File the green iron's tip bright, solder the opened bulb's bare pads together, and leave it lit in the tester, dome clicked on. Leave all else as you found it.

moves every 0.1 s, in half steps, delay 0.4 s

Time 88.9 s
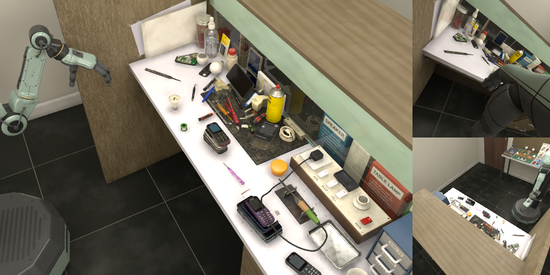C546 R383759577500600500597500523115t519487648i527625649m505626650r484626645e315770534

hold
R500494500
R500482500e500482500
R500466500e498464499
R500454500e502456501
R500450500e505456504
R500452500e505456504
R500460500e500460500
R500462500e498462499
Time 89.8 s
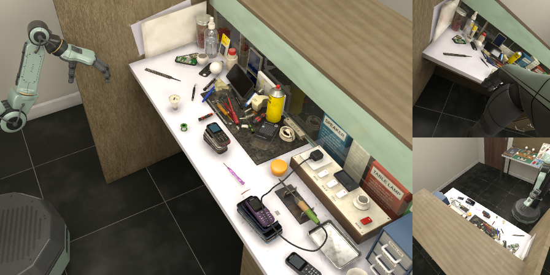C546 R383753577500600500597500523115t519487648i527625649m505626650r484626645e315766534

R500466500e497462497
R500476500e492470493
hold
hold
hold
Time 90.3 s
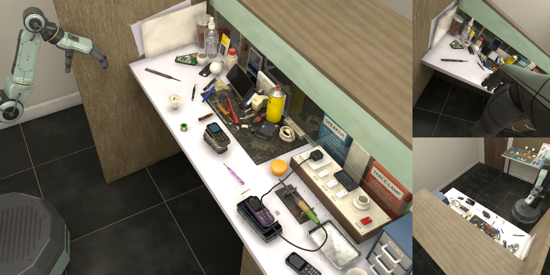C546 R383741578500600500597500523115t519487648i527625649m505626650r484626645e316754535

hold
hold
B500500499
B500500494
B500500485
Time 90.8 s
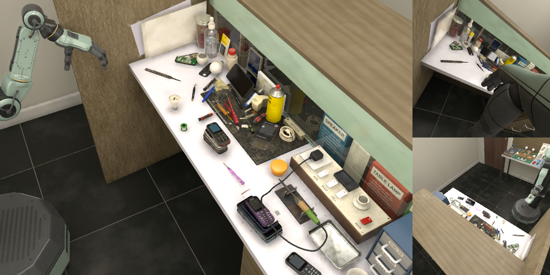C546 R383739578500600500597500523115t519487648i527625649m505626650r484626645e315751534

B500500475
R501500496 B500500467
B500500461
B500500454
B500500448
R501500498 B500500443
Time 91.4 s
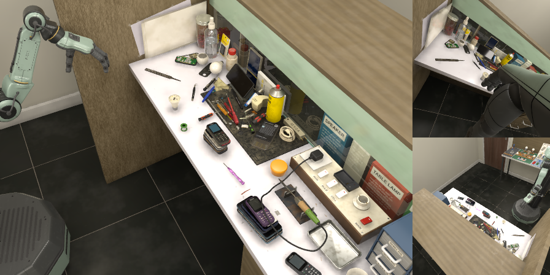C546 R386739572500600500598500519115t519487648i527625649m505626650r484626645e316751532

B500500440
B500500437
B500500436
B500500436
B500500437
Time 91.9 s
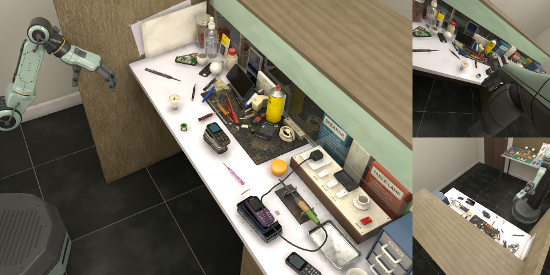C546 R398739546500600500600500500115t519487648i527625649m505626650r484626645e322751520

B500500439
B500500443
B500500447
B500500453
B500500460
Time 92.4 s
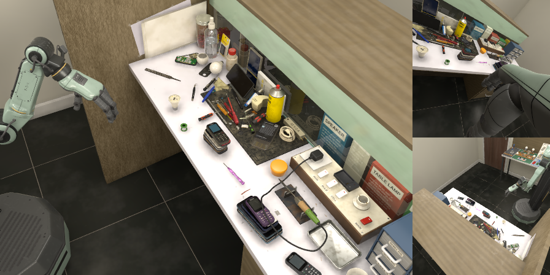C546 R405739510500600500597500476115t519487648i527625649m505626650r484626645e325751503

B500500467
R500500503 B500500474
B500500482
R500500503 B500500491
B502500499
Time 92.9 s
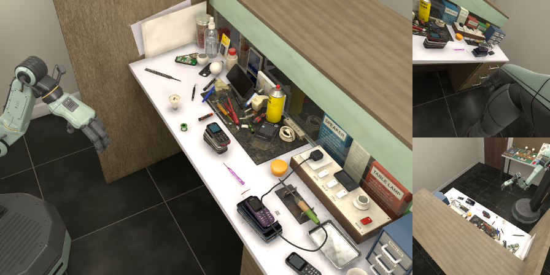C546 R405739481500600500590500457115t519487648i527625649m505626650r484626645e324751490

B506500503
B511500506
B517500509
B524500511
B529500513
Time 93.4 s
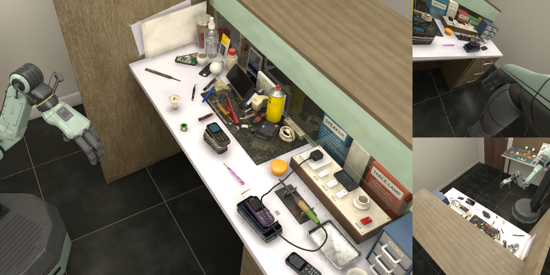C546 R404739473500600500588500452115t519487648i527625649m505626650r484626645e324751486

B534500515
B538501517
B543501519
B547501519
R502500501 B551501521
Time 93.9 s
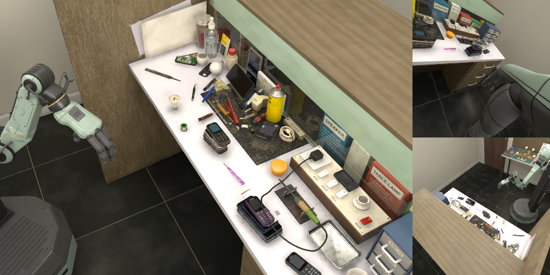C546 R414739472500600500589500455115t519487648i527625649m505626650r484626645e334751483

B555501523
B557501524
B559501526
B562502527
B563502527
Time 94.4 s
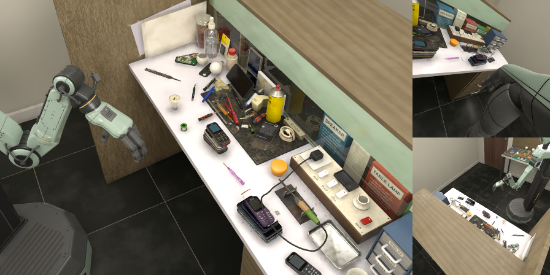C546 R438739473500600500592500462115t519487648i527625649m505626650r484626645e357751478

B563502526
B564502526
B564502526
B562502525
B561502525
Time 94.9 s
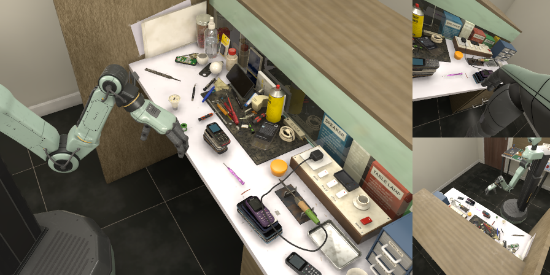C546 R470739477500600500596500471115t519487648i527625649m505626650r484626645e389751473

B560501524
B557501523
B554501524
B551501523
B547501520
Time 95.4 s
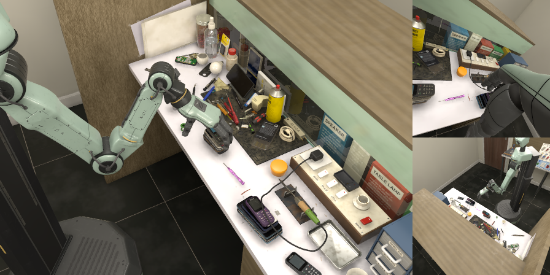C546 R503739484500600500598500482115t519487648i527625649m505626650r484626645e423751472

R500500500 B543501518
B539501516
B534501514
B528501512
B523501509
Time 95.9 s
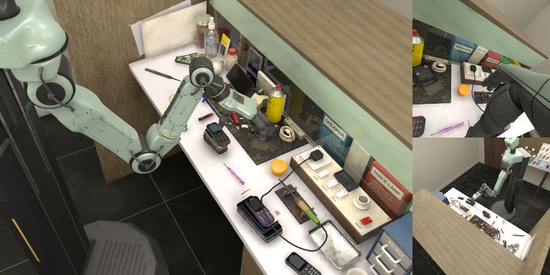C546 R530739493500600500600500490115t519487648i527625649m505626650r484626645e451751474

B518501506
R498498499 B512500504
B506500503
hold
hold
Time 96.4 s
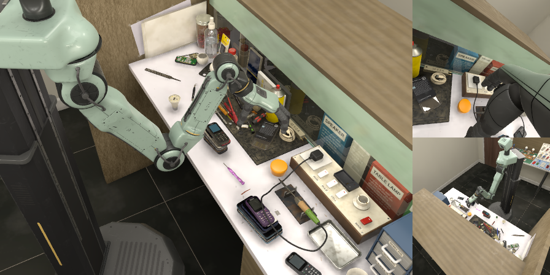C546 R546739500500600500600500496115t519487648i527625649m505626650r484626645e468751476

hold
hold
hold
hold
hold
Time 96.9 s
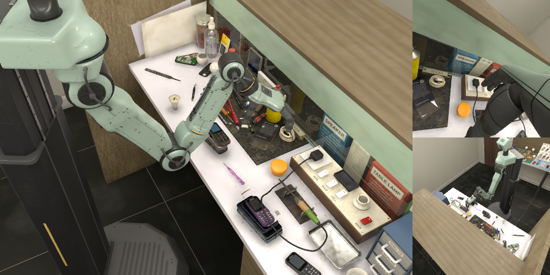C546 R548739500500600500600500496115t519487648i527625649m505626650r484626645e472751476

hold
Ri501500500r500490501
Ri502500500m502500500r500456495
Ri503500500r502427464
Rm503500500r503439441
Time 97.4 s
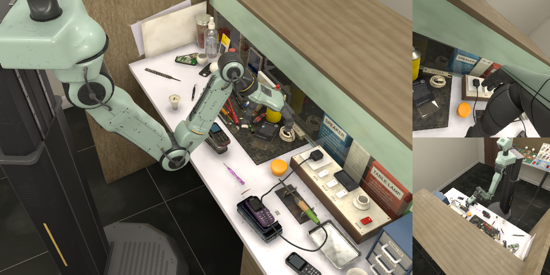C546 R548739501500600500600500497115t519487648i527625649m505626650r484626645e471751477

Rr503471447
Rm501500500
Rr500500490
Rr500500495
R505502491t500503501i500494501m500497500
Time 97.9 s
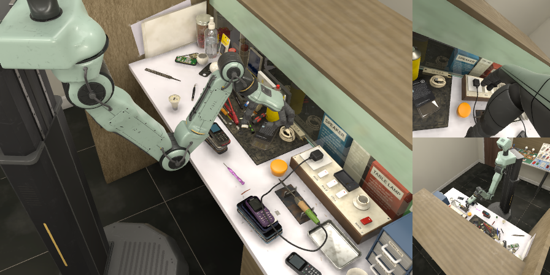C546 R548739501500600500600500497115t519487647i530625649m507626650r485553610e471751477

R514506478500498500500t500507501i500491501m500493500r500500498
R523512462499496502500t500510501i500489500m500490500
R531516442499496502500t500510500i500490500m500489500
R536518431500496500500t500510500i500490500m500489500
R536520425500496500500t500510500i500490500m500490500
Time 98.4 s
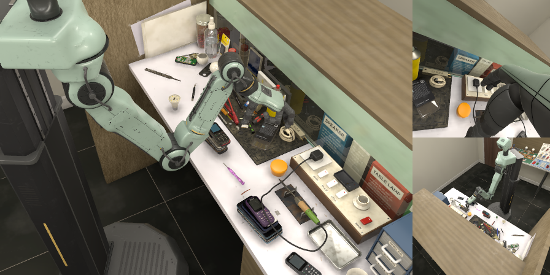C546 R549739500500600500600500497115t520487648i530623650m508625650r487548581e471751476

R532518427501496498500t500511500i500489500m500490500
R526516433501496498500t500511500i500490500m500489500
R520512446t500510500i500496500m500495500
R514508462t500503500i500497500m500495500
R507506477t500503500m500496500
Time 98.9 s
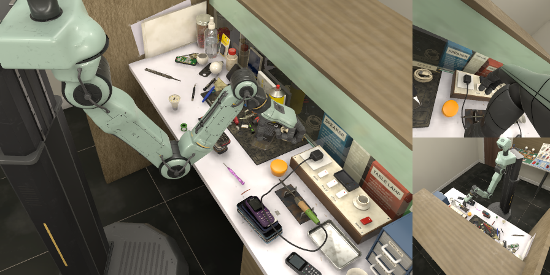C546 R557743484499600499600501501084t520504649i530605650m508608650r487548580e474751467

R502502491t500505500i500496500r500500499
Rt500499500i501500500m500499500r500501500
Rt499500500r500500501
Rt500499500i500501500r500500501
R511508502498496499500
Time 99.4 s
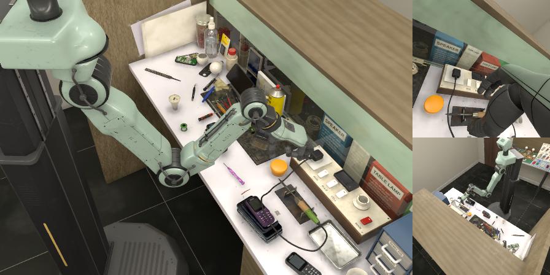C546 R562747471499600500600501503063t520515649i530596650m508597650r487548580e474751460

R530520505496490499500
R550536509491486498500
R570550513489480498500
R581560517487476497500
R585562518485476495500
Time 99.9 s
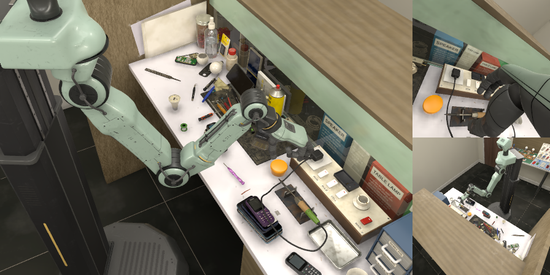C546 R564747471500600500600500504061t519516649i531595650m508596650r487548580e474751460

R578560514487478494500
R566554512490480494500
R543548508493486496500
R520540504
R504532501
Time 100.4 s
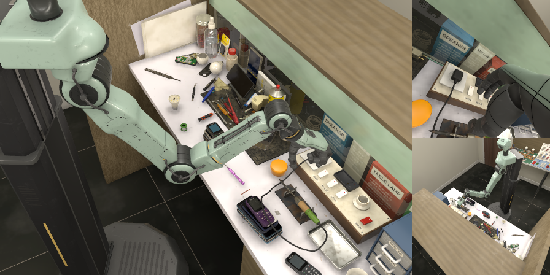C546 R583761474502599489597501523061t519516649i531595650m508596650r487548580e480748462

R498526499
R498522499
R500522500
R500520500
hold
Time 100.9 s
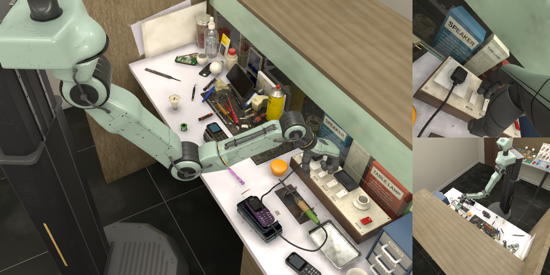C546 R593774476505598483595501533061t519516649i531595650m508596650r487548580e483746462

hold
R498488499t500499500i501502500m500501500
R497466495
R490452478502496501500
R477454456503492503500
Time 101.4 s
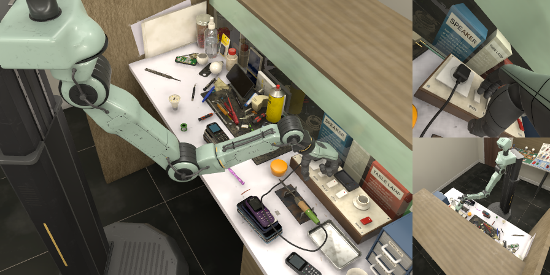C546 R593777476507598484595499533061t519516649i530595650m508596650r487548580e481747462

R464468432505490504500
R456478414507486504500
R454484410507486504500
R456486414506486505500
R466490436505490504500
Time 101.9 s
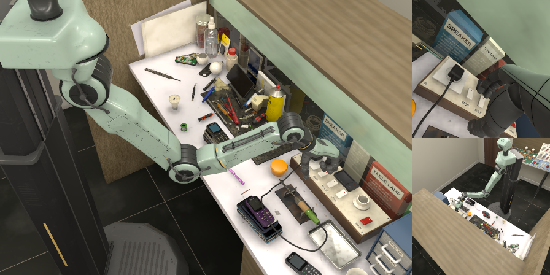C546 R591768471506599485593499535063t519516649i531597650m508597650r487548580e482746460

R479494458503494503500
R490498478
R497498492
hold
hold
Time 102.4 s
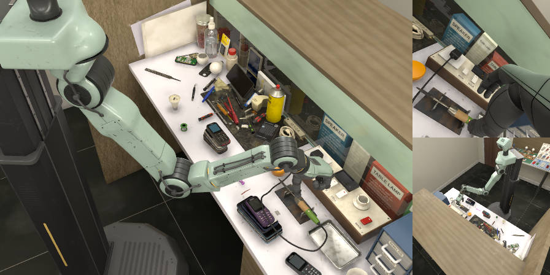C546 R579764449506600492589499546063t519516649i531597650m508597650r487548580e478749448

R502522507502500501500t500502500i500498500m500498500
R504544511t500505500i500495500m500495500
R504558514t500505500m500495500
R505560515t500505500i500495500m500495500
R504558511t500504500i500495500m500495500
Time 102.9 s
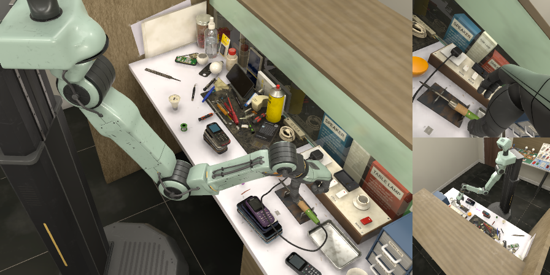C546 R578763446505600492588500547063t519516649i531597650m508597650r487548580e478749446

R500554506500500500500t500504500i500495500m500495500
R499546502t500504500i500495500m500495500
R500536500t500504500i500495500m500495500
R500520500t500504500i500495500m500495500
R499506502t500504500i500495500m500495500
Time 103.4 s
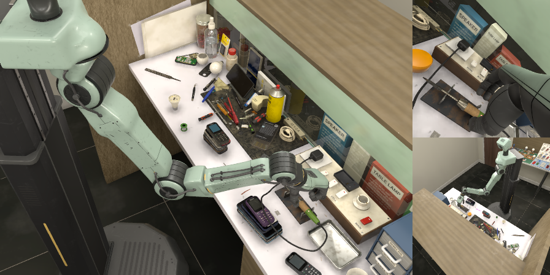C546 R579778450504600493588500547050t520522649i531590650m508590650r487548580e474751448

Rt500505500i500495500m500495500
R500500500t500505500i500495500m500495500
Rt500505500i500495500m500495500
Rt500505500i500495500m500495500
Rt500505500i500495500m500495500
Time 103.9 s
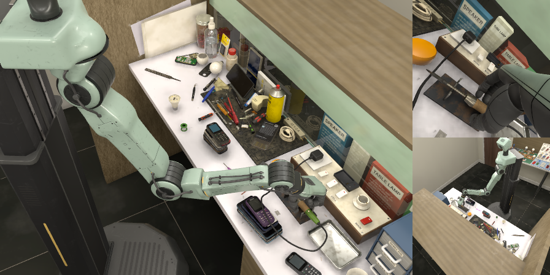C546 R579786450504600493588500548036t520528649i531582650m508582650r487548580e471753449

Rt500505500i500495500m500495500
Rt499500500i500497500m500499500
Rt501513496i499495498m500495497r500500498
Rt502525492i498490496m499489495r500500496
Rt504534487i497485494m499485493
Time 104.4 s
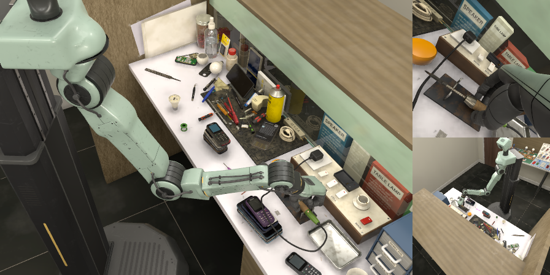C546 R579786450504600493588500548021t520535649i531575650m508575650r487548580e471753449

Rt503531488r500500496
Rt503531488i497484494m499483492r500500497
Rr500497496
Rr500497496
hold
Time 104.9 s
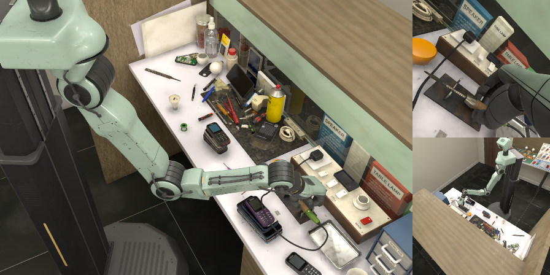C546 R579786450504600493588500548016t520538648i531573650m508573650r487548577e471753449

hold
hold
hold
hold
hold
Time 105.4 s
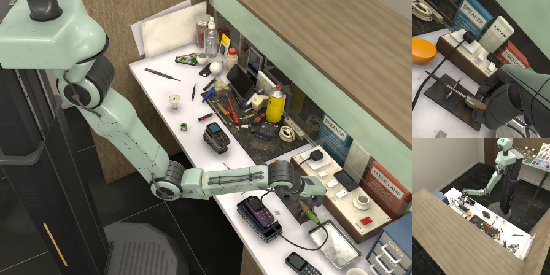C546 R579786450504600493588500548016t520538648i530573650m508573650r487546571e471753449

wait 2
R500476500
R500452500
R499438502501500498500
R496432502503500497500
R494416500505498491500
R490404502507498485500
R488398505510498482500
R486396509509496481500
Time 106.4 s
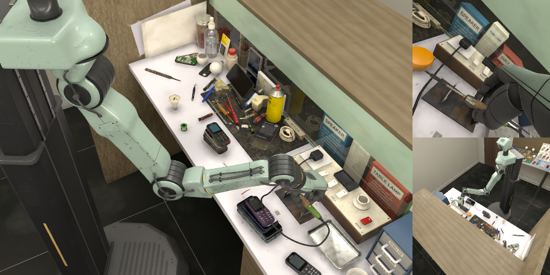C546 R579777450504600493588499548016t520538648i530573650m508573650r487545571e473752448

R490396515509494481500
R492400522507492480500
R492402528504492480500
R494402534503492479500
R496404541500490479500
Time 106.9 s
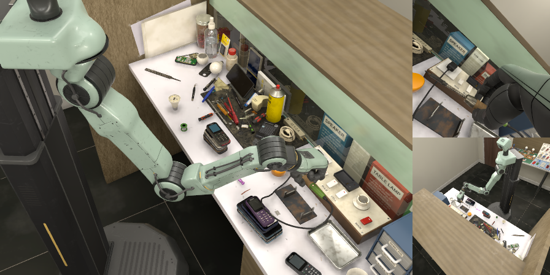C546 R577751452519598500586483549016t520538648i530573650m508573650r487545571e475750446

R495406546500488479500
R491412553500490479500
R489416559499490480500
R482426569497490482500
R479436579497492485500
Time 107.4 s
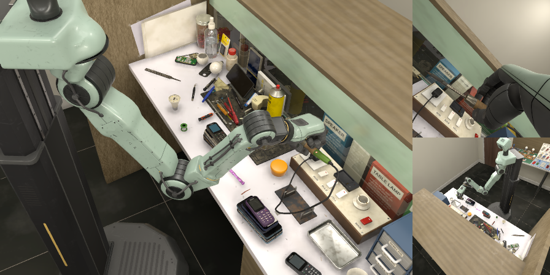C546 R575723461539592505576465555016t520538648i530573650m508573650r487545571e480747446

R474450588498492487500
R470462593496492489500
R466472595497494492500
R463476598495494493500
R461478596495494493500
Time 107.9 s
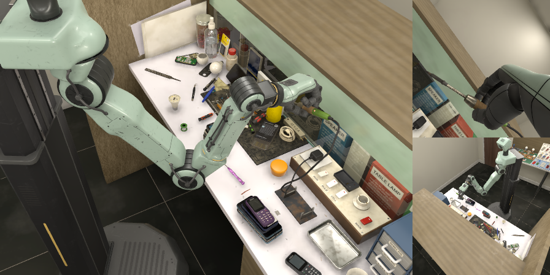C546 R572700479554584508563453562016t520538648i530573650m508573650r487545571e488743453

R459482597497494495500
R454490595495494496500
R451498593494494498500
R445508590494494498500
R439518585493494499500
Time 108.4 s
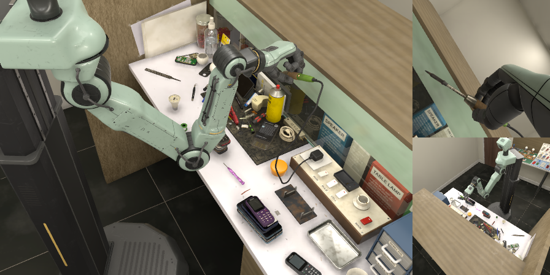C546 R563692505561579508555451567016t520538648i530573650m508573650r487545571e488741471

R436526580492494501500
R434534576492494503500
R433536574492494503500
R434536573492494503500
R433538571492494503500
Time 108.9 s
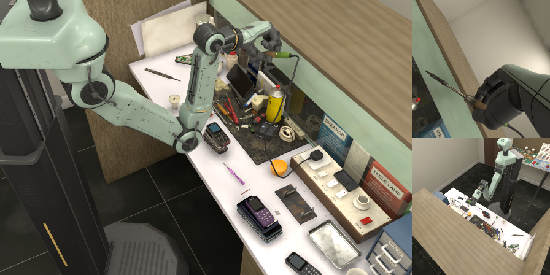C546 R548693531562578507550454573016t520538648i530573650m508573650r487545571e479742489

R431540570493494502500
R431542567493494502500
R431546564492496503500
R431550562490498502500
R430552559490498499500
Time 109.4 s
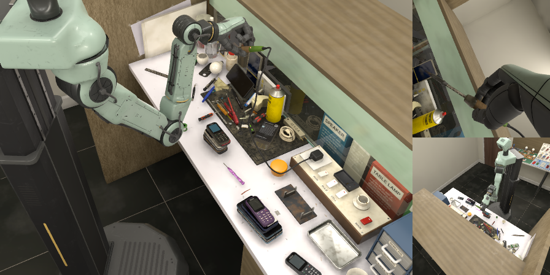C546 R530703552560580503548461579016t520538648i530573650m508573650r487545571e463746499

R429556555490498499500
R429556555490500499500
R429558555490500499500
R429558555490500499500
R427558553490500502500
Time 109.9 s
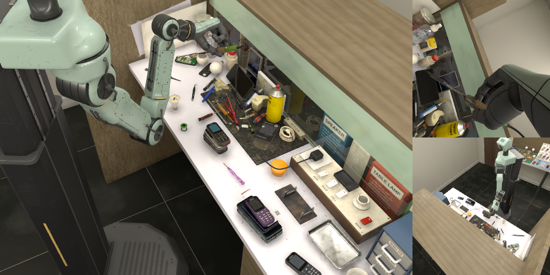C546 R510716569559581498546469583016t520538648i530573650m508573650r487545571e447750502

R427558553490498502500
R430556553490498499500
R430558553490500499500
R427558553490500499500
R429556555490500499500
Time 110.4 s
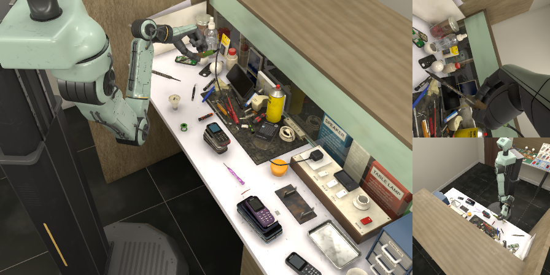C546 R490733584559580489546477586016t520538648i530573650m508573650r487545571e434752503

R431554552490500502500
R438550547492498501500
R451538535494498500500
R468524522496500502500
R485512511
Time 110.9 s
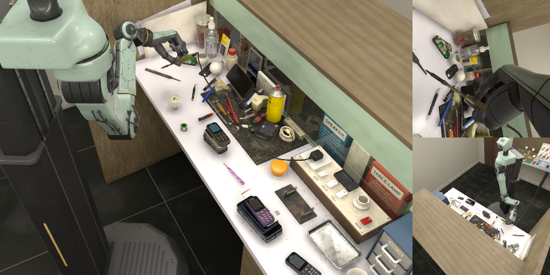C546 R470749599560577481546486588016t520538648i530573650m508573650r487545571e425750508

hold
hold
hold
hold
hold
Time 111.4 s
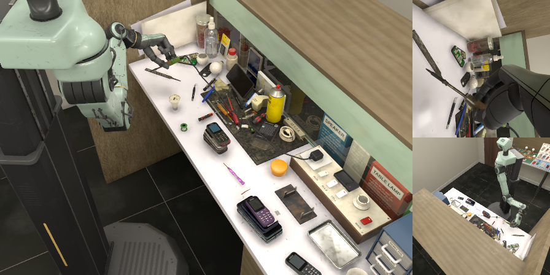C546 R459758607560576476546491588016t520538648i530573650m508573650r487545571e420746513

R515506510500500497500
R533514520498500496500
R550522530498502496500
R561528537498502496500
R555528532498500496500
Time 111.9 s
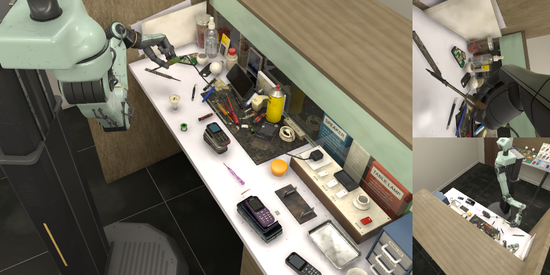C546 R459759608560577477546491588016t520538648i530573650m508573650r487545571e421746513

R543526524
R528526514
R516528503501500498500
R507530498
R501526498
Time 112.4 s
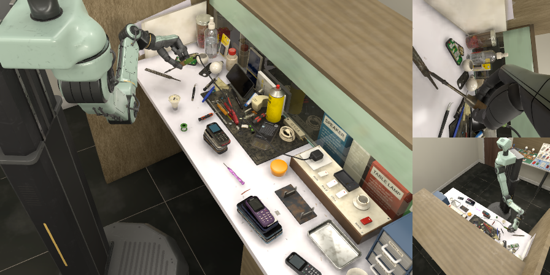C546 R473766616562574474547491588016t520538648i530573650m508573650r487545571e425743518

R483514507
R466504518
R459502523
R466502518
R497500500
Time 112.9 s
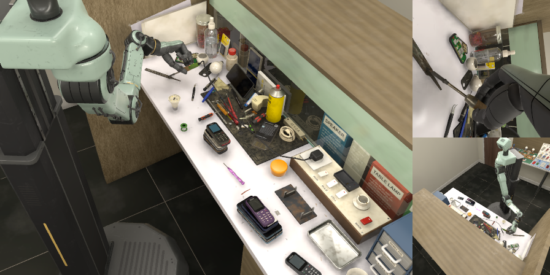C546 R476773617563574475547490588016t520538648i530573650m508573650r487545571e427743518

R530500484
R541500477
R533498483
R501500498
R470500516
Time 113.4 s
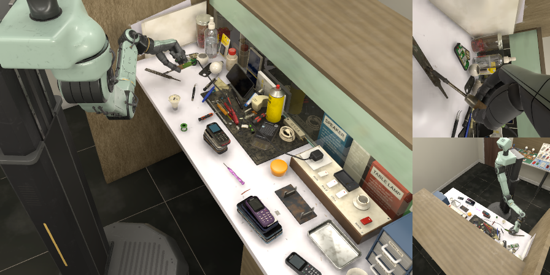C546 R470773620563574475547490588016t520538648i530573650m508573650r487545571e424741521

R458500521
R467502517
R500500500
R529500485
R540500479
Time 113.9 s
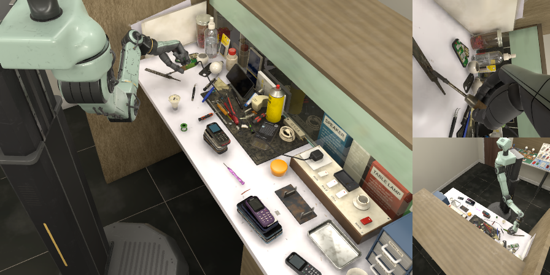C546 R471773620563574475547490588016t520538648i530573650m508573650r487545571e426742520

R533500483
R501502498
R471500515
R459500520
R464500517
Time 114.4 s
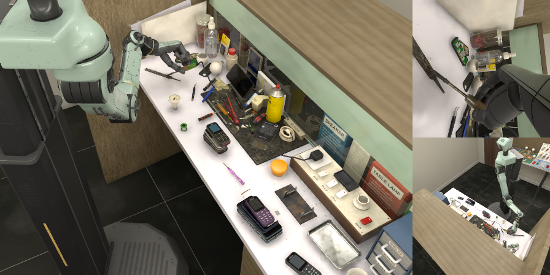C546 R475773618563574475547490588016t520538648i530573650m508573650r487545571e426742519

R499500502
R529500485
R541500477
R533498483
R501502498
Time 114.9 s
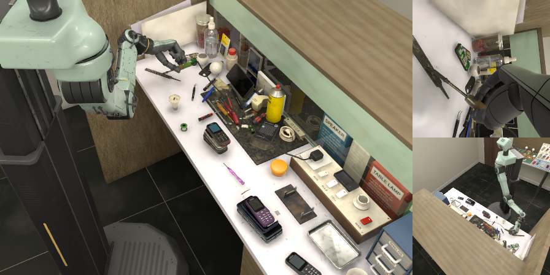C546 R469773621563574475547490588016t520538648i530573650m508573650r487545571e424740521

R470500516
R459500523
R464498517
R481480507
R491460495
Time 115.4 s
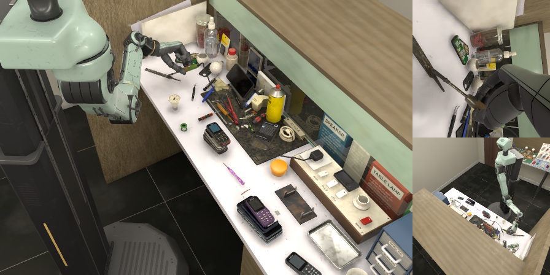C546 R474774618563574475547490588016t520538648i530573650m508573650r487545571e427743518

R482450481
R467450474
R466458476
R475470483
R489484491
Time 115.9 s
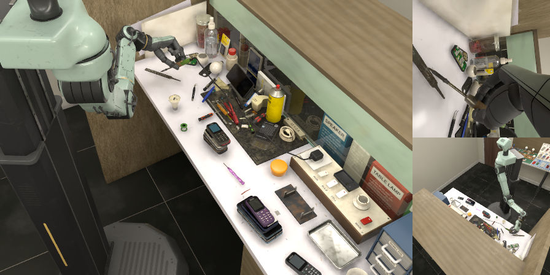C546 R467768620563574475547490588016t520538648i530573650m508573650r487545571e423740521

R497496497
hold
hold
R502476489
R508452475
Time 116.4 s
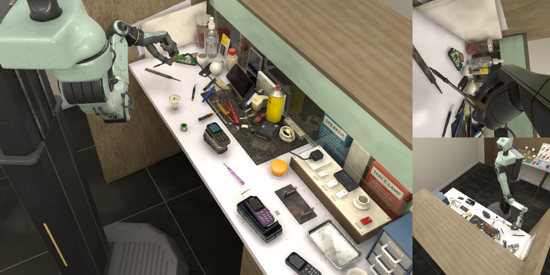C546 R461760615563574475547490588016t520538648i530573650m508573650r487545571e421742519

R521438455501506498500
R532434438504510498500
R540432426504512498500
R544434422504514498500
R545438420505516497500
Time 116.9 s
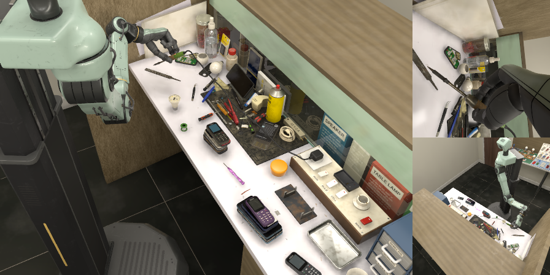C546 R462753611563574475547490588016t520538648i530573650m508573650r487545571e421743518

R545442417504516495500
R546448413503516497500
R547456409504514498500
R549462407504512498500
R549470404503512497500
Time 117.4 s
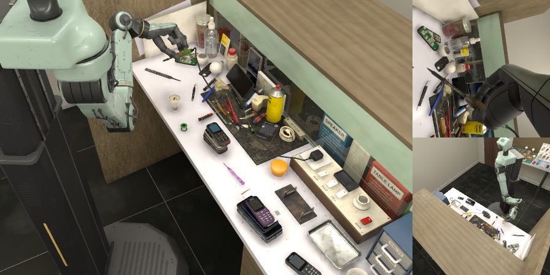C546 R474736591561575472557484581016t520538648i530573650m508573650r487545571e425747512

R548476402503512497500
R547482400501512498500
R545488399501512498500
R541496398504512498500
R528512397505516497500
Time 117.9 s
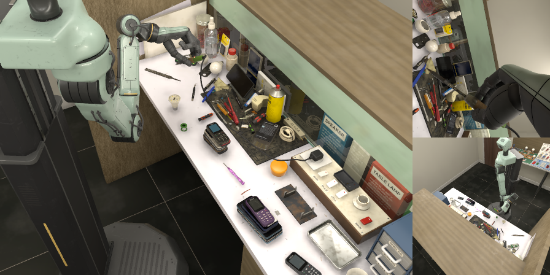C546 R486725565559575470565479573016t520538648i530573650m508573650r487545571e430751505

R511530401505520497500
R490554414507520498500
R470572431508522497500
R455582448507522495500
R449586461507520498500
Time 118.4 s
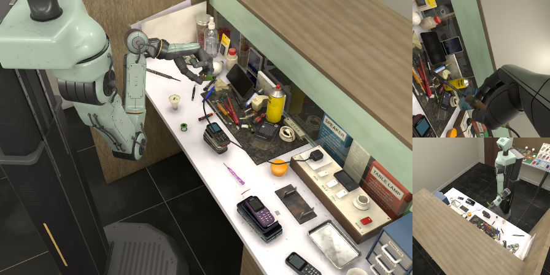C546 R496725537556576467573474564016t520538648i530573650m508573650r487545571e433757491

R447584470507520498500
R451578474507518498500
R463560481504514501500
R475540486503508503500
R487520494502504501500
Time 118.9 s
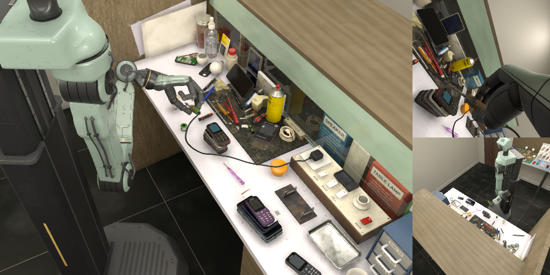C546 R486746521551578463583468546016t520538648i530573650m508573650r487545571e426763461

hold
hold
hold
R511514499502506504500
R524528497503512505500
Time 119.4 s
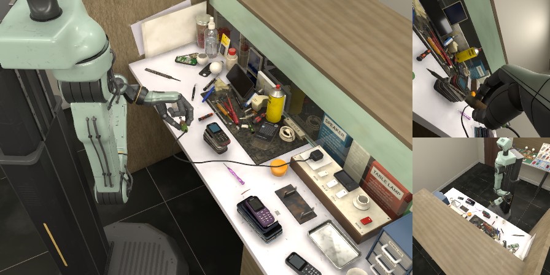C546 R478758517549578461586465537016t520538648i530573650m508573650r487545571e426763449

R531536498506514505500
R531540498506512505500
R523538498503508503500
R511532499502504501500
R504528498502502501500
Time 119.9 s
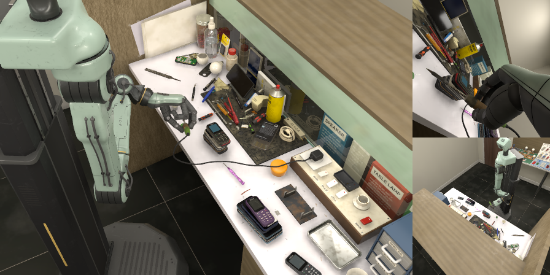C546 R481762517544580460589467531016t520538648i530573650m508573650r487545571e426763450

R501524498
R500514500
hold
hold
hold
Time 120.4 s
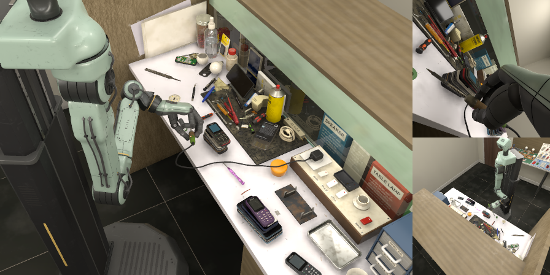C546 R485772516539583459592469525016t520538648i530573650m508573650r487545571e425763449

R499504502
R499508502
R502510501
R502510501
R500506500
hold
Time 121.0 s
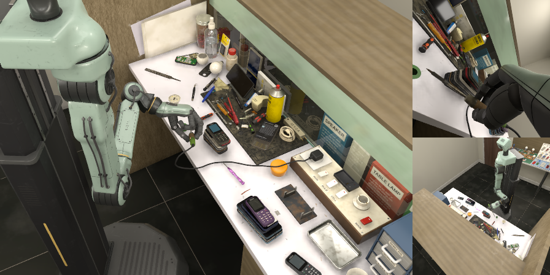C546 R485774517539583460592469525016t520538648i530573650m508573650r487545571e425763448

hold
hold
hold
hold
hold
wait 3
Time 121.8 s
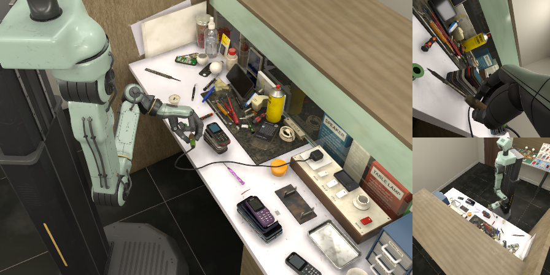C546 R485776517539583460592469525016t520538648i530573650m508573650r487545571e425763448

hold
hold
hold
hold
hold
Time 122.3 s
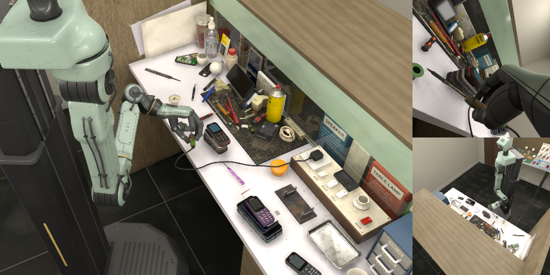C546 R485776517539583460592469525016t520538648i530573650m508573650r487545571e425763448

hold
hold
hold
hold
hold
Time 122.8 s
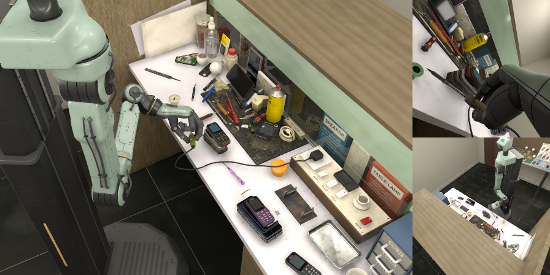C546 R485776517539583460592469525016t520538648i530573650m508573650r487545571e425763448

hold
hold
hold
hold
hold
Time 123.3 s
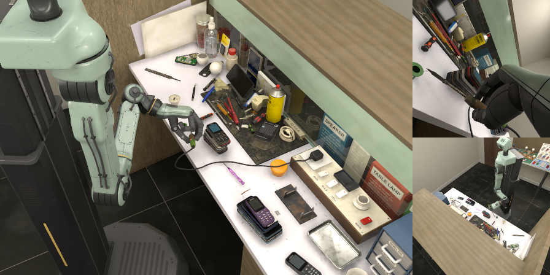C546 R485776517539583460592469525016t520538648i530573650m508573650r487545571e425763448

hold
hold
hold
hold
hold
hold
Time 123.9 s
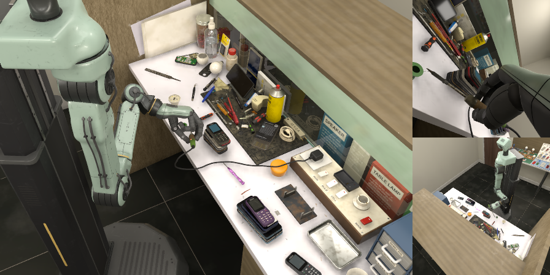C546 R485776517539583460592469525016t520538648i530573650m508573650r487545571e425763448

hold
hold
hold
hold
hold
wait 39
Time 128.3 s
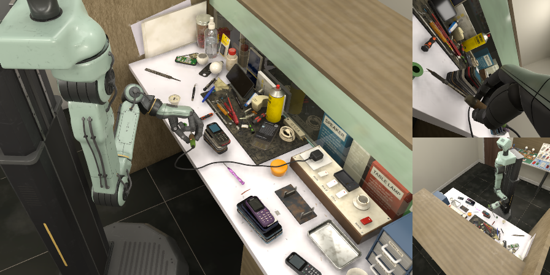C546 R485776517539583460592469525016t520538648i530573650m508573650r487545571e425763448

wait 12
R500484500500498500500
R500462500497496500500
R503438503494488500500
R506424505492478503500
R514426512489470504500
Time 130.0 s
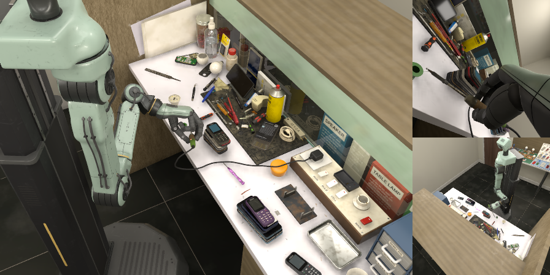C546 R485776517539583460592469525016t520538648i530573650m508573650r487545571e425763448

R523436520487466502500
R530450526485466503500
R533458529485466503500
R535462530487466502500
R532464530487466502500
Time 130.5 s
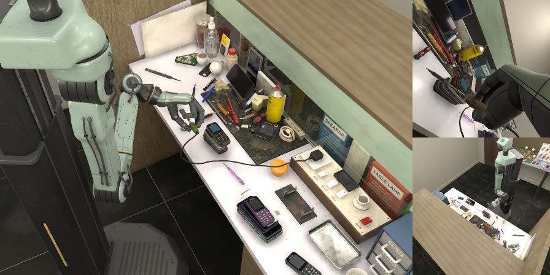C546 R487759518544581462587473542016t520538648i530573650m508573650r487545571e425763452

R521468540485468505500
R508476552482470508500
R481496568481478510500
R455516580480488511500
R440528578482498511500
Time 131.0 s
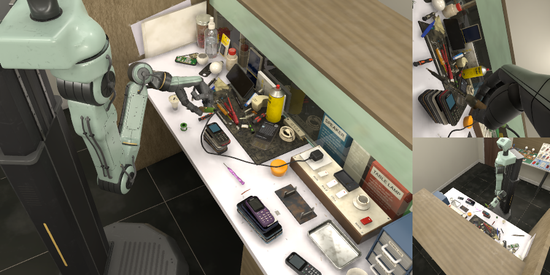C546 R497747527554578467568483571016t520538648i530573650m508573650r487545571e428763462

R440534567485504511500
R452528546491504508500
R468518531493504505500
R485508514
hold
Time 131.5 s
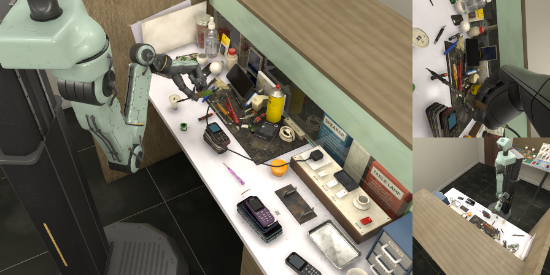C546 R489748545552576461556503582016t520538648i530573650m508573650r487545571e432760481

R500500500
R500500500502500501500
R500500503
R508500518497500503500
R518502534495502506500
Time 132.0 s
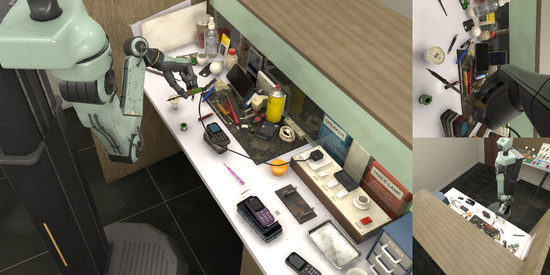C546 R482752553548575455559511580016t520538648i530573650m508573650r487545571e430758488

R526504552493504508500
R528506562492504506500
R526508552492502506500
R521512534496502505500
R516518519500500503500
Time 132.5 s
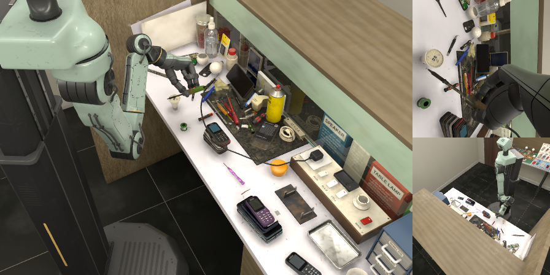C546 R483753556545576453559514580016t520538648i530573650m508573650r487545571e432757492

R511520509
R506512502
hold
hold
hold
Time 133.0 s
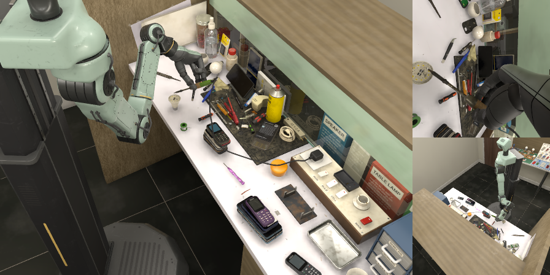C546 R490756568540575448560522577016t520538648i530573650m508573650r487545571e436751504

R503506500498500499500
R506514502
R506514502500502497500
R504510501
R501506498500500500500
hold
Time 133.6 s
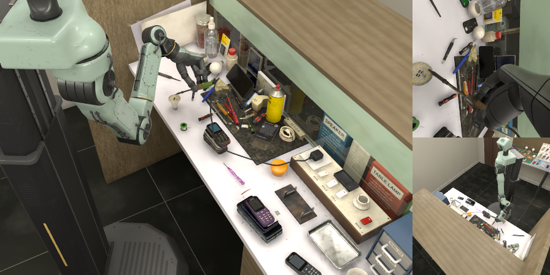C546 R491758569541575448560521577016t520538648i530573650m508573650r487545571e436752503

hold
hold
hold
hold
hold
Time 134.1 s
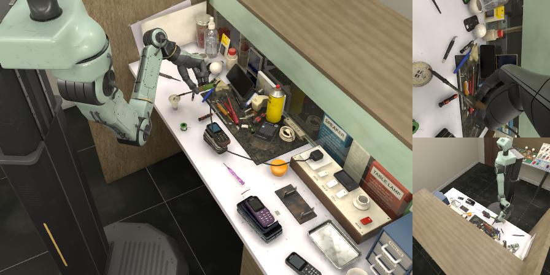C546 R492761569541575448561521577016t520538648i530573650m508573650r487545571e436752502

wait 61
R497488500
R493476499
R491464498
R491454498
R493458499
R496468499
R498482499
hold
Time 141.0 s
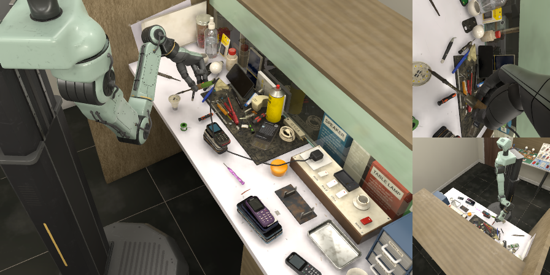C546 R490756568541575448561521577016t520538648i530573650m508573650r487545571e436751504

hold
R500516500
R500530500497498500500
R501532498
R503528500
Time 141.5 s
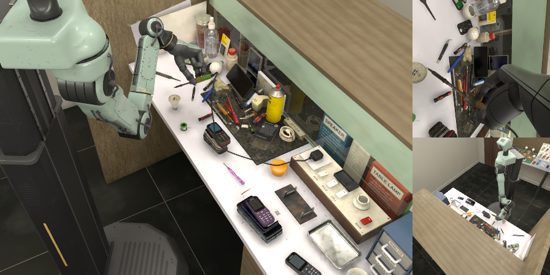C546 R489749568541575448561521577016t520538648i530573650m508573650r487545571e437749507

R506524500
R507520501
R504512501
hold
hold
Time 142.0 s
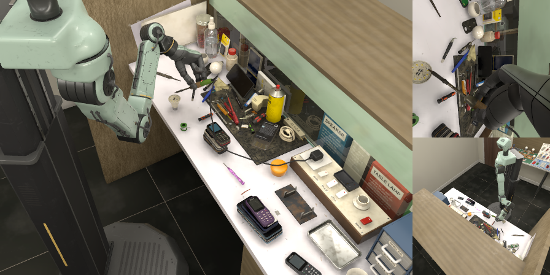C546 R490756568541574447560522577016t520538648i530573650m508573650r487545571e436751504

hold
R503504503
R506510505
R505510504
R503510503
R504508501
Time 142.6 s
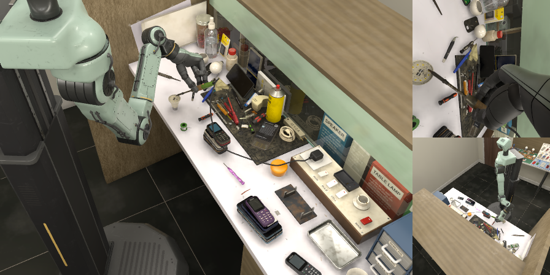C546 R491758568541574447560522577016t520538648i530573650m508573650r487545571e436752503

R504506498
hold
R501502498
hold
hold
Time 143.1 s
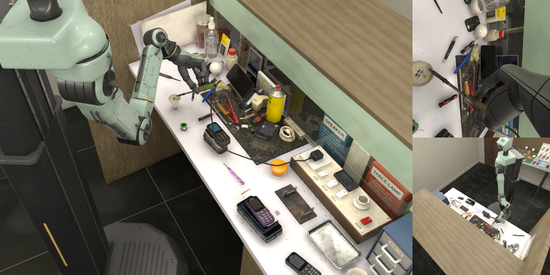C546 R492761569541574447560522577016t520538648i530573650m508573650r487545571e437752502

hold
hold
hold
hold
hold
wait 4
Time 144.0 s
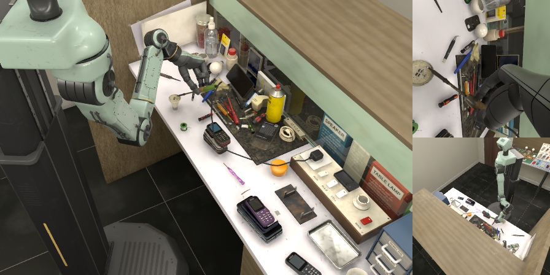C546 R492762569541574447560522577016t520538648i530573650m508573650r487545571e437752502

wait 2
R497492500
R494482498
R495468496504498498500
R502454494510498498500
R512430486518496497500
R523414480525494498500
R537418469531494498500
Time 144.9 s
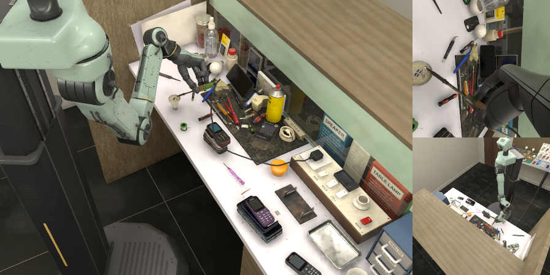C546 R492759569541575448560521577016t520538648i530573650m508573650r487545571e437752503

R551428462532494496500
R558436458535494496500
R561440455535494496500
R563446449531494498500
R567454444530494499500
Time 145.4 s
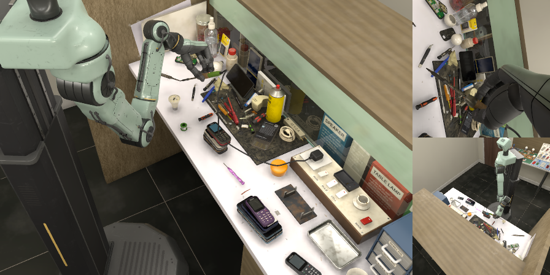C546 R498739564545583469556501583016t520538648i530573650m508573650r487545571e440752501

R567466439524496500500
R565478434517498502500
R566488430513500503500
R567498426509500505500
R567504423506500508500
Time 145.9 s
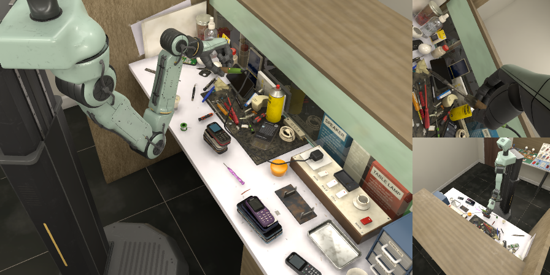C546 R516725551548588499551474582016t520538648i530573650m508573650r487545571e450754491

R568506419505502507500
R569508417505502507500
R568508419503502508500
R566510417502502507500
R566516417501502508500
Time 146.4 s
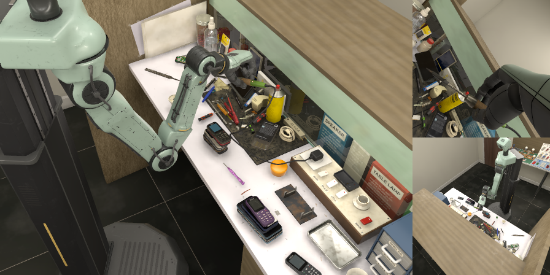C546 R534723531543590508552468580016t520538648i530573650m508573650r487545571e461755479

R564522418501502508500
R561526418501502508500
R559530416501504508500
R556536417498504509500
R554540420498504509500
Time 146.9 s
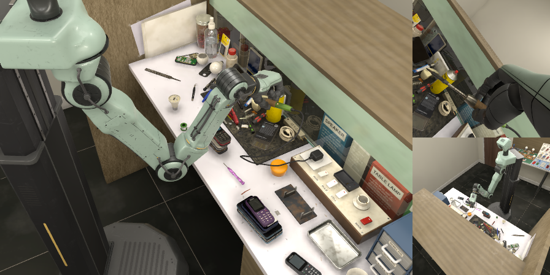C546 R553727508536593510555470578016t520538648i530573650m508573650r487545571e471752467

R554540420498504509500
R552542418496504510500
R551546420496504510500
R548552423494506510500
R542562430491508511500
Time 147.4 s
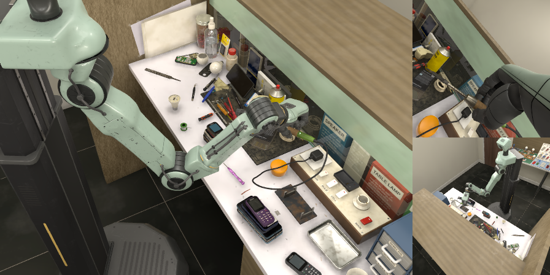C546 R569737485527596509560476576016t520538648i530573650m508573650r487545571e477749456

R533574441490510512500
R526582449485512514500
R515580458487518512500
R502568467488524508500
R488552474489528504500
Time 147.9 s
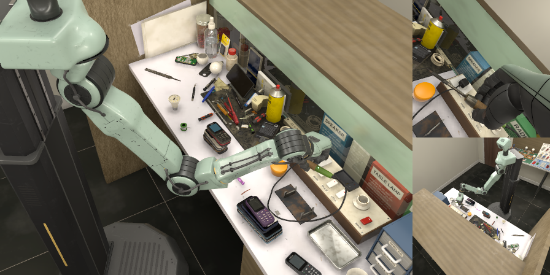C546 R582753463516599504566486574016t520538648i530573650m508573650r487545571e484745447

R477534480493530499500
R476522487495528496500
R482514493497522497500
R490508496498514499500
R496504499
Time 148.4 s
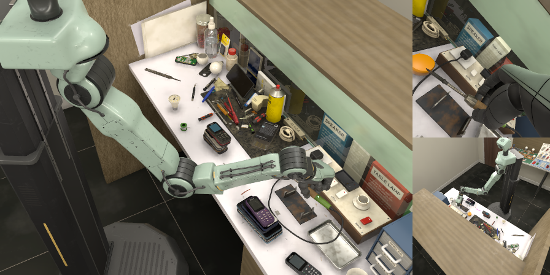C546 R583771452506599492580500559016t520538648i530573650m508573650r487545571e481747447

hold
hold
R500514500499500502500
R498530499
R498536499502500501500
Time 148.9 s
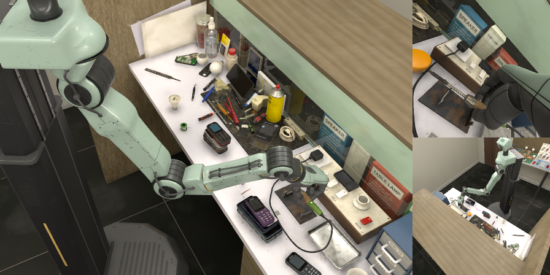C546 R579774450507599489588499547016t520538648i530573650m508573650r487545571e473752449

R500534500502500501500
R500528500
R499522502
R499518502
R500516500
hold
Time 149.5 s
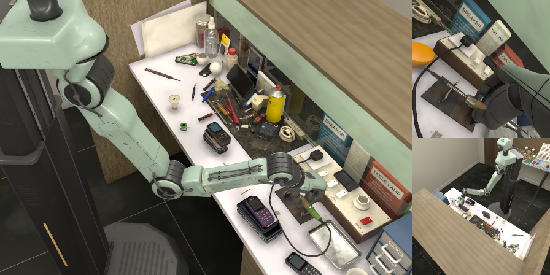C546 R579781450506599489588500547016t520538648i530573650m508573650r487545571e471752450

hold
hold
R500500500t500502500i501500500m500499500r500503509
Rt500506499i500498499m500497499r500503507
Rt500507499r500503502
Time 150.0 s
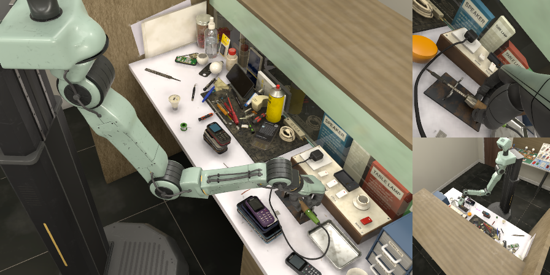C546 R579786450505599489588500547016t520538648i530573650m508573650r487545571e470753450

Rt501509498r500500497
Rr500500497
Rr500500497
Rt501506499i500498500m499496499
Rt500502500i500499500m500499500r500500501
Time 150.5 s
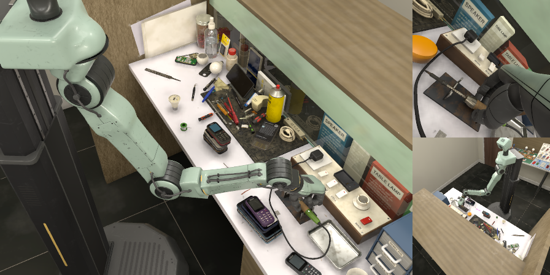C546 R579786450506599489588500547018t519537649i530574650m509574650r487549576e470753450

Rt500499500i500500499m500501500
Ri500501500
Rt500499500
Rt500499500i500502501m500501500
Rt500497500i500503500m500503500
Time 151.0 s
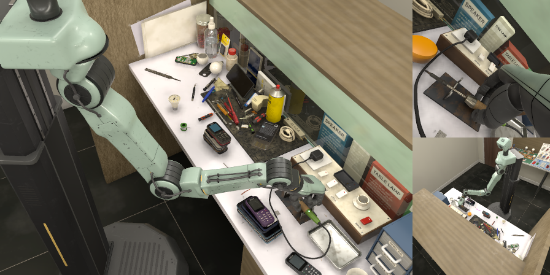C546 R579786450506599489588500547019t519536649i531574650m509575651r487548574e470753450

Rt501494499i500507499m500508499r500500502
Rt500492500i500510500m500510499r500500503
Rt500490500i500512500m500510499r500500504
Rt500490500i500511500m500509500
Rt500490500i500511500m499509500r500500502
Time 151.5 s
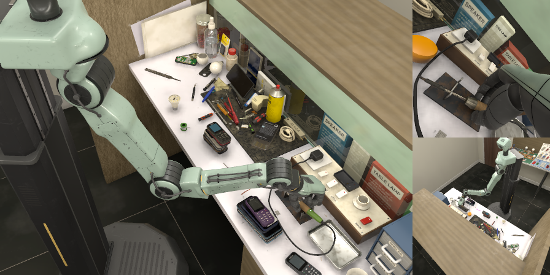C546 R579786450506599489588500547025t519534649i531577650m509578651r487548575e470753450

Ri500506500
hold
Rm500501500
hold
hold
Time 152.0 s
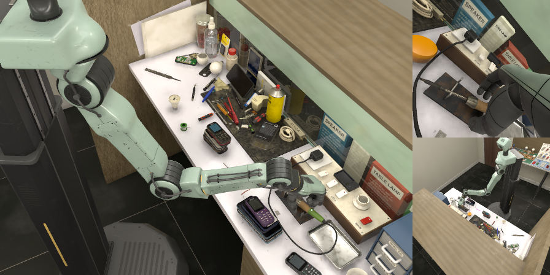C546 R579786450506599489588500547056t519519649i531595650m508594650r487548579e470753450

hold
R500498500
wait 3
R500496500
R500480500
R500462500
R498450499
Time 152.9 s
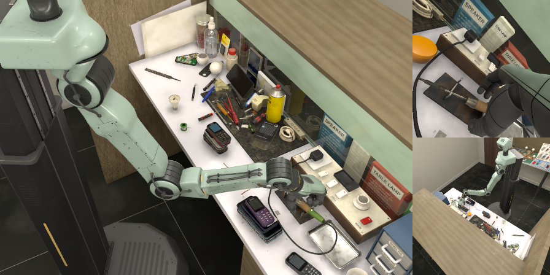C546 R579786450506599489588500547060t519517649i531596650m508596650r487548579e470753450

R500446500
R500452500
R500466500
R500482500
hold
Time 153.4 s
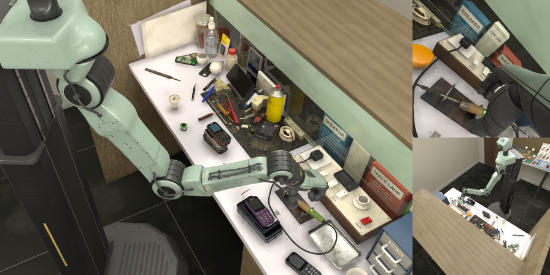C546 R579777450506599489588500547060t519517649i531596650m508596650r487548579e472752450

hold
hold
R506490518499506502500
R511480539497512500500
R517472557494516498500
R523472571493520496500
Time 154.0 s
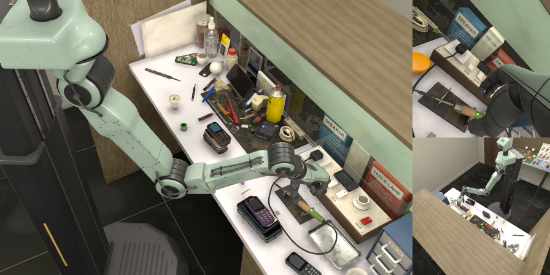C546 R579771450506599489588500547060t519517649i531596650m508596650r487548579e475751449

R531492574495516496500
R536518566497510497500
R530532545
R517538526
R506536508
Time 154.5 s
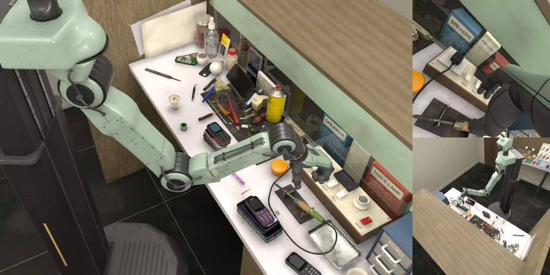C546 R583765462505599485593501536060t519517649i531596650m508596650r487548579e478749456

R500528503
R500520500
R500520500
R500518500
R497524497
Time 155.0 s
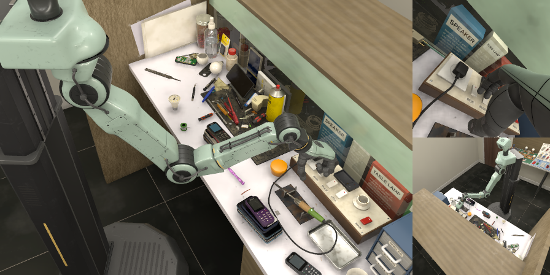C546 R589773473505598483595501532060t519517649i531596650m508596650r487548579e480748461

R498524499i501502501
hold
R498518499i501505501
hold
R498514499t500499500i502507501m500501500
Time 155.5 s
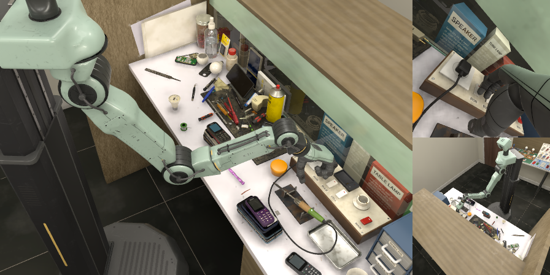C546 R589777473507599484595498532059t519517649i530593649m508596650r487548579e478749461

R498496499t500495500i502512501m500505500
R497474500t500492500i502517501m500508500
R490450505t500490500i501517499m500510500
R475434510t500492500i499506499
R455428519i499499500m500504500
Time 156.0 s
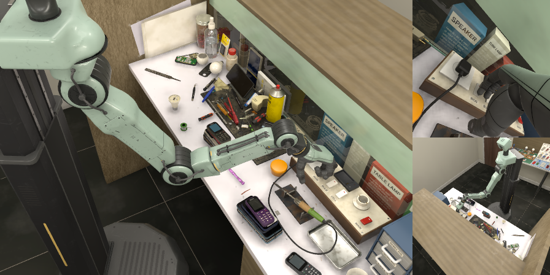C546 R589777473507599484595498532060t519516649i530594650m508596650r487548579e478749461

R438430528
R432434536500496503500
R429440542502492504500i500499500
R429452552503484505500
R431466564505476507500
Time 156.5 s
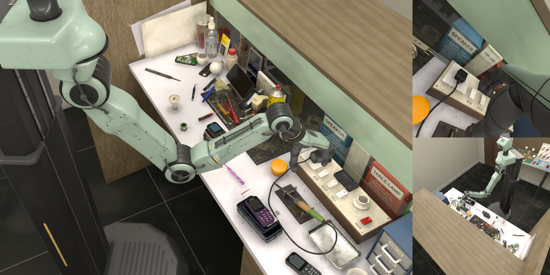C546 R582761476506598484595499532084t519505649i531609650m508607650r487548579e479749462

R437480570509470508500
R443492572509466508500
R446500572509464508500
R447502570509466508500
R444500571509464508500
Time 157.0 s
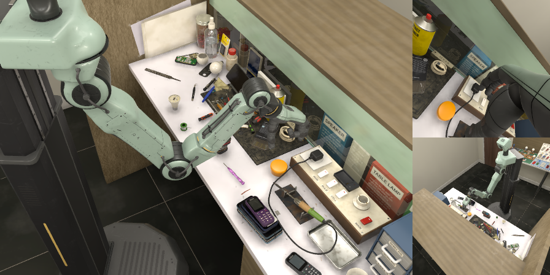C546 R563748491506599488589500546084t519504649i531608650m508607650r487548579e475750467

R443500569509464505500
R441500568509464502500
R438500568509464502500
R437502567509464502500
R434502564507462501500
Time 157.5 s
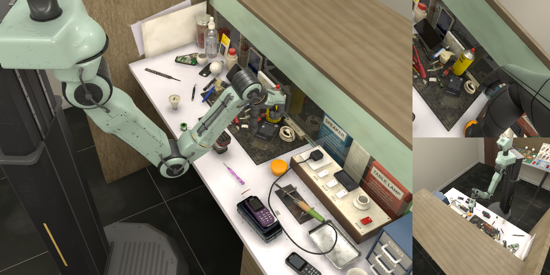C546 R547747511503600496569501572084t519504649i531608650m508607650r487548579e472751470

R432500563506462500500
R429500563506464500500
R428502562507464498500
R429504560507464498500
R429504558506464500500
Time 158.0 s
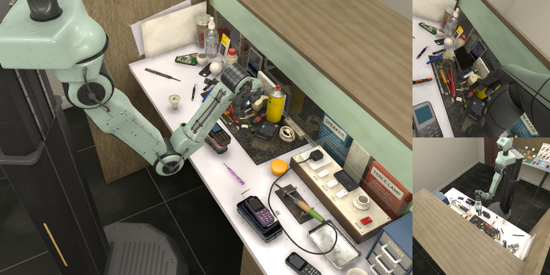C546 R530747529503600503540496591084t519504649i531608650m508607650r487548579e467753474

R427506553504462498500
R426508552504462498500
R424510551504464498500
R423512549504464498500
R423514549503464500500
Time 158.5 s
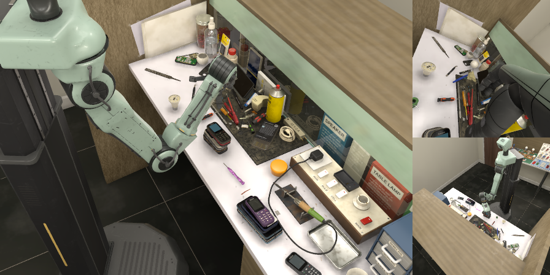C546 R510748546503600509507491599084t519504649i531608650m508607650r487548579e461755478

R421514548501464498500
R422516547498464499500
R421524548494466500500
R424532551492470501500
R437546551490476499500
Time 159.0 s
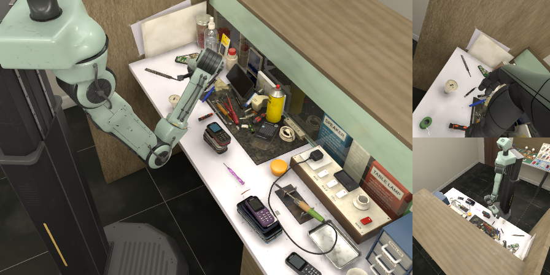C546 R488751560502599512471489595084t519504649i531608650m508607650r487548579e455756483

R452556549489484501500
R471550536490494502500
R486536522494498500500
R496518510
R500504503500502500500
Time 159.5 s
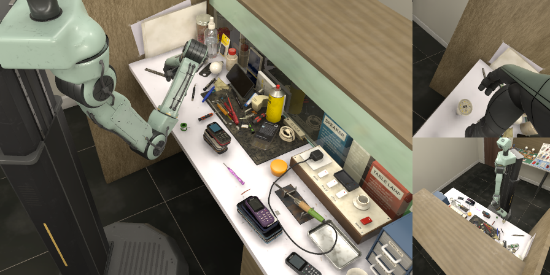C546 R468761574501600504446497584084t519504649i531608650m508607650r487548579e450754491

hold
hold
R501518498i500499500m500498500
R500536497t501504500i500496500m500495500
R500544497502500501500i500495500
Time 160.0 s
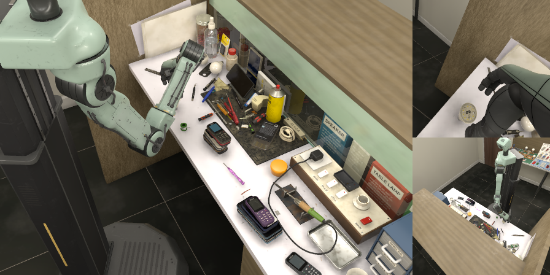C546 R465767578500600499445501583084t519504649i531608650m508607650r487548579e448754493

R500548500i500495500m500495500
R500550500t500504500i500495500m500495500
R500548500i500495500m500495500
R500540500t500504500i500495500m500495500
R500528500t500504500i500495500m500495500
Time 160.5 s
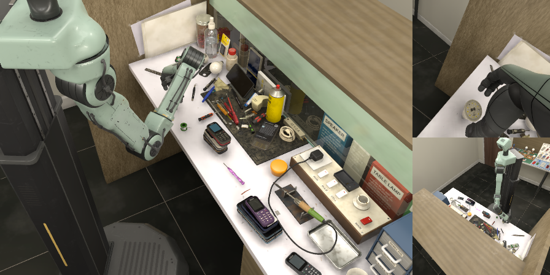C546 R465775578499600500445500583077t520508649i531603650m508603650r487548579e447755490

R500514500t500504500i500495500m500495500
Rt500504500i500495500m500495500
Rt500504500i500495500m500495500
Rt500504500i500495500m500495500
Rt500504500i500495500m500495500
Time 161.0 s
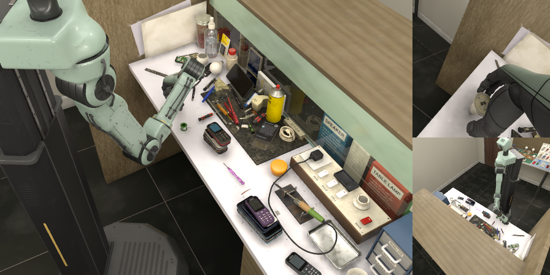C546 R465786578499600500445500583064t520513649i531596650m508595650r487548579e444757487

Rt500505500i500495500m500495500
Rt500505500i500495500m500495500
Rt500505500i500494500m500495500
Rt500505500i500494500m500495500
Rt500505500i500494500m500495500
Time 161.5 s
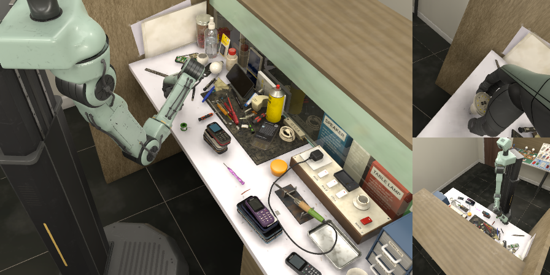C546 R465786578500600500445500583050t520519649i531588650m508587650r487548579e444757487

Rt500505500i500494500m500495500
Rt500506500i500494500m500495500
Rt500506500i500494500m500495500
Rt500501500i500499500m500495500
Rt500504499i499497499m500499499
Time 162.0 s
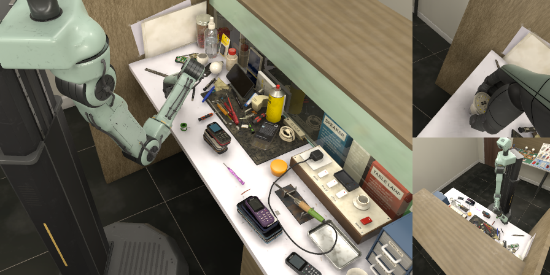C546 R465786578500600500445500583033t520526649i531579650m508579650r487548579e444757487

Rt500510498i499495498m500497498r500500498
Rt501515497i499493498m500496498r500500496
Rt501514497i499493498m500495498
R500496497t502514497i499492498m500494498r500500496
R501476496r500500497
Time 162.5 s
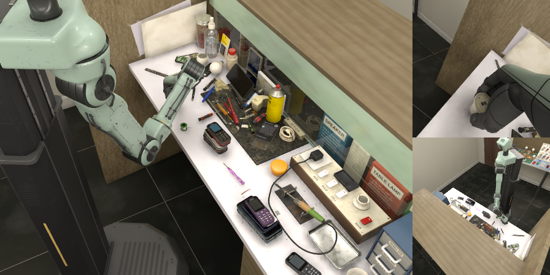C546 R465786578500600500445500583027t520529649i531575650m508575650r487548579e444757487

R502450494r500500497
R506422490501500498500r500501497
R512404486503502500500
R524402476504510501500r500501497
R540412463507518501500
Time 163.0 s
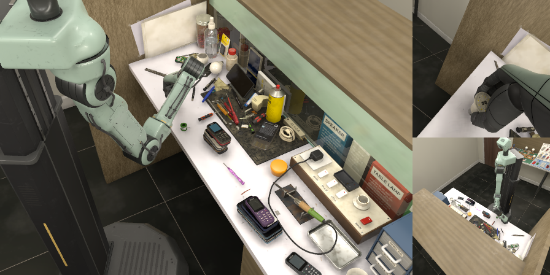C546 R466782577500600500445500583025t520531649i531575650m508575650r487548573e445757487

R555440452507526501500m500493497r500501497
R566466446504534501500
R570482444502538501500
R571488445500538503500r500502499
R571490445499538502500
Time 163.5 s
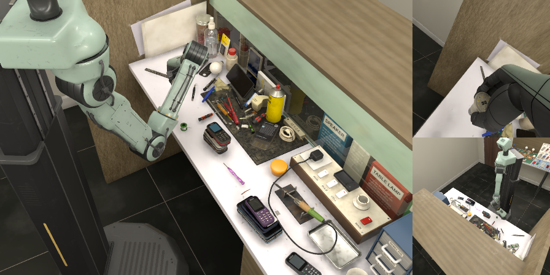C546 R473758571501600506453495588025t520531649i531575650m508575650r487550569e450755490

R570490447497538500500
R569488448497538500500
R570488447497538500500
R570490447497538500500
R570490447496538502500
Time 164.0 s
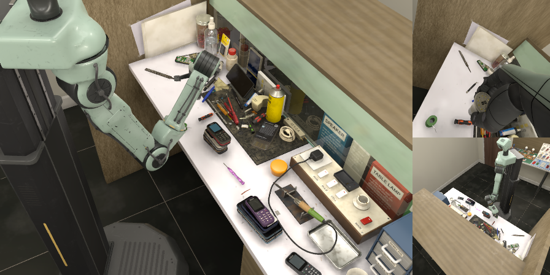C546 R492753556501600507488493599025t520531649i531575650m509575650r487552567e453757481

R570490447496538502500
R570492447497538500500
R568494446497538500500
R570496444496538502500
R568496443496538502500
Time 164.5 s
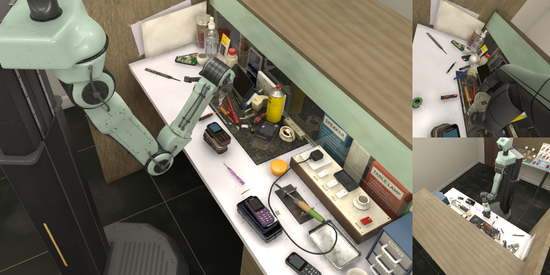C546 R512750541501600505524495597025t520531649i531575650m509575650r487552567e457756477

R567498444497538500500
R567500444497538500500
R565500443497536500500
R567498441497536500500
R568500443497538500500
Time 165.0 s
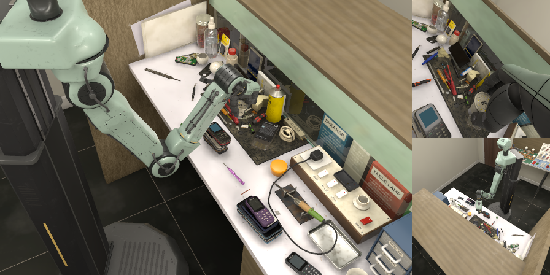C546 R531749525500600502558498582025t520531649i531575650m509575650r487552567e463755473

R568500443498538499500
R565500443498538499500
R564502442498538499500
R565502440497538497500
R565504440497538497500
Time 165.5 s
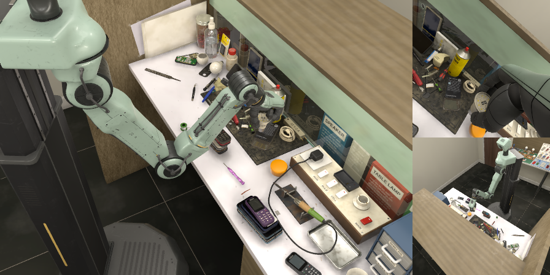C546 R549749509499600501583500556025t520531649i531575650m509575650r487552567e469753470

R564504442498538499500
R565504440498538499500t503513497
R564506439498538499500
R562508437500538497500
R562508437500538497500
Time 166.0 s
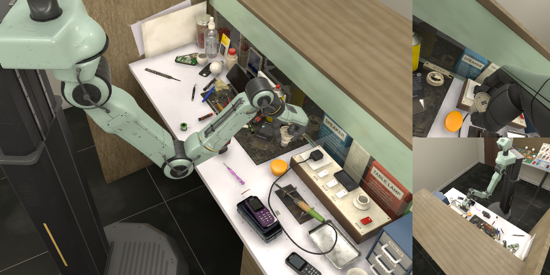C546 R568749492499600500597500522025t520531649i531575650m509575650r487552567e476750467

R559508438498536499500
R561508439498538499500
R562510437498538499500
R567512439498536499500
R571516442498532499500
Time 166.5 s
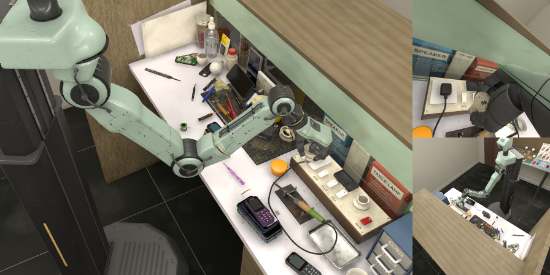C546 R585751474500600501599501486025t521531649i531575650m509575649r487552567e485744465

R573522452498524499500
R572526462498516499500
R572528472497510497500
R567530481
R561530487500500497500t500513497m499494498
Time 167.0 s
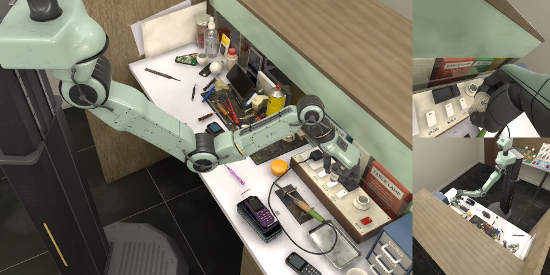C546 R603755457499600501589501454025t521531649i531575650m509575649r487552567e496735462

R555526489
R545520491
R527512497
hold
hold
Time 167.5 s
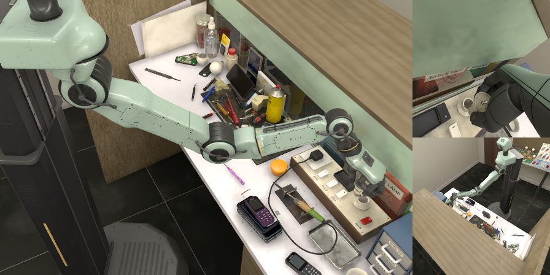C546 R622763450499600500586501448025t521531649i531575650m508575650r487552567e508721459

R500500503
hold
R500510503
R499520504
R499524504500502500500
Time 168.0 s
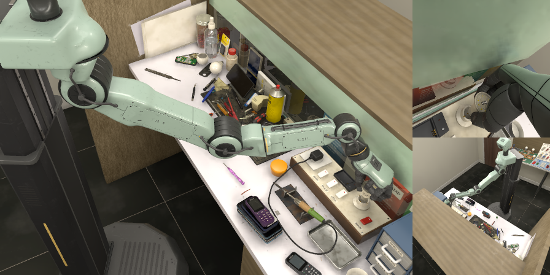C546 R627765449500600500586500449025t520531648i531575650m508575650r487552567e513715459

R499524502
R500520500
R500516500
R500508500
hold
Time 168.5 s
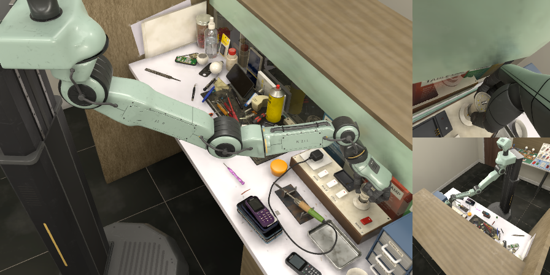C546 R627769450500600500585500448025t520531648i531575650m508575650r487552567e512715459

R500502500
hold
hold
R503500500t502512498m500495498
R503500503t501505499i499497499m500498499
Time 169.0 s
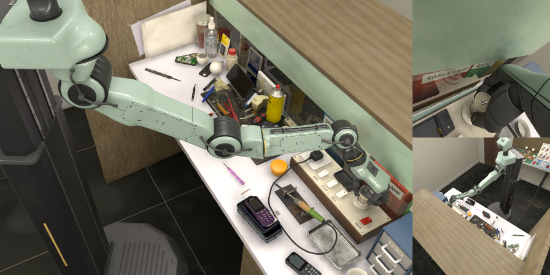C546 R627772450500600500585500448024t520531648i531574650m508575650r487552567e512716459

R500502503t501500500i500501500m500501500
R496502502t500499500
R497502497i500501500m500501500
R500500494t500499500i500501500m500501500
R503500497t500498500i500502500m500502500
R506500502t500495500i500506500m500506500r500499502
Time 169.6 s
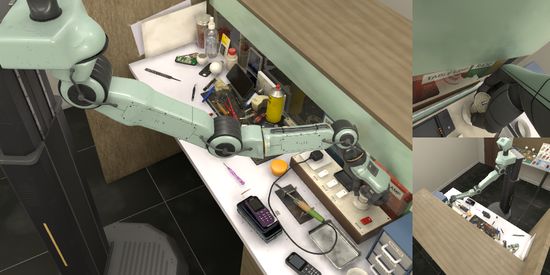C546 R627772450500600500585500448026t519530649i531575650m508575650r487552567e512715459

R503500503t500492500i500512500m500511500r500497507
R499498502t500490500i500513500m500513500r500497508
R497498500t500489500i499513500m500513500r500498508
Rt500489500i499511500m500511500r500499506
Ri500508500m500508500
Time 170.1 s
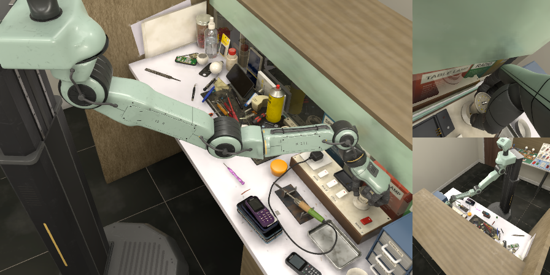C546 R627773450500600500585500448033t519527649i531578650m508579650r487552567e513715459

R500496500t500497500r500500502
R498484499t500501500
R498470499t500502500
R498460499
R494456500
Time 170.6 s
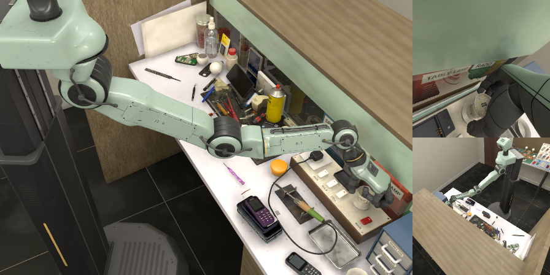C546 R627772450500600500585500448067t519512649i531598650m508598650r487548579e512716459

R475458505
R455458509
R441458513
R433458513
R439466513
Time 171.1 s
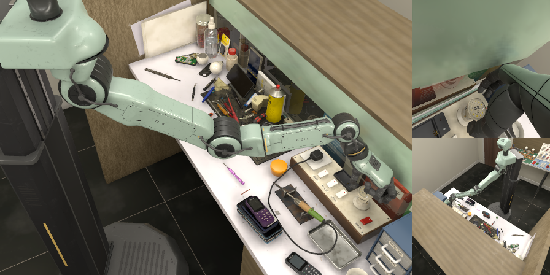C546 R626764450500600500585500448068t519513649i531599650m508599650r487548579e512716459

R457476510
R476486506
R490496502
hold
hold
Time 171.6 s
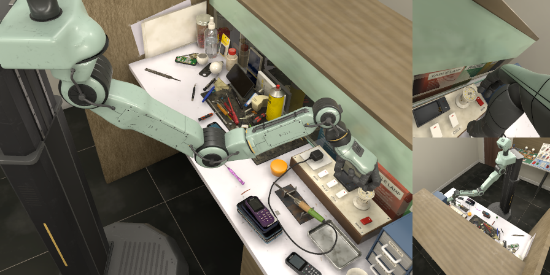C546 R611753453501600500585499448068t519513649i531599650m508599650r487548579e502729460

hold
R500498500t500499500i499502500m500499500
Rt500493501i497509501m499485495
Rt500484501i494517501m499461472
Rt500481500i491521499m500458451
Rt501482498m499473450
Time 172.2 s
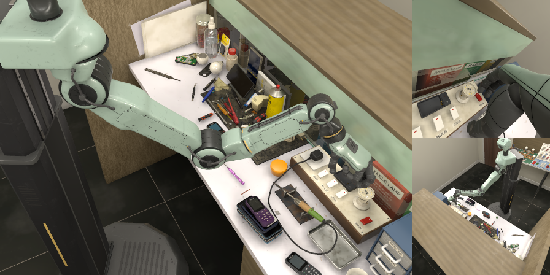C546 R607751454500600500585500448068t519513649i531599650m508599650r487548579e501730461

Rt500489498i495508498m500492472
Ri497504499m501499489
Rm501500496
hold
hold
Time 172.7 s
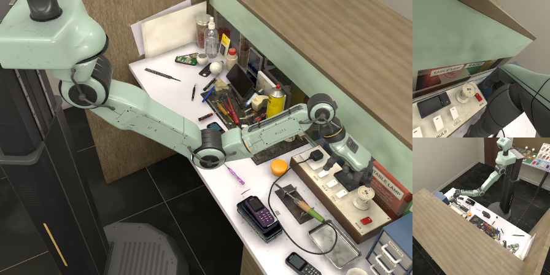C546 R607751454500600500585500448079t520490648i522622649m507553596r487548579e501730461

hold
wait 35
R481496518500496494500t500507502i500498501
R461492535501490487500t500511501i500494501
R443488551500486482500t500513501i500491501
R431484562499484480500t500512500i500490500
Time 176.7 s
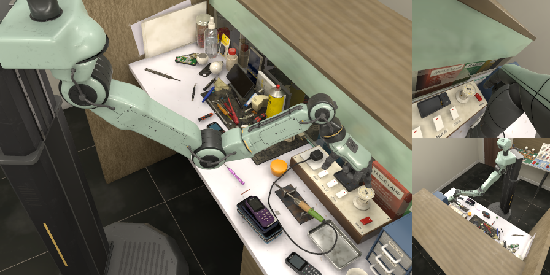C546 R607751454500600500585500448082t519487647i519624649m508553590r487548579e501730461

R423486568497480479500t500511500i500490500
R420486571496476478500t500506500i500490500
R421486572494474479500t500506500i500495500
R424486569492472482500i500495500
R427486569490470484500i500498500
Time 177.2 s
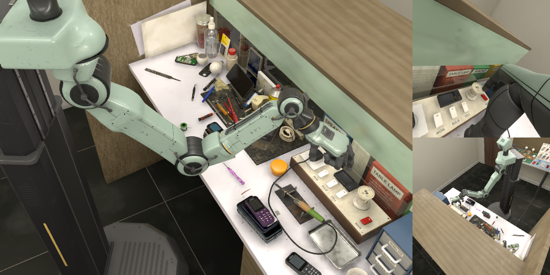C546 R594747466516599500590486459060t520503649i520612650m508553590r487548579e488742464

R428488567489468482500t500499500i500499500
R430488566488468484500t500501500i500499500
R430488566489468485500t500506500i500494500m500500498r500500499
R430488569488468487500t500501500i500499500m499500500r500500501
R430490569486468485500m500500501r500500501
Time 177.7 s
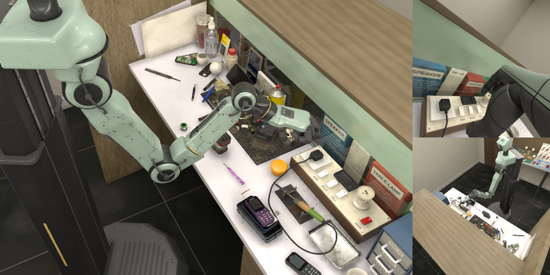C546 R574743485535594499593465485049t520510649i520603650m508553590r487548579e465755467

R431490570486468485500m500500501
R433492571488468487500
R437494573488466487500
R439496574488466487500
R439498577488468487500
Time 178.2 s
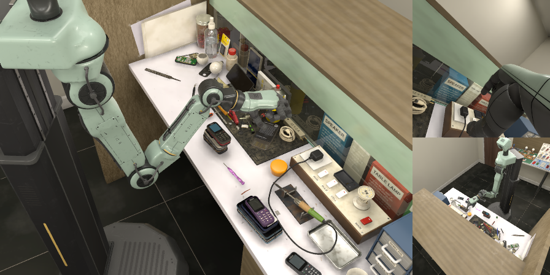C546 R555739504549587500586452518047t520511649i520601650m508553590r487548580e446761466

R439500577488468487500
R442500579488466487500
R442502582488466487500
R444506583488468487500
R444508586488468484500
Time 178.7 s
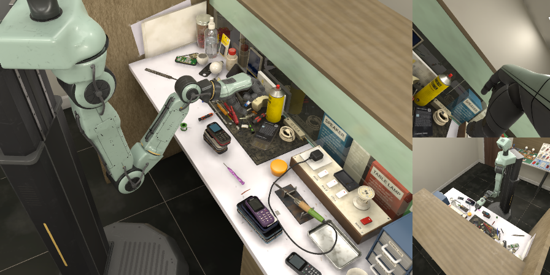C546 R537737525560580506568445548047t520511649i520602650m508553590r487548580e434763463

R444508589488466484500
R445508590488466484500
R446508593489468482500
R444510595490470484500
R446510593490470484500
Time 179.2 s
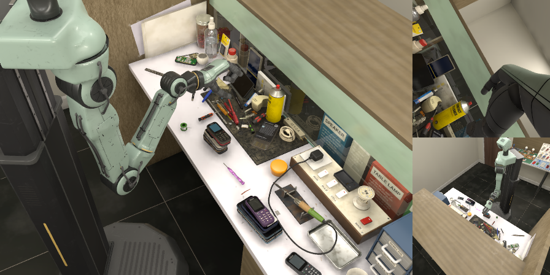C546 R521737548568571515541445573047t520511649i520602650m508553590r487548580e430763461

R446512593490470481500
R447514594490472481500
R449514596490474481500
R452518598490474481500
R455522598492474482500
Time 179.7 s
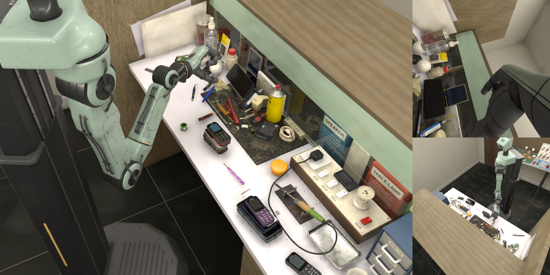C546 R506739574573562528510450586048t520511649i520602650m508553590r487548580e431763466

R457526598490476484500
R463528598489478482500
R466532600489480482500
R469536600488480484500
R473542598485482484500
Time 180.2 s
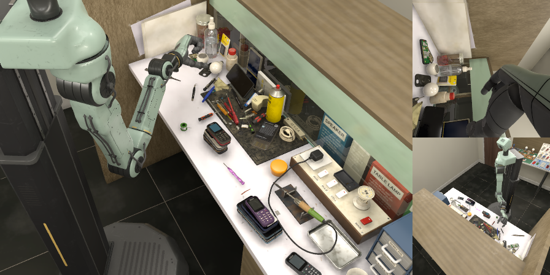C546 R493743601576551540480459589048t520511649i520602650m508553590r487548580e433761476

R480548596485484484500
R487556592481486489500
R493564587478488494500
R498568578477490499500
R503568564477494502500
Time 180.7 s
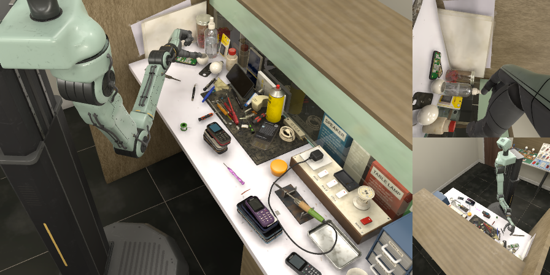C546 R484753628577544547460476588048t520511649i520602650m508553590r487548580e435756493

R505558549480496501500
R504542538486496501500
R502524523492498503500
R502510507
hold
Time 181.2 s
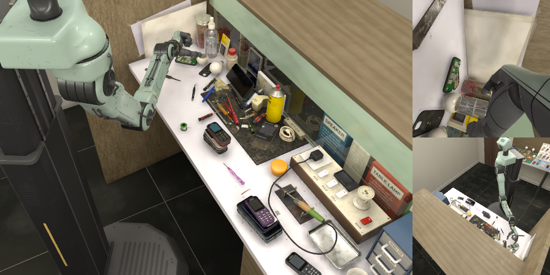C546 R484771649575550543452496588048t520511649i520602650m508553590r487549580e438745513

hold
R500500500
hold
R502502501
R509514505
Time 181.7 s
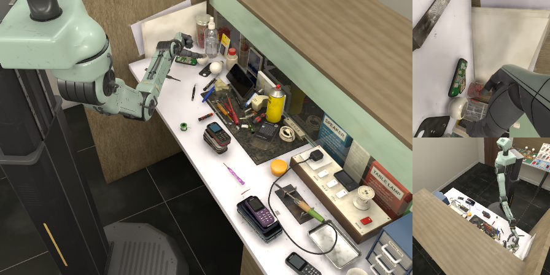C546 R484775653574553541451500587048t520511649i520602650m508553590r487549580e440740520

R516528509
R519536511
R521538513
R519538509
R516532509
R512526508
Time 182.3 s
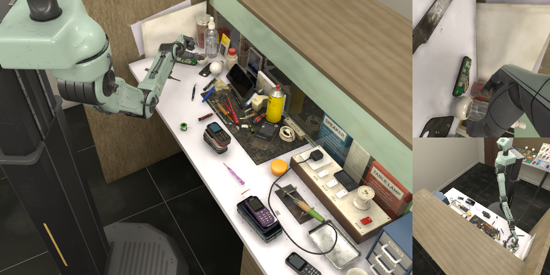C546 R487780654574553541452500587048t520511649i520602650m508553590r487549580e441738522

R509520505
hold
hold
R498500499498500499500
hold
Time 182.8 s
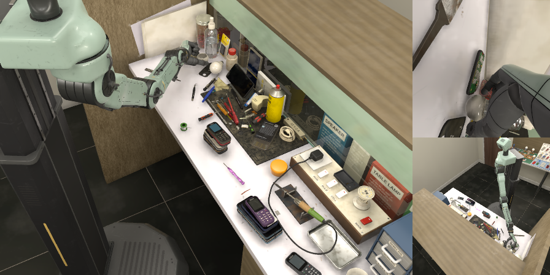C546 R491789657574553541452500587048t520511649i520602650m508553590r487549580e444732528

hold
Rt500503500i500498500
Rt500505500i500495500
Rt500505500
Rt500505500i500495500
Rt500504500i500495500
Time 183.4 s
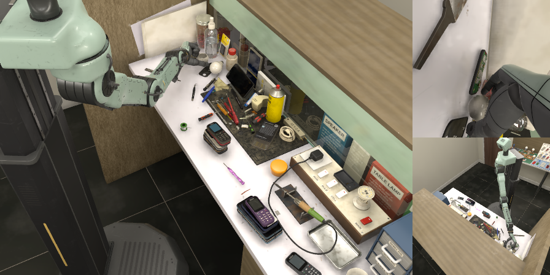C546 R491790657574553541451501587047t520511649i520602650m508553590r487549580e445731529

Rt500504500i500495500
Rt500504500i500495500
Rt500504500i500495500
Rt500499500i500499500
Rt500503499i500496499m500500499r500500499
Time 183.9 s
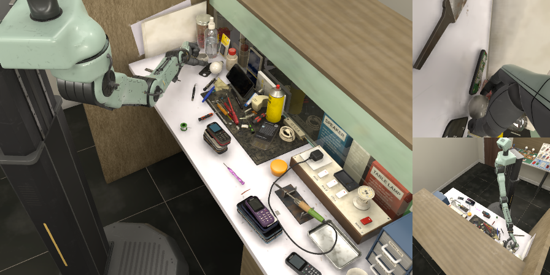C546 R491790657574553541451501587037t520518649i520594650m508553590r487549580e445731529

Rt501507499i501493499m500500496r500500496
Rt501511499i501491499
Rm500500496r500500496
Rt500510499i501490499m500500496r500500497
Rt500510499i501489499m500500496r500500497
Rm500500496r500500497
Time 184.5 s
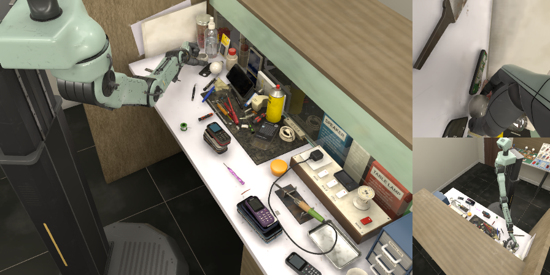C546 R491790657574553541451501587033t520520648i520590650m508553588r487549579e445731529

Rm500500496r500501497
hold
Rm500500497r500501497
R498494499503500500500
R497474495510500498500m500501498r500501497
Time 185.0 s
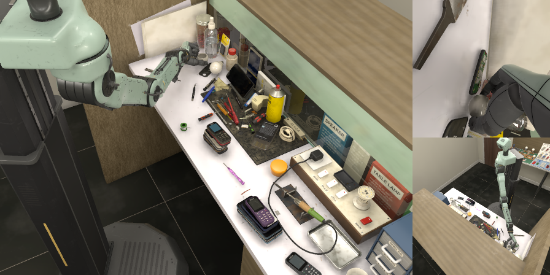C546 R491790657574553541451501587030t520522649i520589650m508553581r487549573e445731529

R494454489517500496500
R494438479521500494500
R496432470522502496500
R500432460524502497500
R506432450525504498500
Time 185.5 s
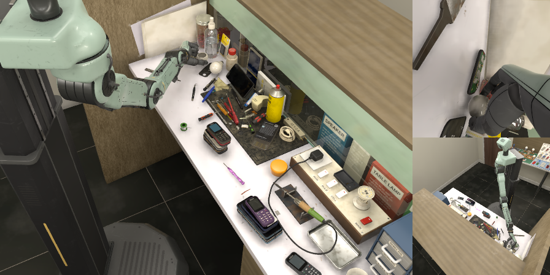C546 R491787657575551543451498587030t520522649i520588650m508553577r487550569e444734526

R513432437527506502500
R523438425526508507500
R535446414524510513500
R540454408522512517500
R544460406523512520500
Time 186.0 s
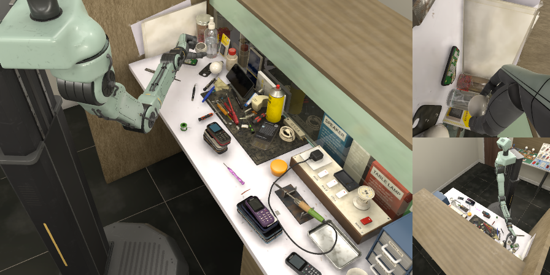C546 R490769648577539551453481586030t520522649i520588650m508554576r487551568e440747510

R547464406524512521500
R547468406524514524500
R550472406523514525500
R551472404522514527500
R551474404522514527500
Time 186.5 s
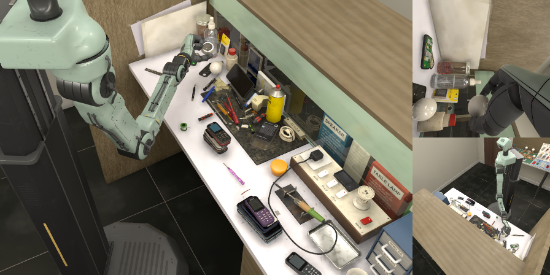C546 R499754625576538553464456582030t520522649i520588650m508554576r487551568e438757489

R550476406522514527500
R550478406522514527500
R551482404523514525500
R551484404523516525500
R551486404522516527500
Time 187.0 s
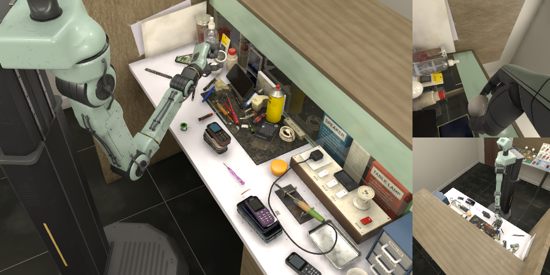C546 R511746598572545553488433573030t520522649i520588650m508554576r487551568e435762473

R550490403522516527500
R550494403523516525500
R551496404523518525500
R551498404523518525500
R550498403524518524500
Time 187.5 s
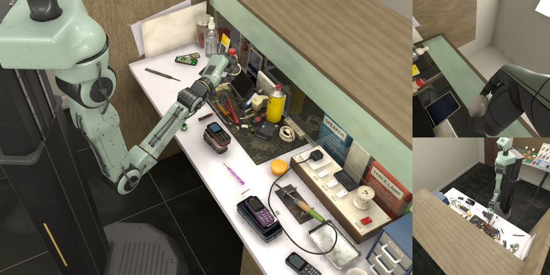C546 R524741572566551555515419557030t520522649i520588650m508554576r487551568e430763461

R550500403526518522500
R549502404526518522500
R549504404526518522500
R551504404525520519500
R551504404525520519500
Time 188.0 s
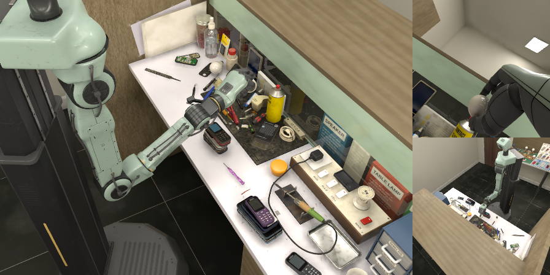C546 R537740546561554558542416533030t520522649i520588650m508554576r487551568e424763456

R550506406527518521500
R550508406528516519500
R550510406530516518500
R552512407530518518500
R553512408530518518500
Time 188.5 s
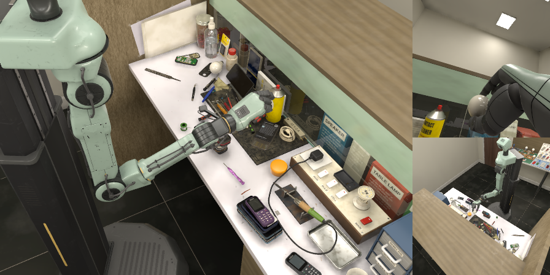C546 R550740520560551562562422504030t520522649i520588650m508554576r487551568e422763455

R553514408531516516500
R555518410531514516500
R555520412531514516500
R553522414532514515500
R555522415532512515500
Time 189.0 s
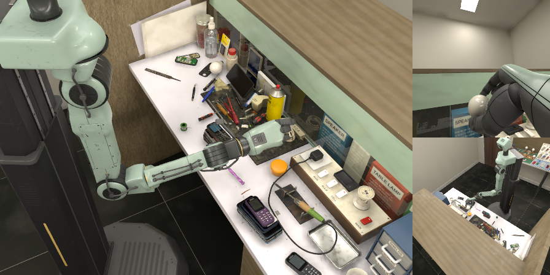C546 R564742495561543567573437474030t520522649i520588650m508554576r487551568e426764457

R556524414532512515500
R558526415532512515500
R558528415529512515500
R559528414527512515500
R560528412522512514500
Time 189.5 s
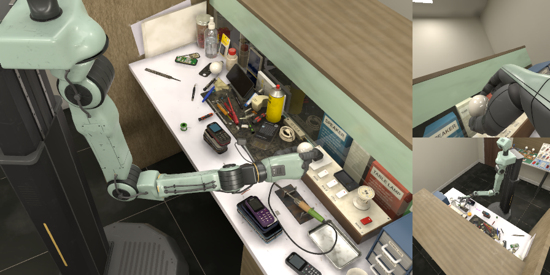C546 R579746472563530572577460450030t520522649i520588650m508554576r487551568e437763455

R559528414518512513500
R558526418514512512500
R553522427512510510500
R539518443506508508500
R526512461503506505500
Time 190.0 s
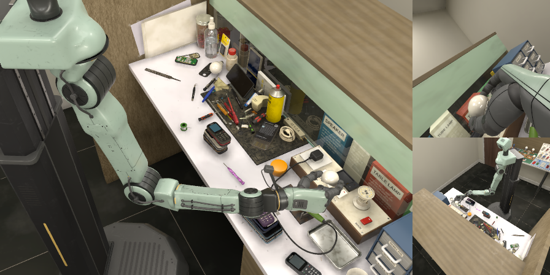C546 R595753448567518572574487435030t520522649i520588650m508554576r487551568e452760449

R513506482
hold
R500500500499502502500
hold
hold
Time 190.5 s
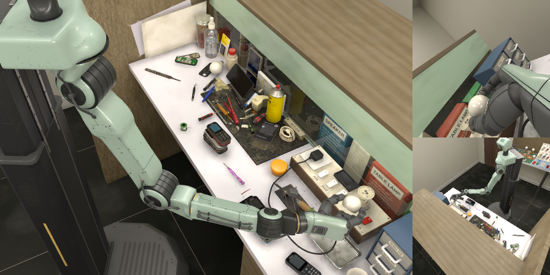C546 R608759430570516569570499429030t520522649i520588650m508554576r487551568e465755442

R514500517
R528500535
R539502544
R543504548
R545502549
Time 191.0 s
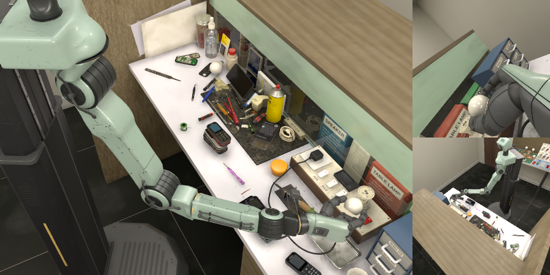C546 R608759430571517568569500428030t520522649i520588650m508554576r487551568e465754442

R543502551
R539500547
R534502540
R525506527
R515510516
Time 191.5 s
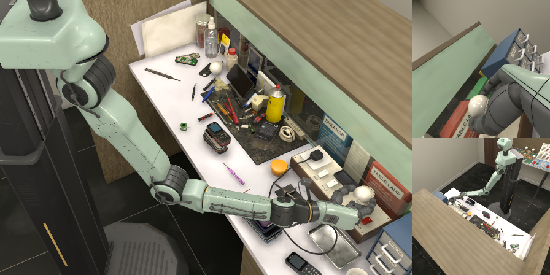C546 R618759442571517569570500428030t520522649i520588650m508554576r487551568e473751445

R508512507
R500514500
R498514499
R498516499
R502512501t500512498i501490498m500500499r500501500
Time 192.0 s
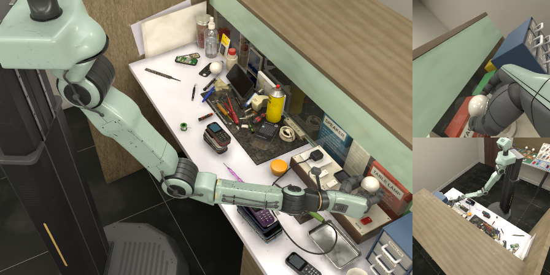C546 R627761451571517568570500428031t520521649i520589650m508554576r487551568e480747447

R502514504t499512498
R503514505
R503514505t497511498i500489498
R502514504
R500514503
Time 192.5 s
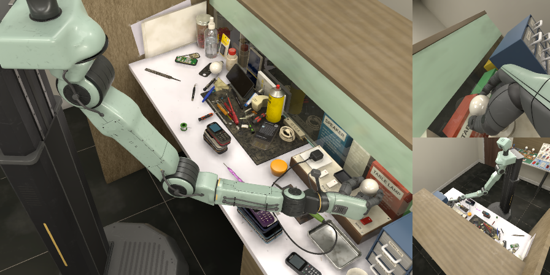C546 R627763451571517568569499428029t522523649i521587650m508554576r487551567e481747447

R497516500
R493516496
R490516494
R489516491
R489516491
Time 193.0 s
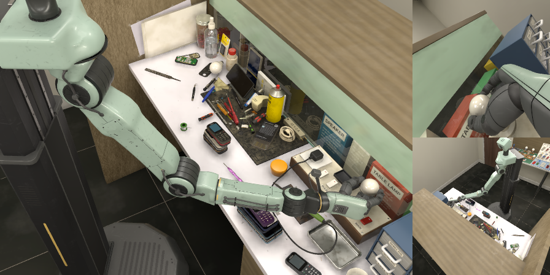C546 R627763451571517568569499428029t523523649i521588650m508554576r487552567e482746447

R490514494t495511498
hold
R496512499
hold
hold
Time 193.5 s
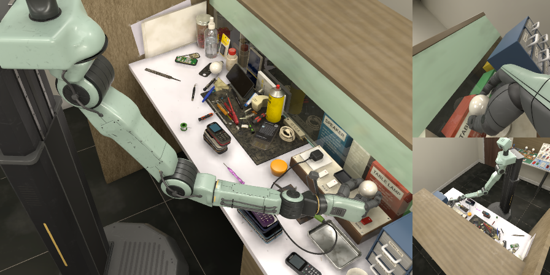C546 R625763449571517568569499428029t523523649i521588650m508554576r487552567e480748447

R501502498500500500500
hold
R500504500
hold
R500500500500500500500
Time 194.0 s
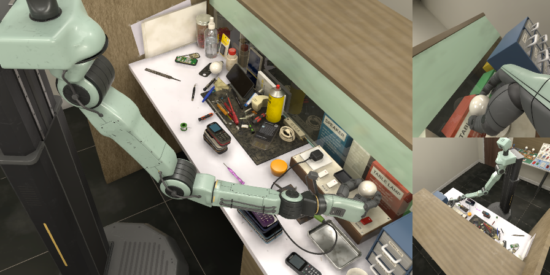C546 R625763449571516568569499428029t522523649i520588650m508554576r487552567e479748447

hold
hold
hold
R500500500
hold
hold
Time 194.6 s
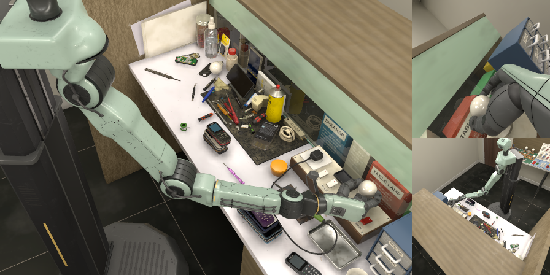C546 R625763449571516568569499428029t520523648i520587650m508554576r487552567e479748447

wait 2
Rt500506499i501494499
Rt500501500i500499500
Rt500499500i500501500
hold
Rt500499500i500501500
Ri500501500
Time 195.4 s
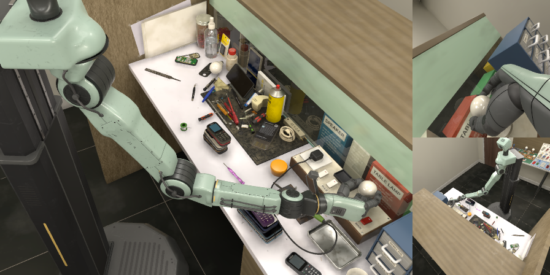C546 R625762449571516568569499428029t519523648i520588650m508554576r487552567e479748447

Rt499495500i500504500
Rt499491500i500510500m500499506r500498505
Rt500491500i500510500m500499507r500499506
Rt500495500m500500507r500499506
Ri500502500m500500507r500499506
Rm500500507r500499506
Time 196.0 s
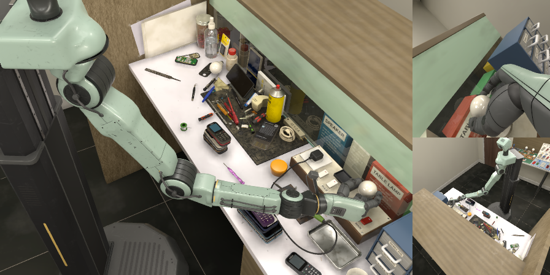C546 R625763449571516568569499428034t519520649i520591650m508554576r487552567e479748447

Rr500499504
Rr500499502
hold
hold
R498490499497500503500
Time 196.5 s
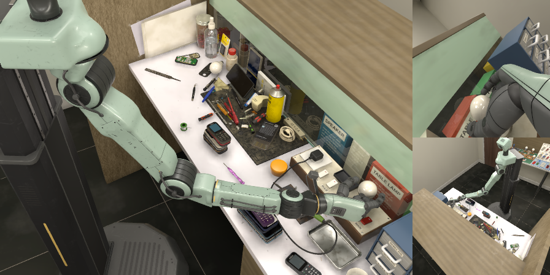C546 R625763449571516568569499428046t519511649i520600650m508552587r487549577e479748447

R497482497496500507500
R496478499496500507500
R492472506495500506500
R487466512493500508500
R480468517492500509500
R468480528492500509500
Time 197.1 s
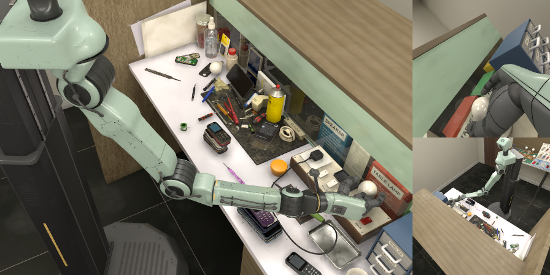C546 R625761449571519568569500428046t519511649i520600650m508553589r487548579e478748447

R466494534493500508500
R476512524496500505500
R490522512
R496524505
R499530502500498503500
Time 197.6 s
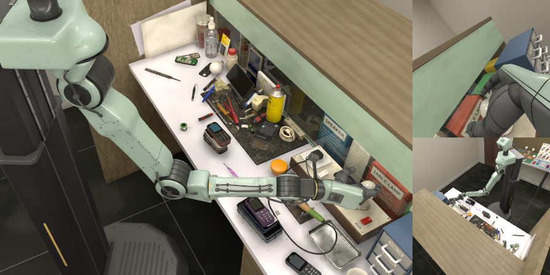C546 R620754453569529566569500428046t519511649i520600650m508553589r487548579e474751449

R502536501
R502542501i497499500
R500548503i494498499
R500554503i492497499
R500560503i490497499
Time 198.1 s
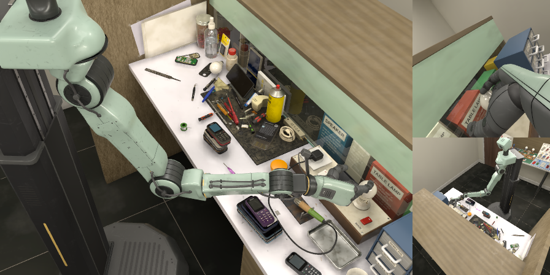C546 R616756456569531565569499428047t519511649i523601650m508553589r487548579e470753451

R502566504i488494499
hold
Ri486492499
Ri485490499
Ri484489499
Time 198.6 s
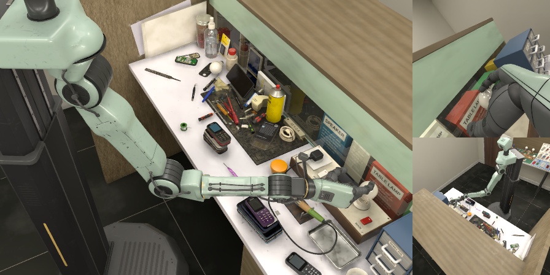C546 R616758456571528565569495428048t519511649i528604650m508553589r487548579e470753451

Ri483488499
Ri483487498
R502554504i482486498
R502536504i481485497
R502512504
R502482504i483487497
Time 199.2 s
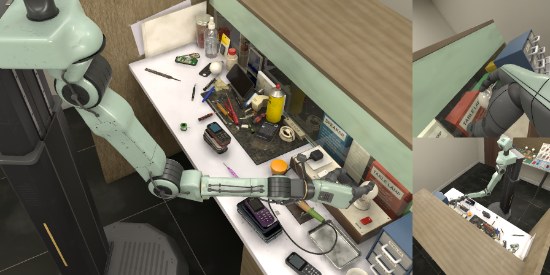C546 R616759456571528564568492427049t519511649i528605651m508553589r487548579e470753451

R499468504504498517500
R492474509498494514500i491494498
R480484514492490512500i497505499
R467498519485484514500i499508500
R462502525480480517500i500507500
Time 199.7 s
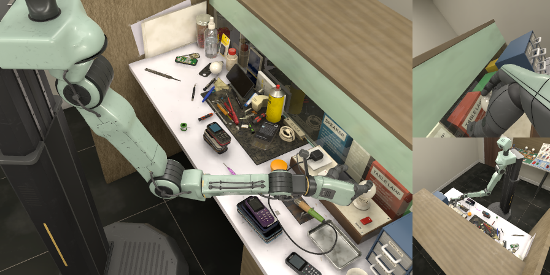C546 R616755456570530565569496428044t519511649i518595650m508553589r487548579e470753451

R462504528477480517500i501504500
R461504530477478517500
R460504531477478517500
R461504530477478517500
R466510526477478517500
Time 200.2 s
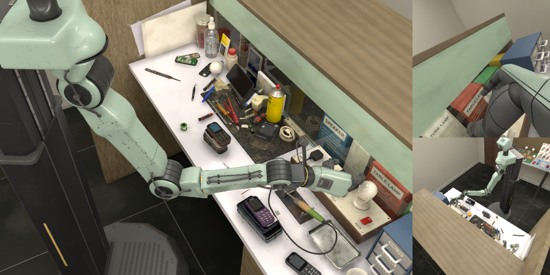C546 R609752461557546568577499436045t519512649i518599650m508553589r487548579e470754451

R476516522476478516500
R490524515473480513500
R498532509472480510500
R502536507472480510500
R506538505471482509500
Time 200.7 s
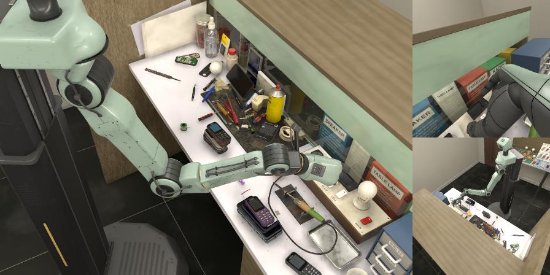C546 R597755469535569564588500452046t519511649i519601650m508553589r487548579e471753452

R506540505471482509500
R506538505474484509500
R505538504478488507500
R502538504485492505500
R500536503493496502500
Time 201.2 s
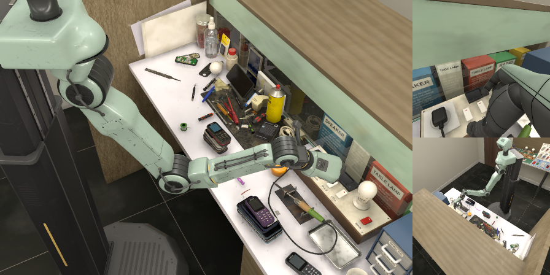C546 R595765471516587547595499470046t519511649i519601650m508553589r487548579e477750453

R500530500
R500526500500500500500
R498528499
R499536502
R497536500i499500501
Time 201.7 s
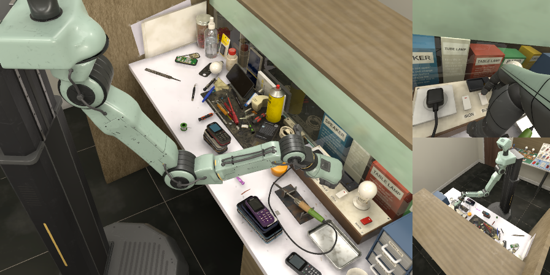C546 R596776471506594533598501480046t519511649i519601650m508553589r487548579e480748455

hold
hold
hold
R496514502t501499500i498504500
R494492500t501495500i498508500
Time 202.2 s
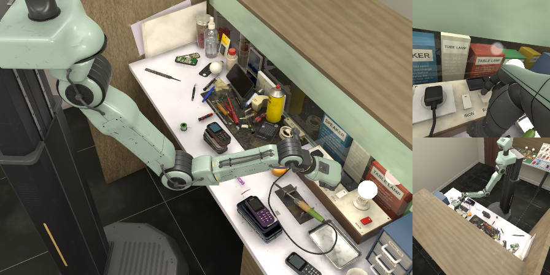C546 R597778471510594532598496480046t519511649i520600649m508553589r487548579e478749456

R489466498t500493500i497510500
R473442495i499507500
R447434491i501501500
R430438487
R427444487i501498500
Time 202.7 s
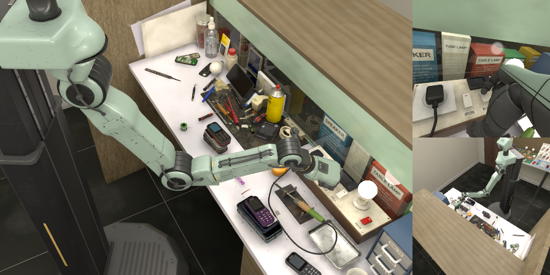C546 R596777471508594532598498480049t520510649i519604650m508553589r487548579e478749456

R431448488
R447460491
R464474493
R483488496
R496496499
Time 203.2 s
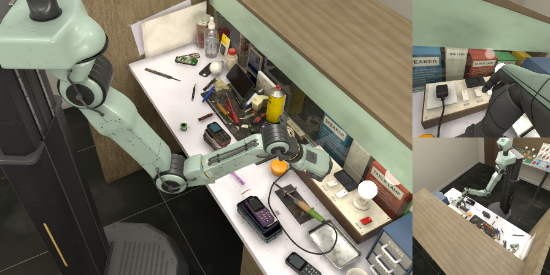C546 R581761468507594533598500480057t519505649i519608650m508553589r487548579e473752454

hold
hold
hold
hold
hold
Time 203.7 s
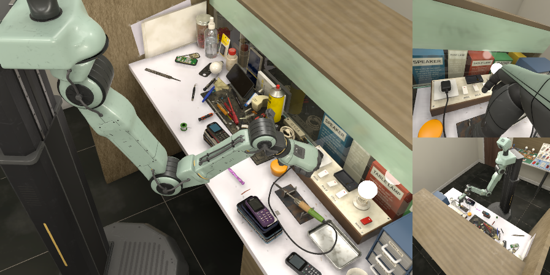C546 R573754467506594533598500480057t519504649i519608650m508553589r487548579e470753454

hold
hold
hold
hold
hold
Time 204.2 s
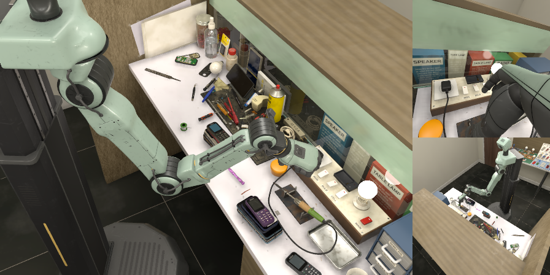C546 R573754467506594533598501480057t519504649i519608650m508553589r487548579e470753454

hold
hold
hold
hold
hold
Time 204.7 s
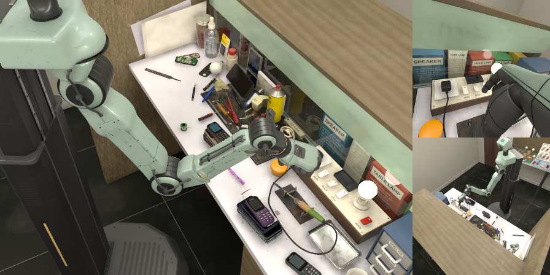C546 R573754467506594533598501480057t519504649i519608650m508553589r487548579e470753454

done
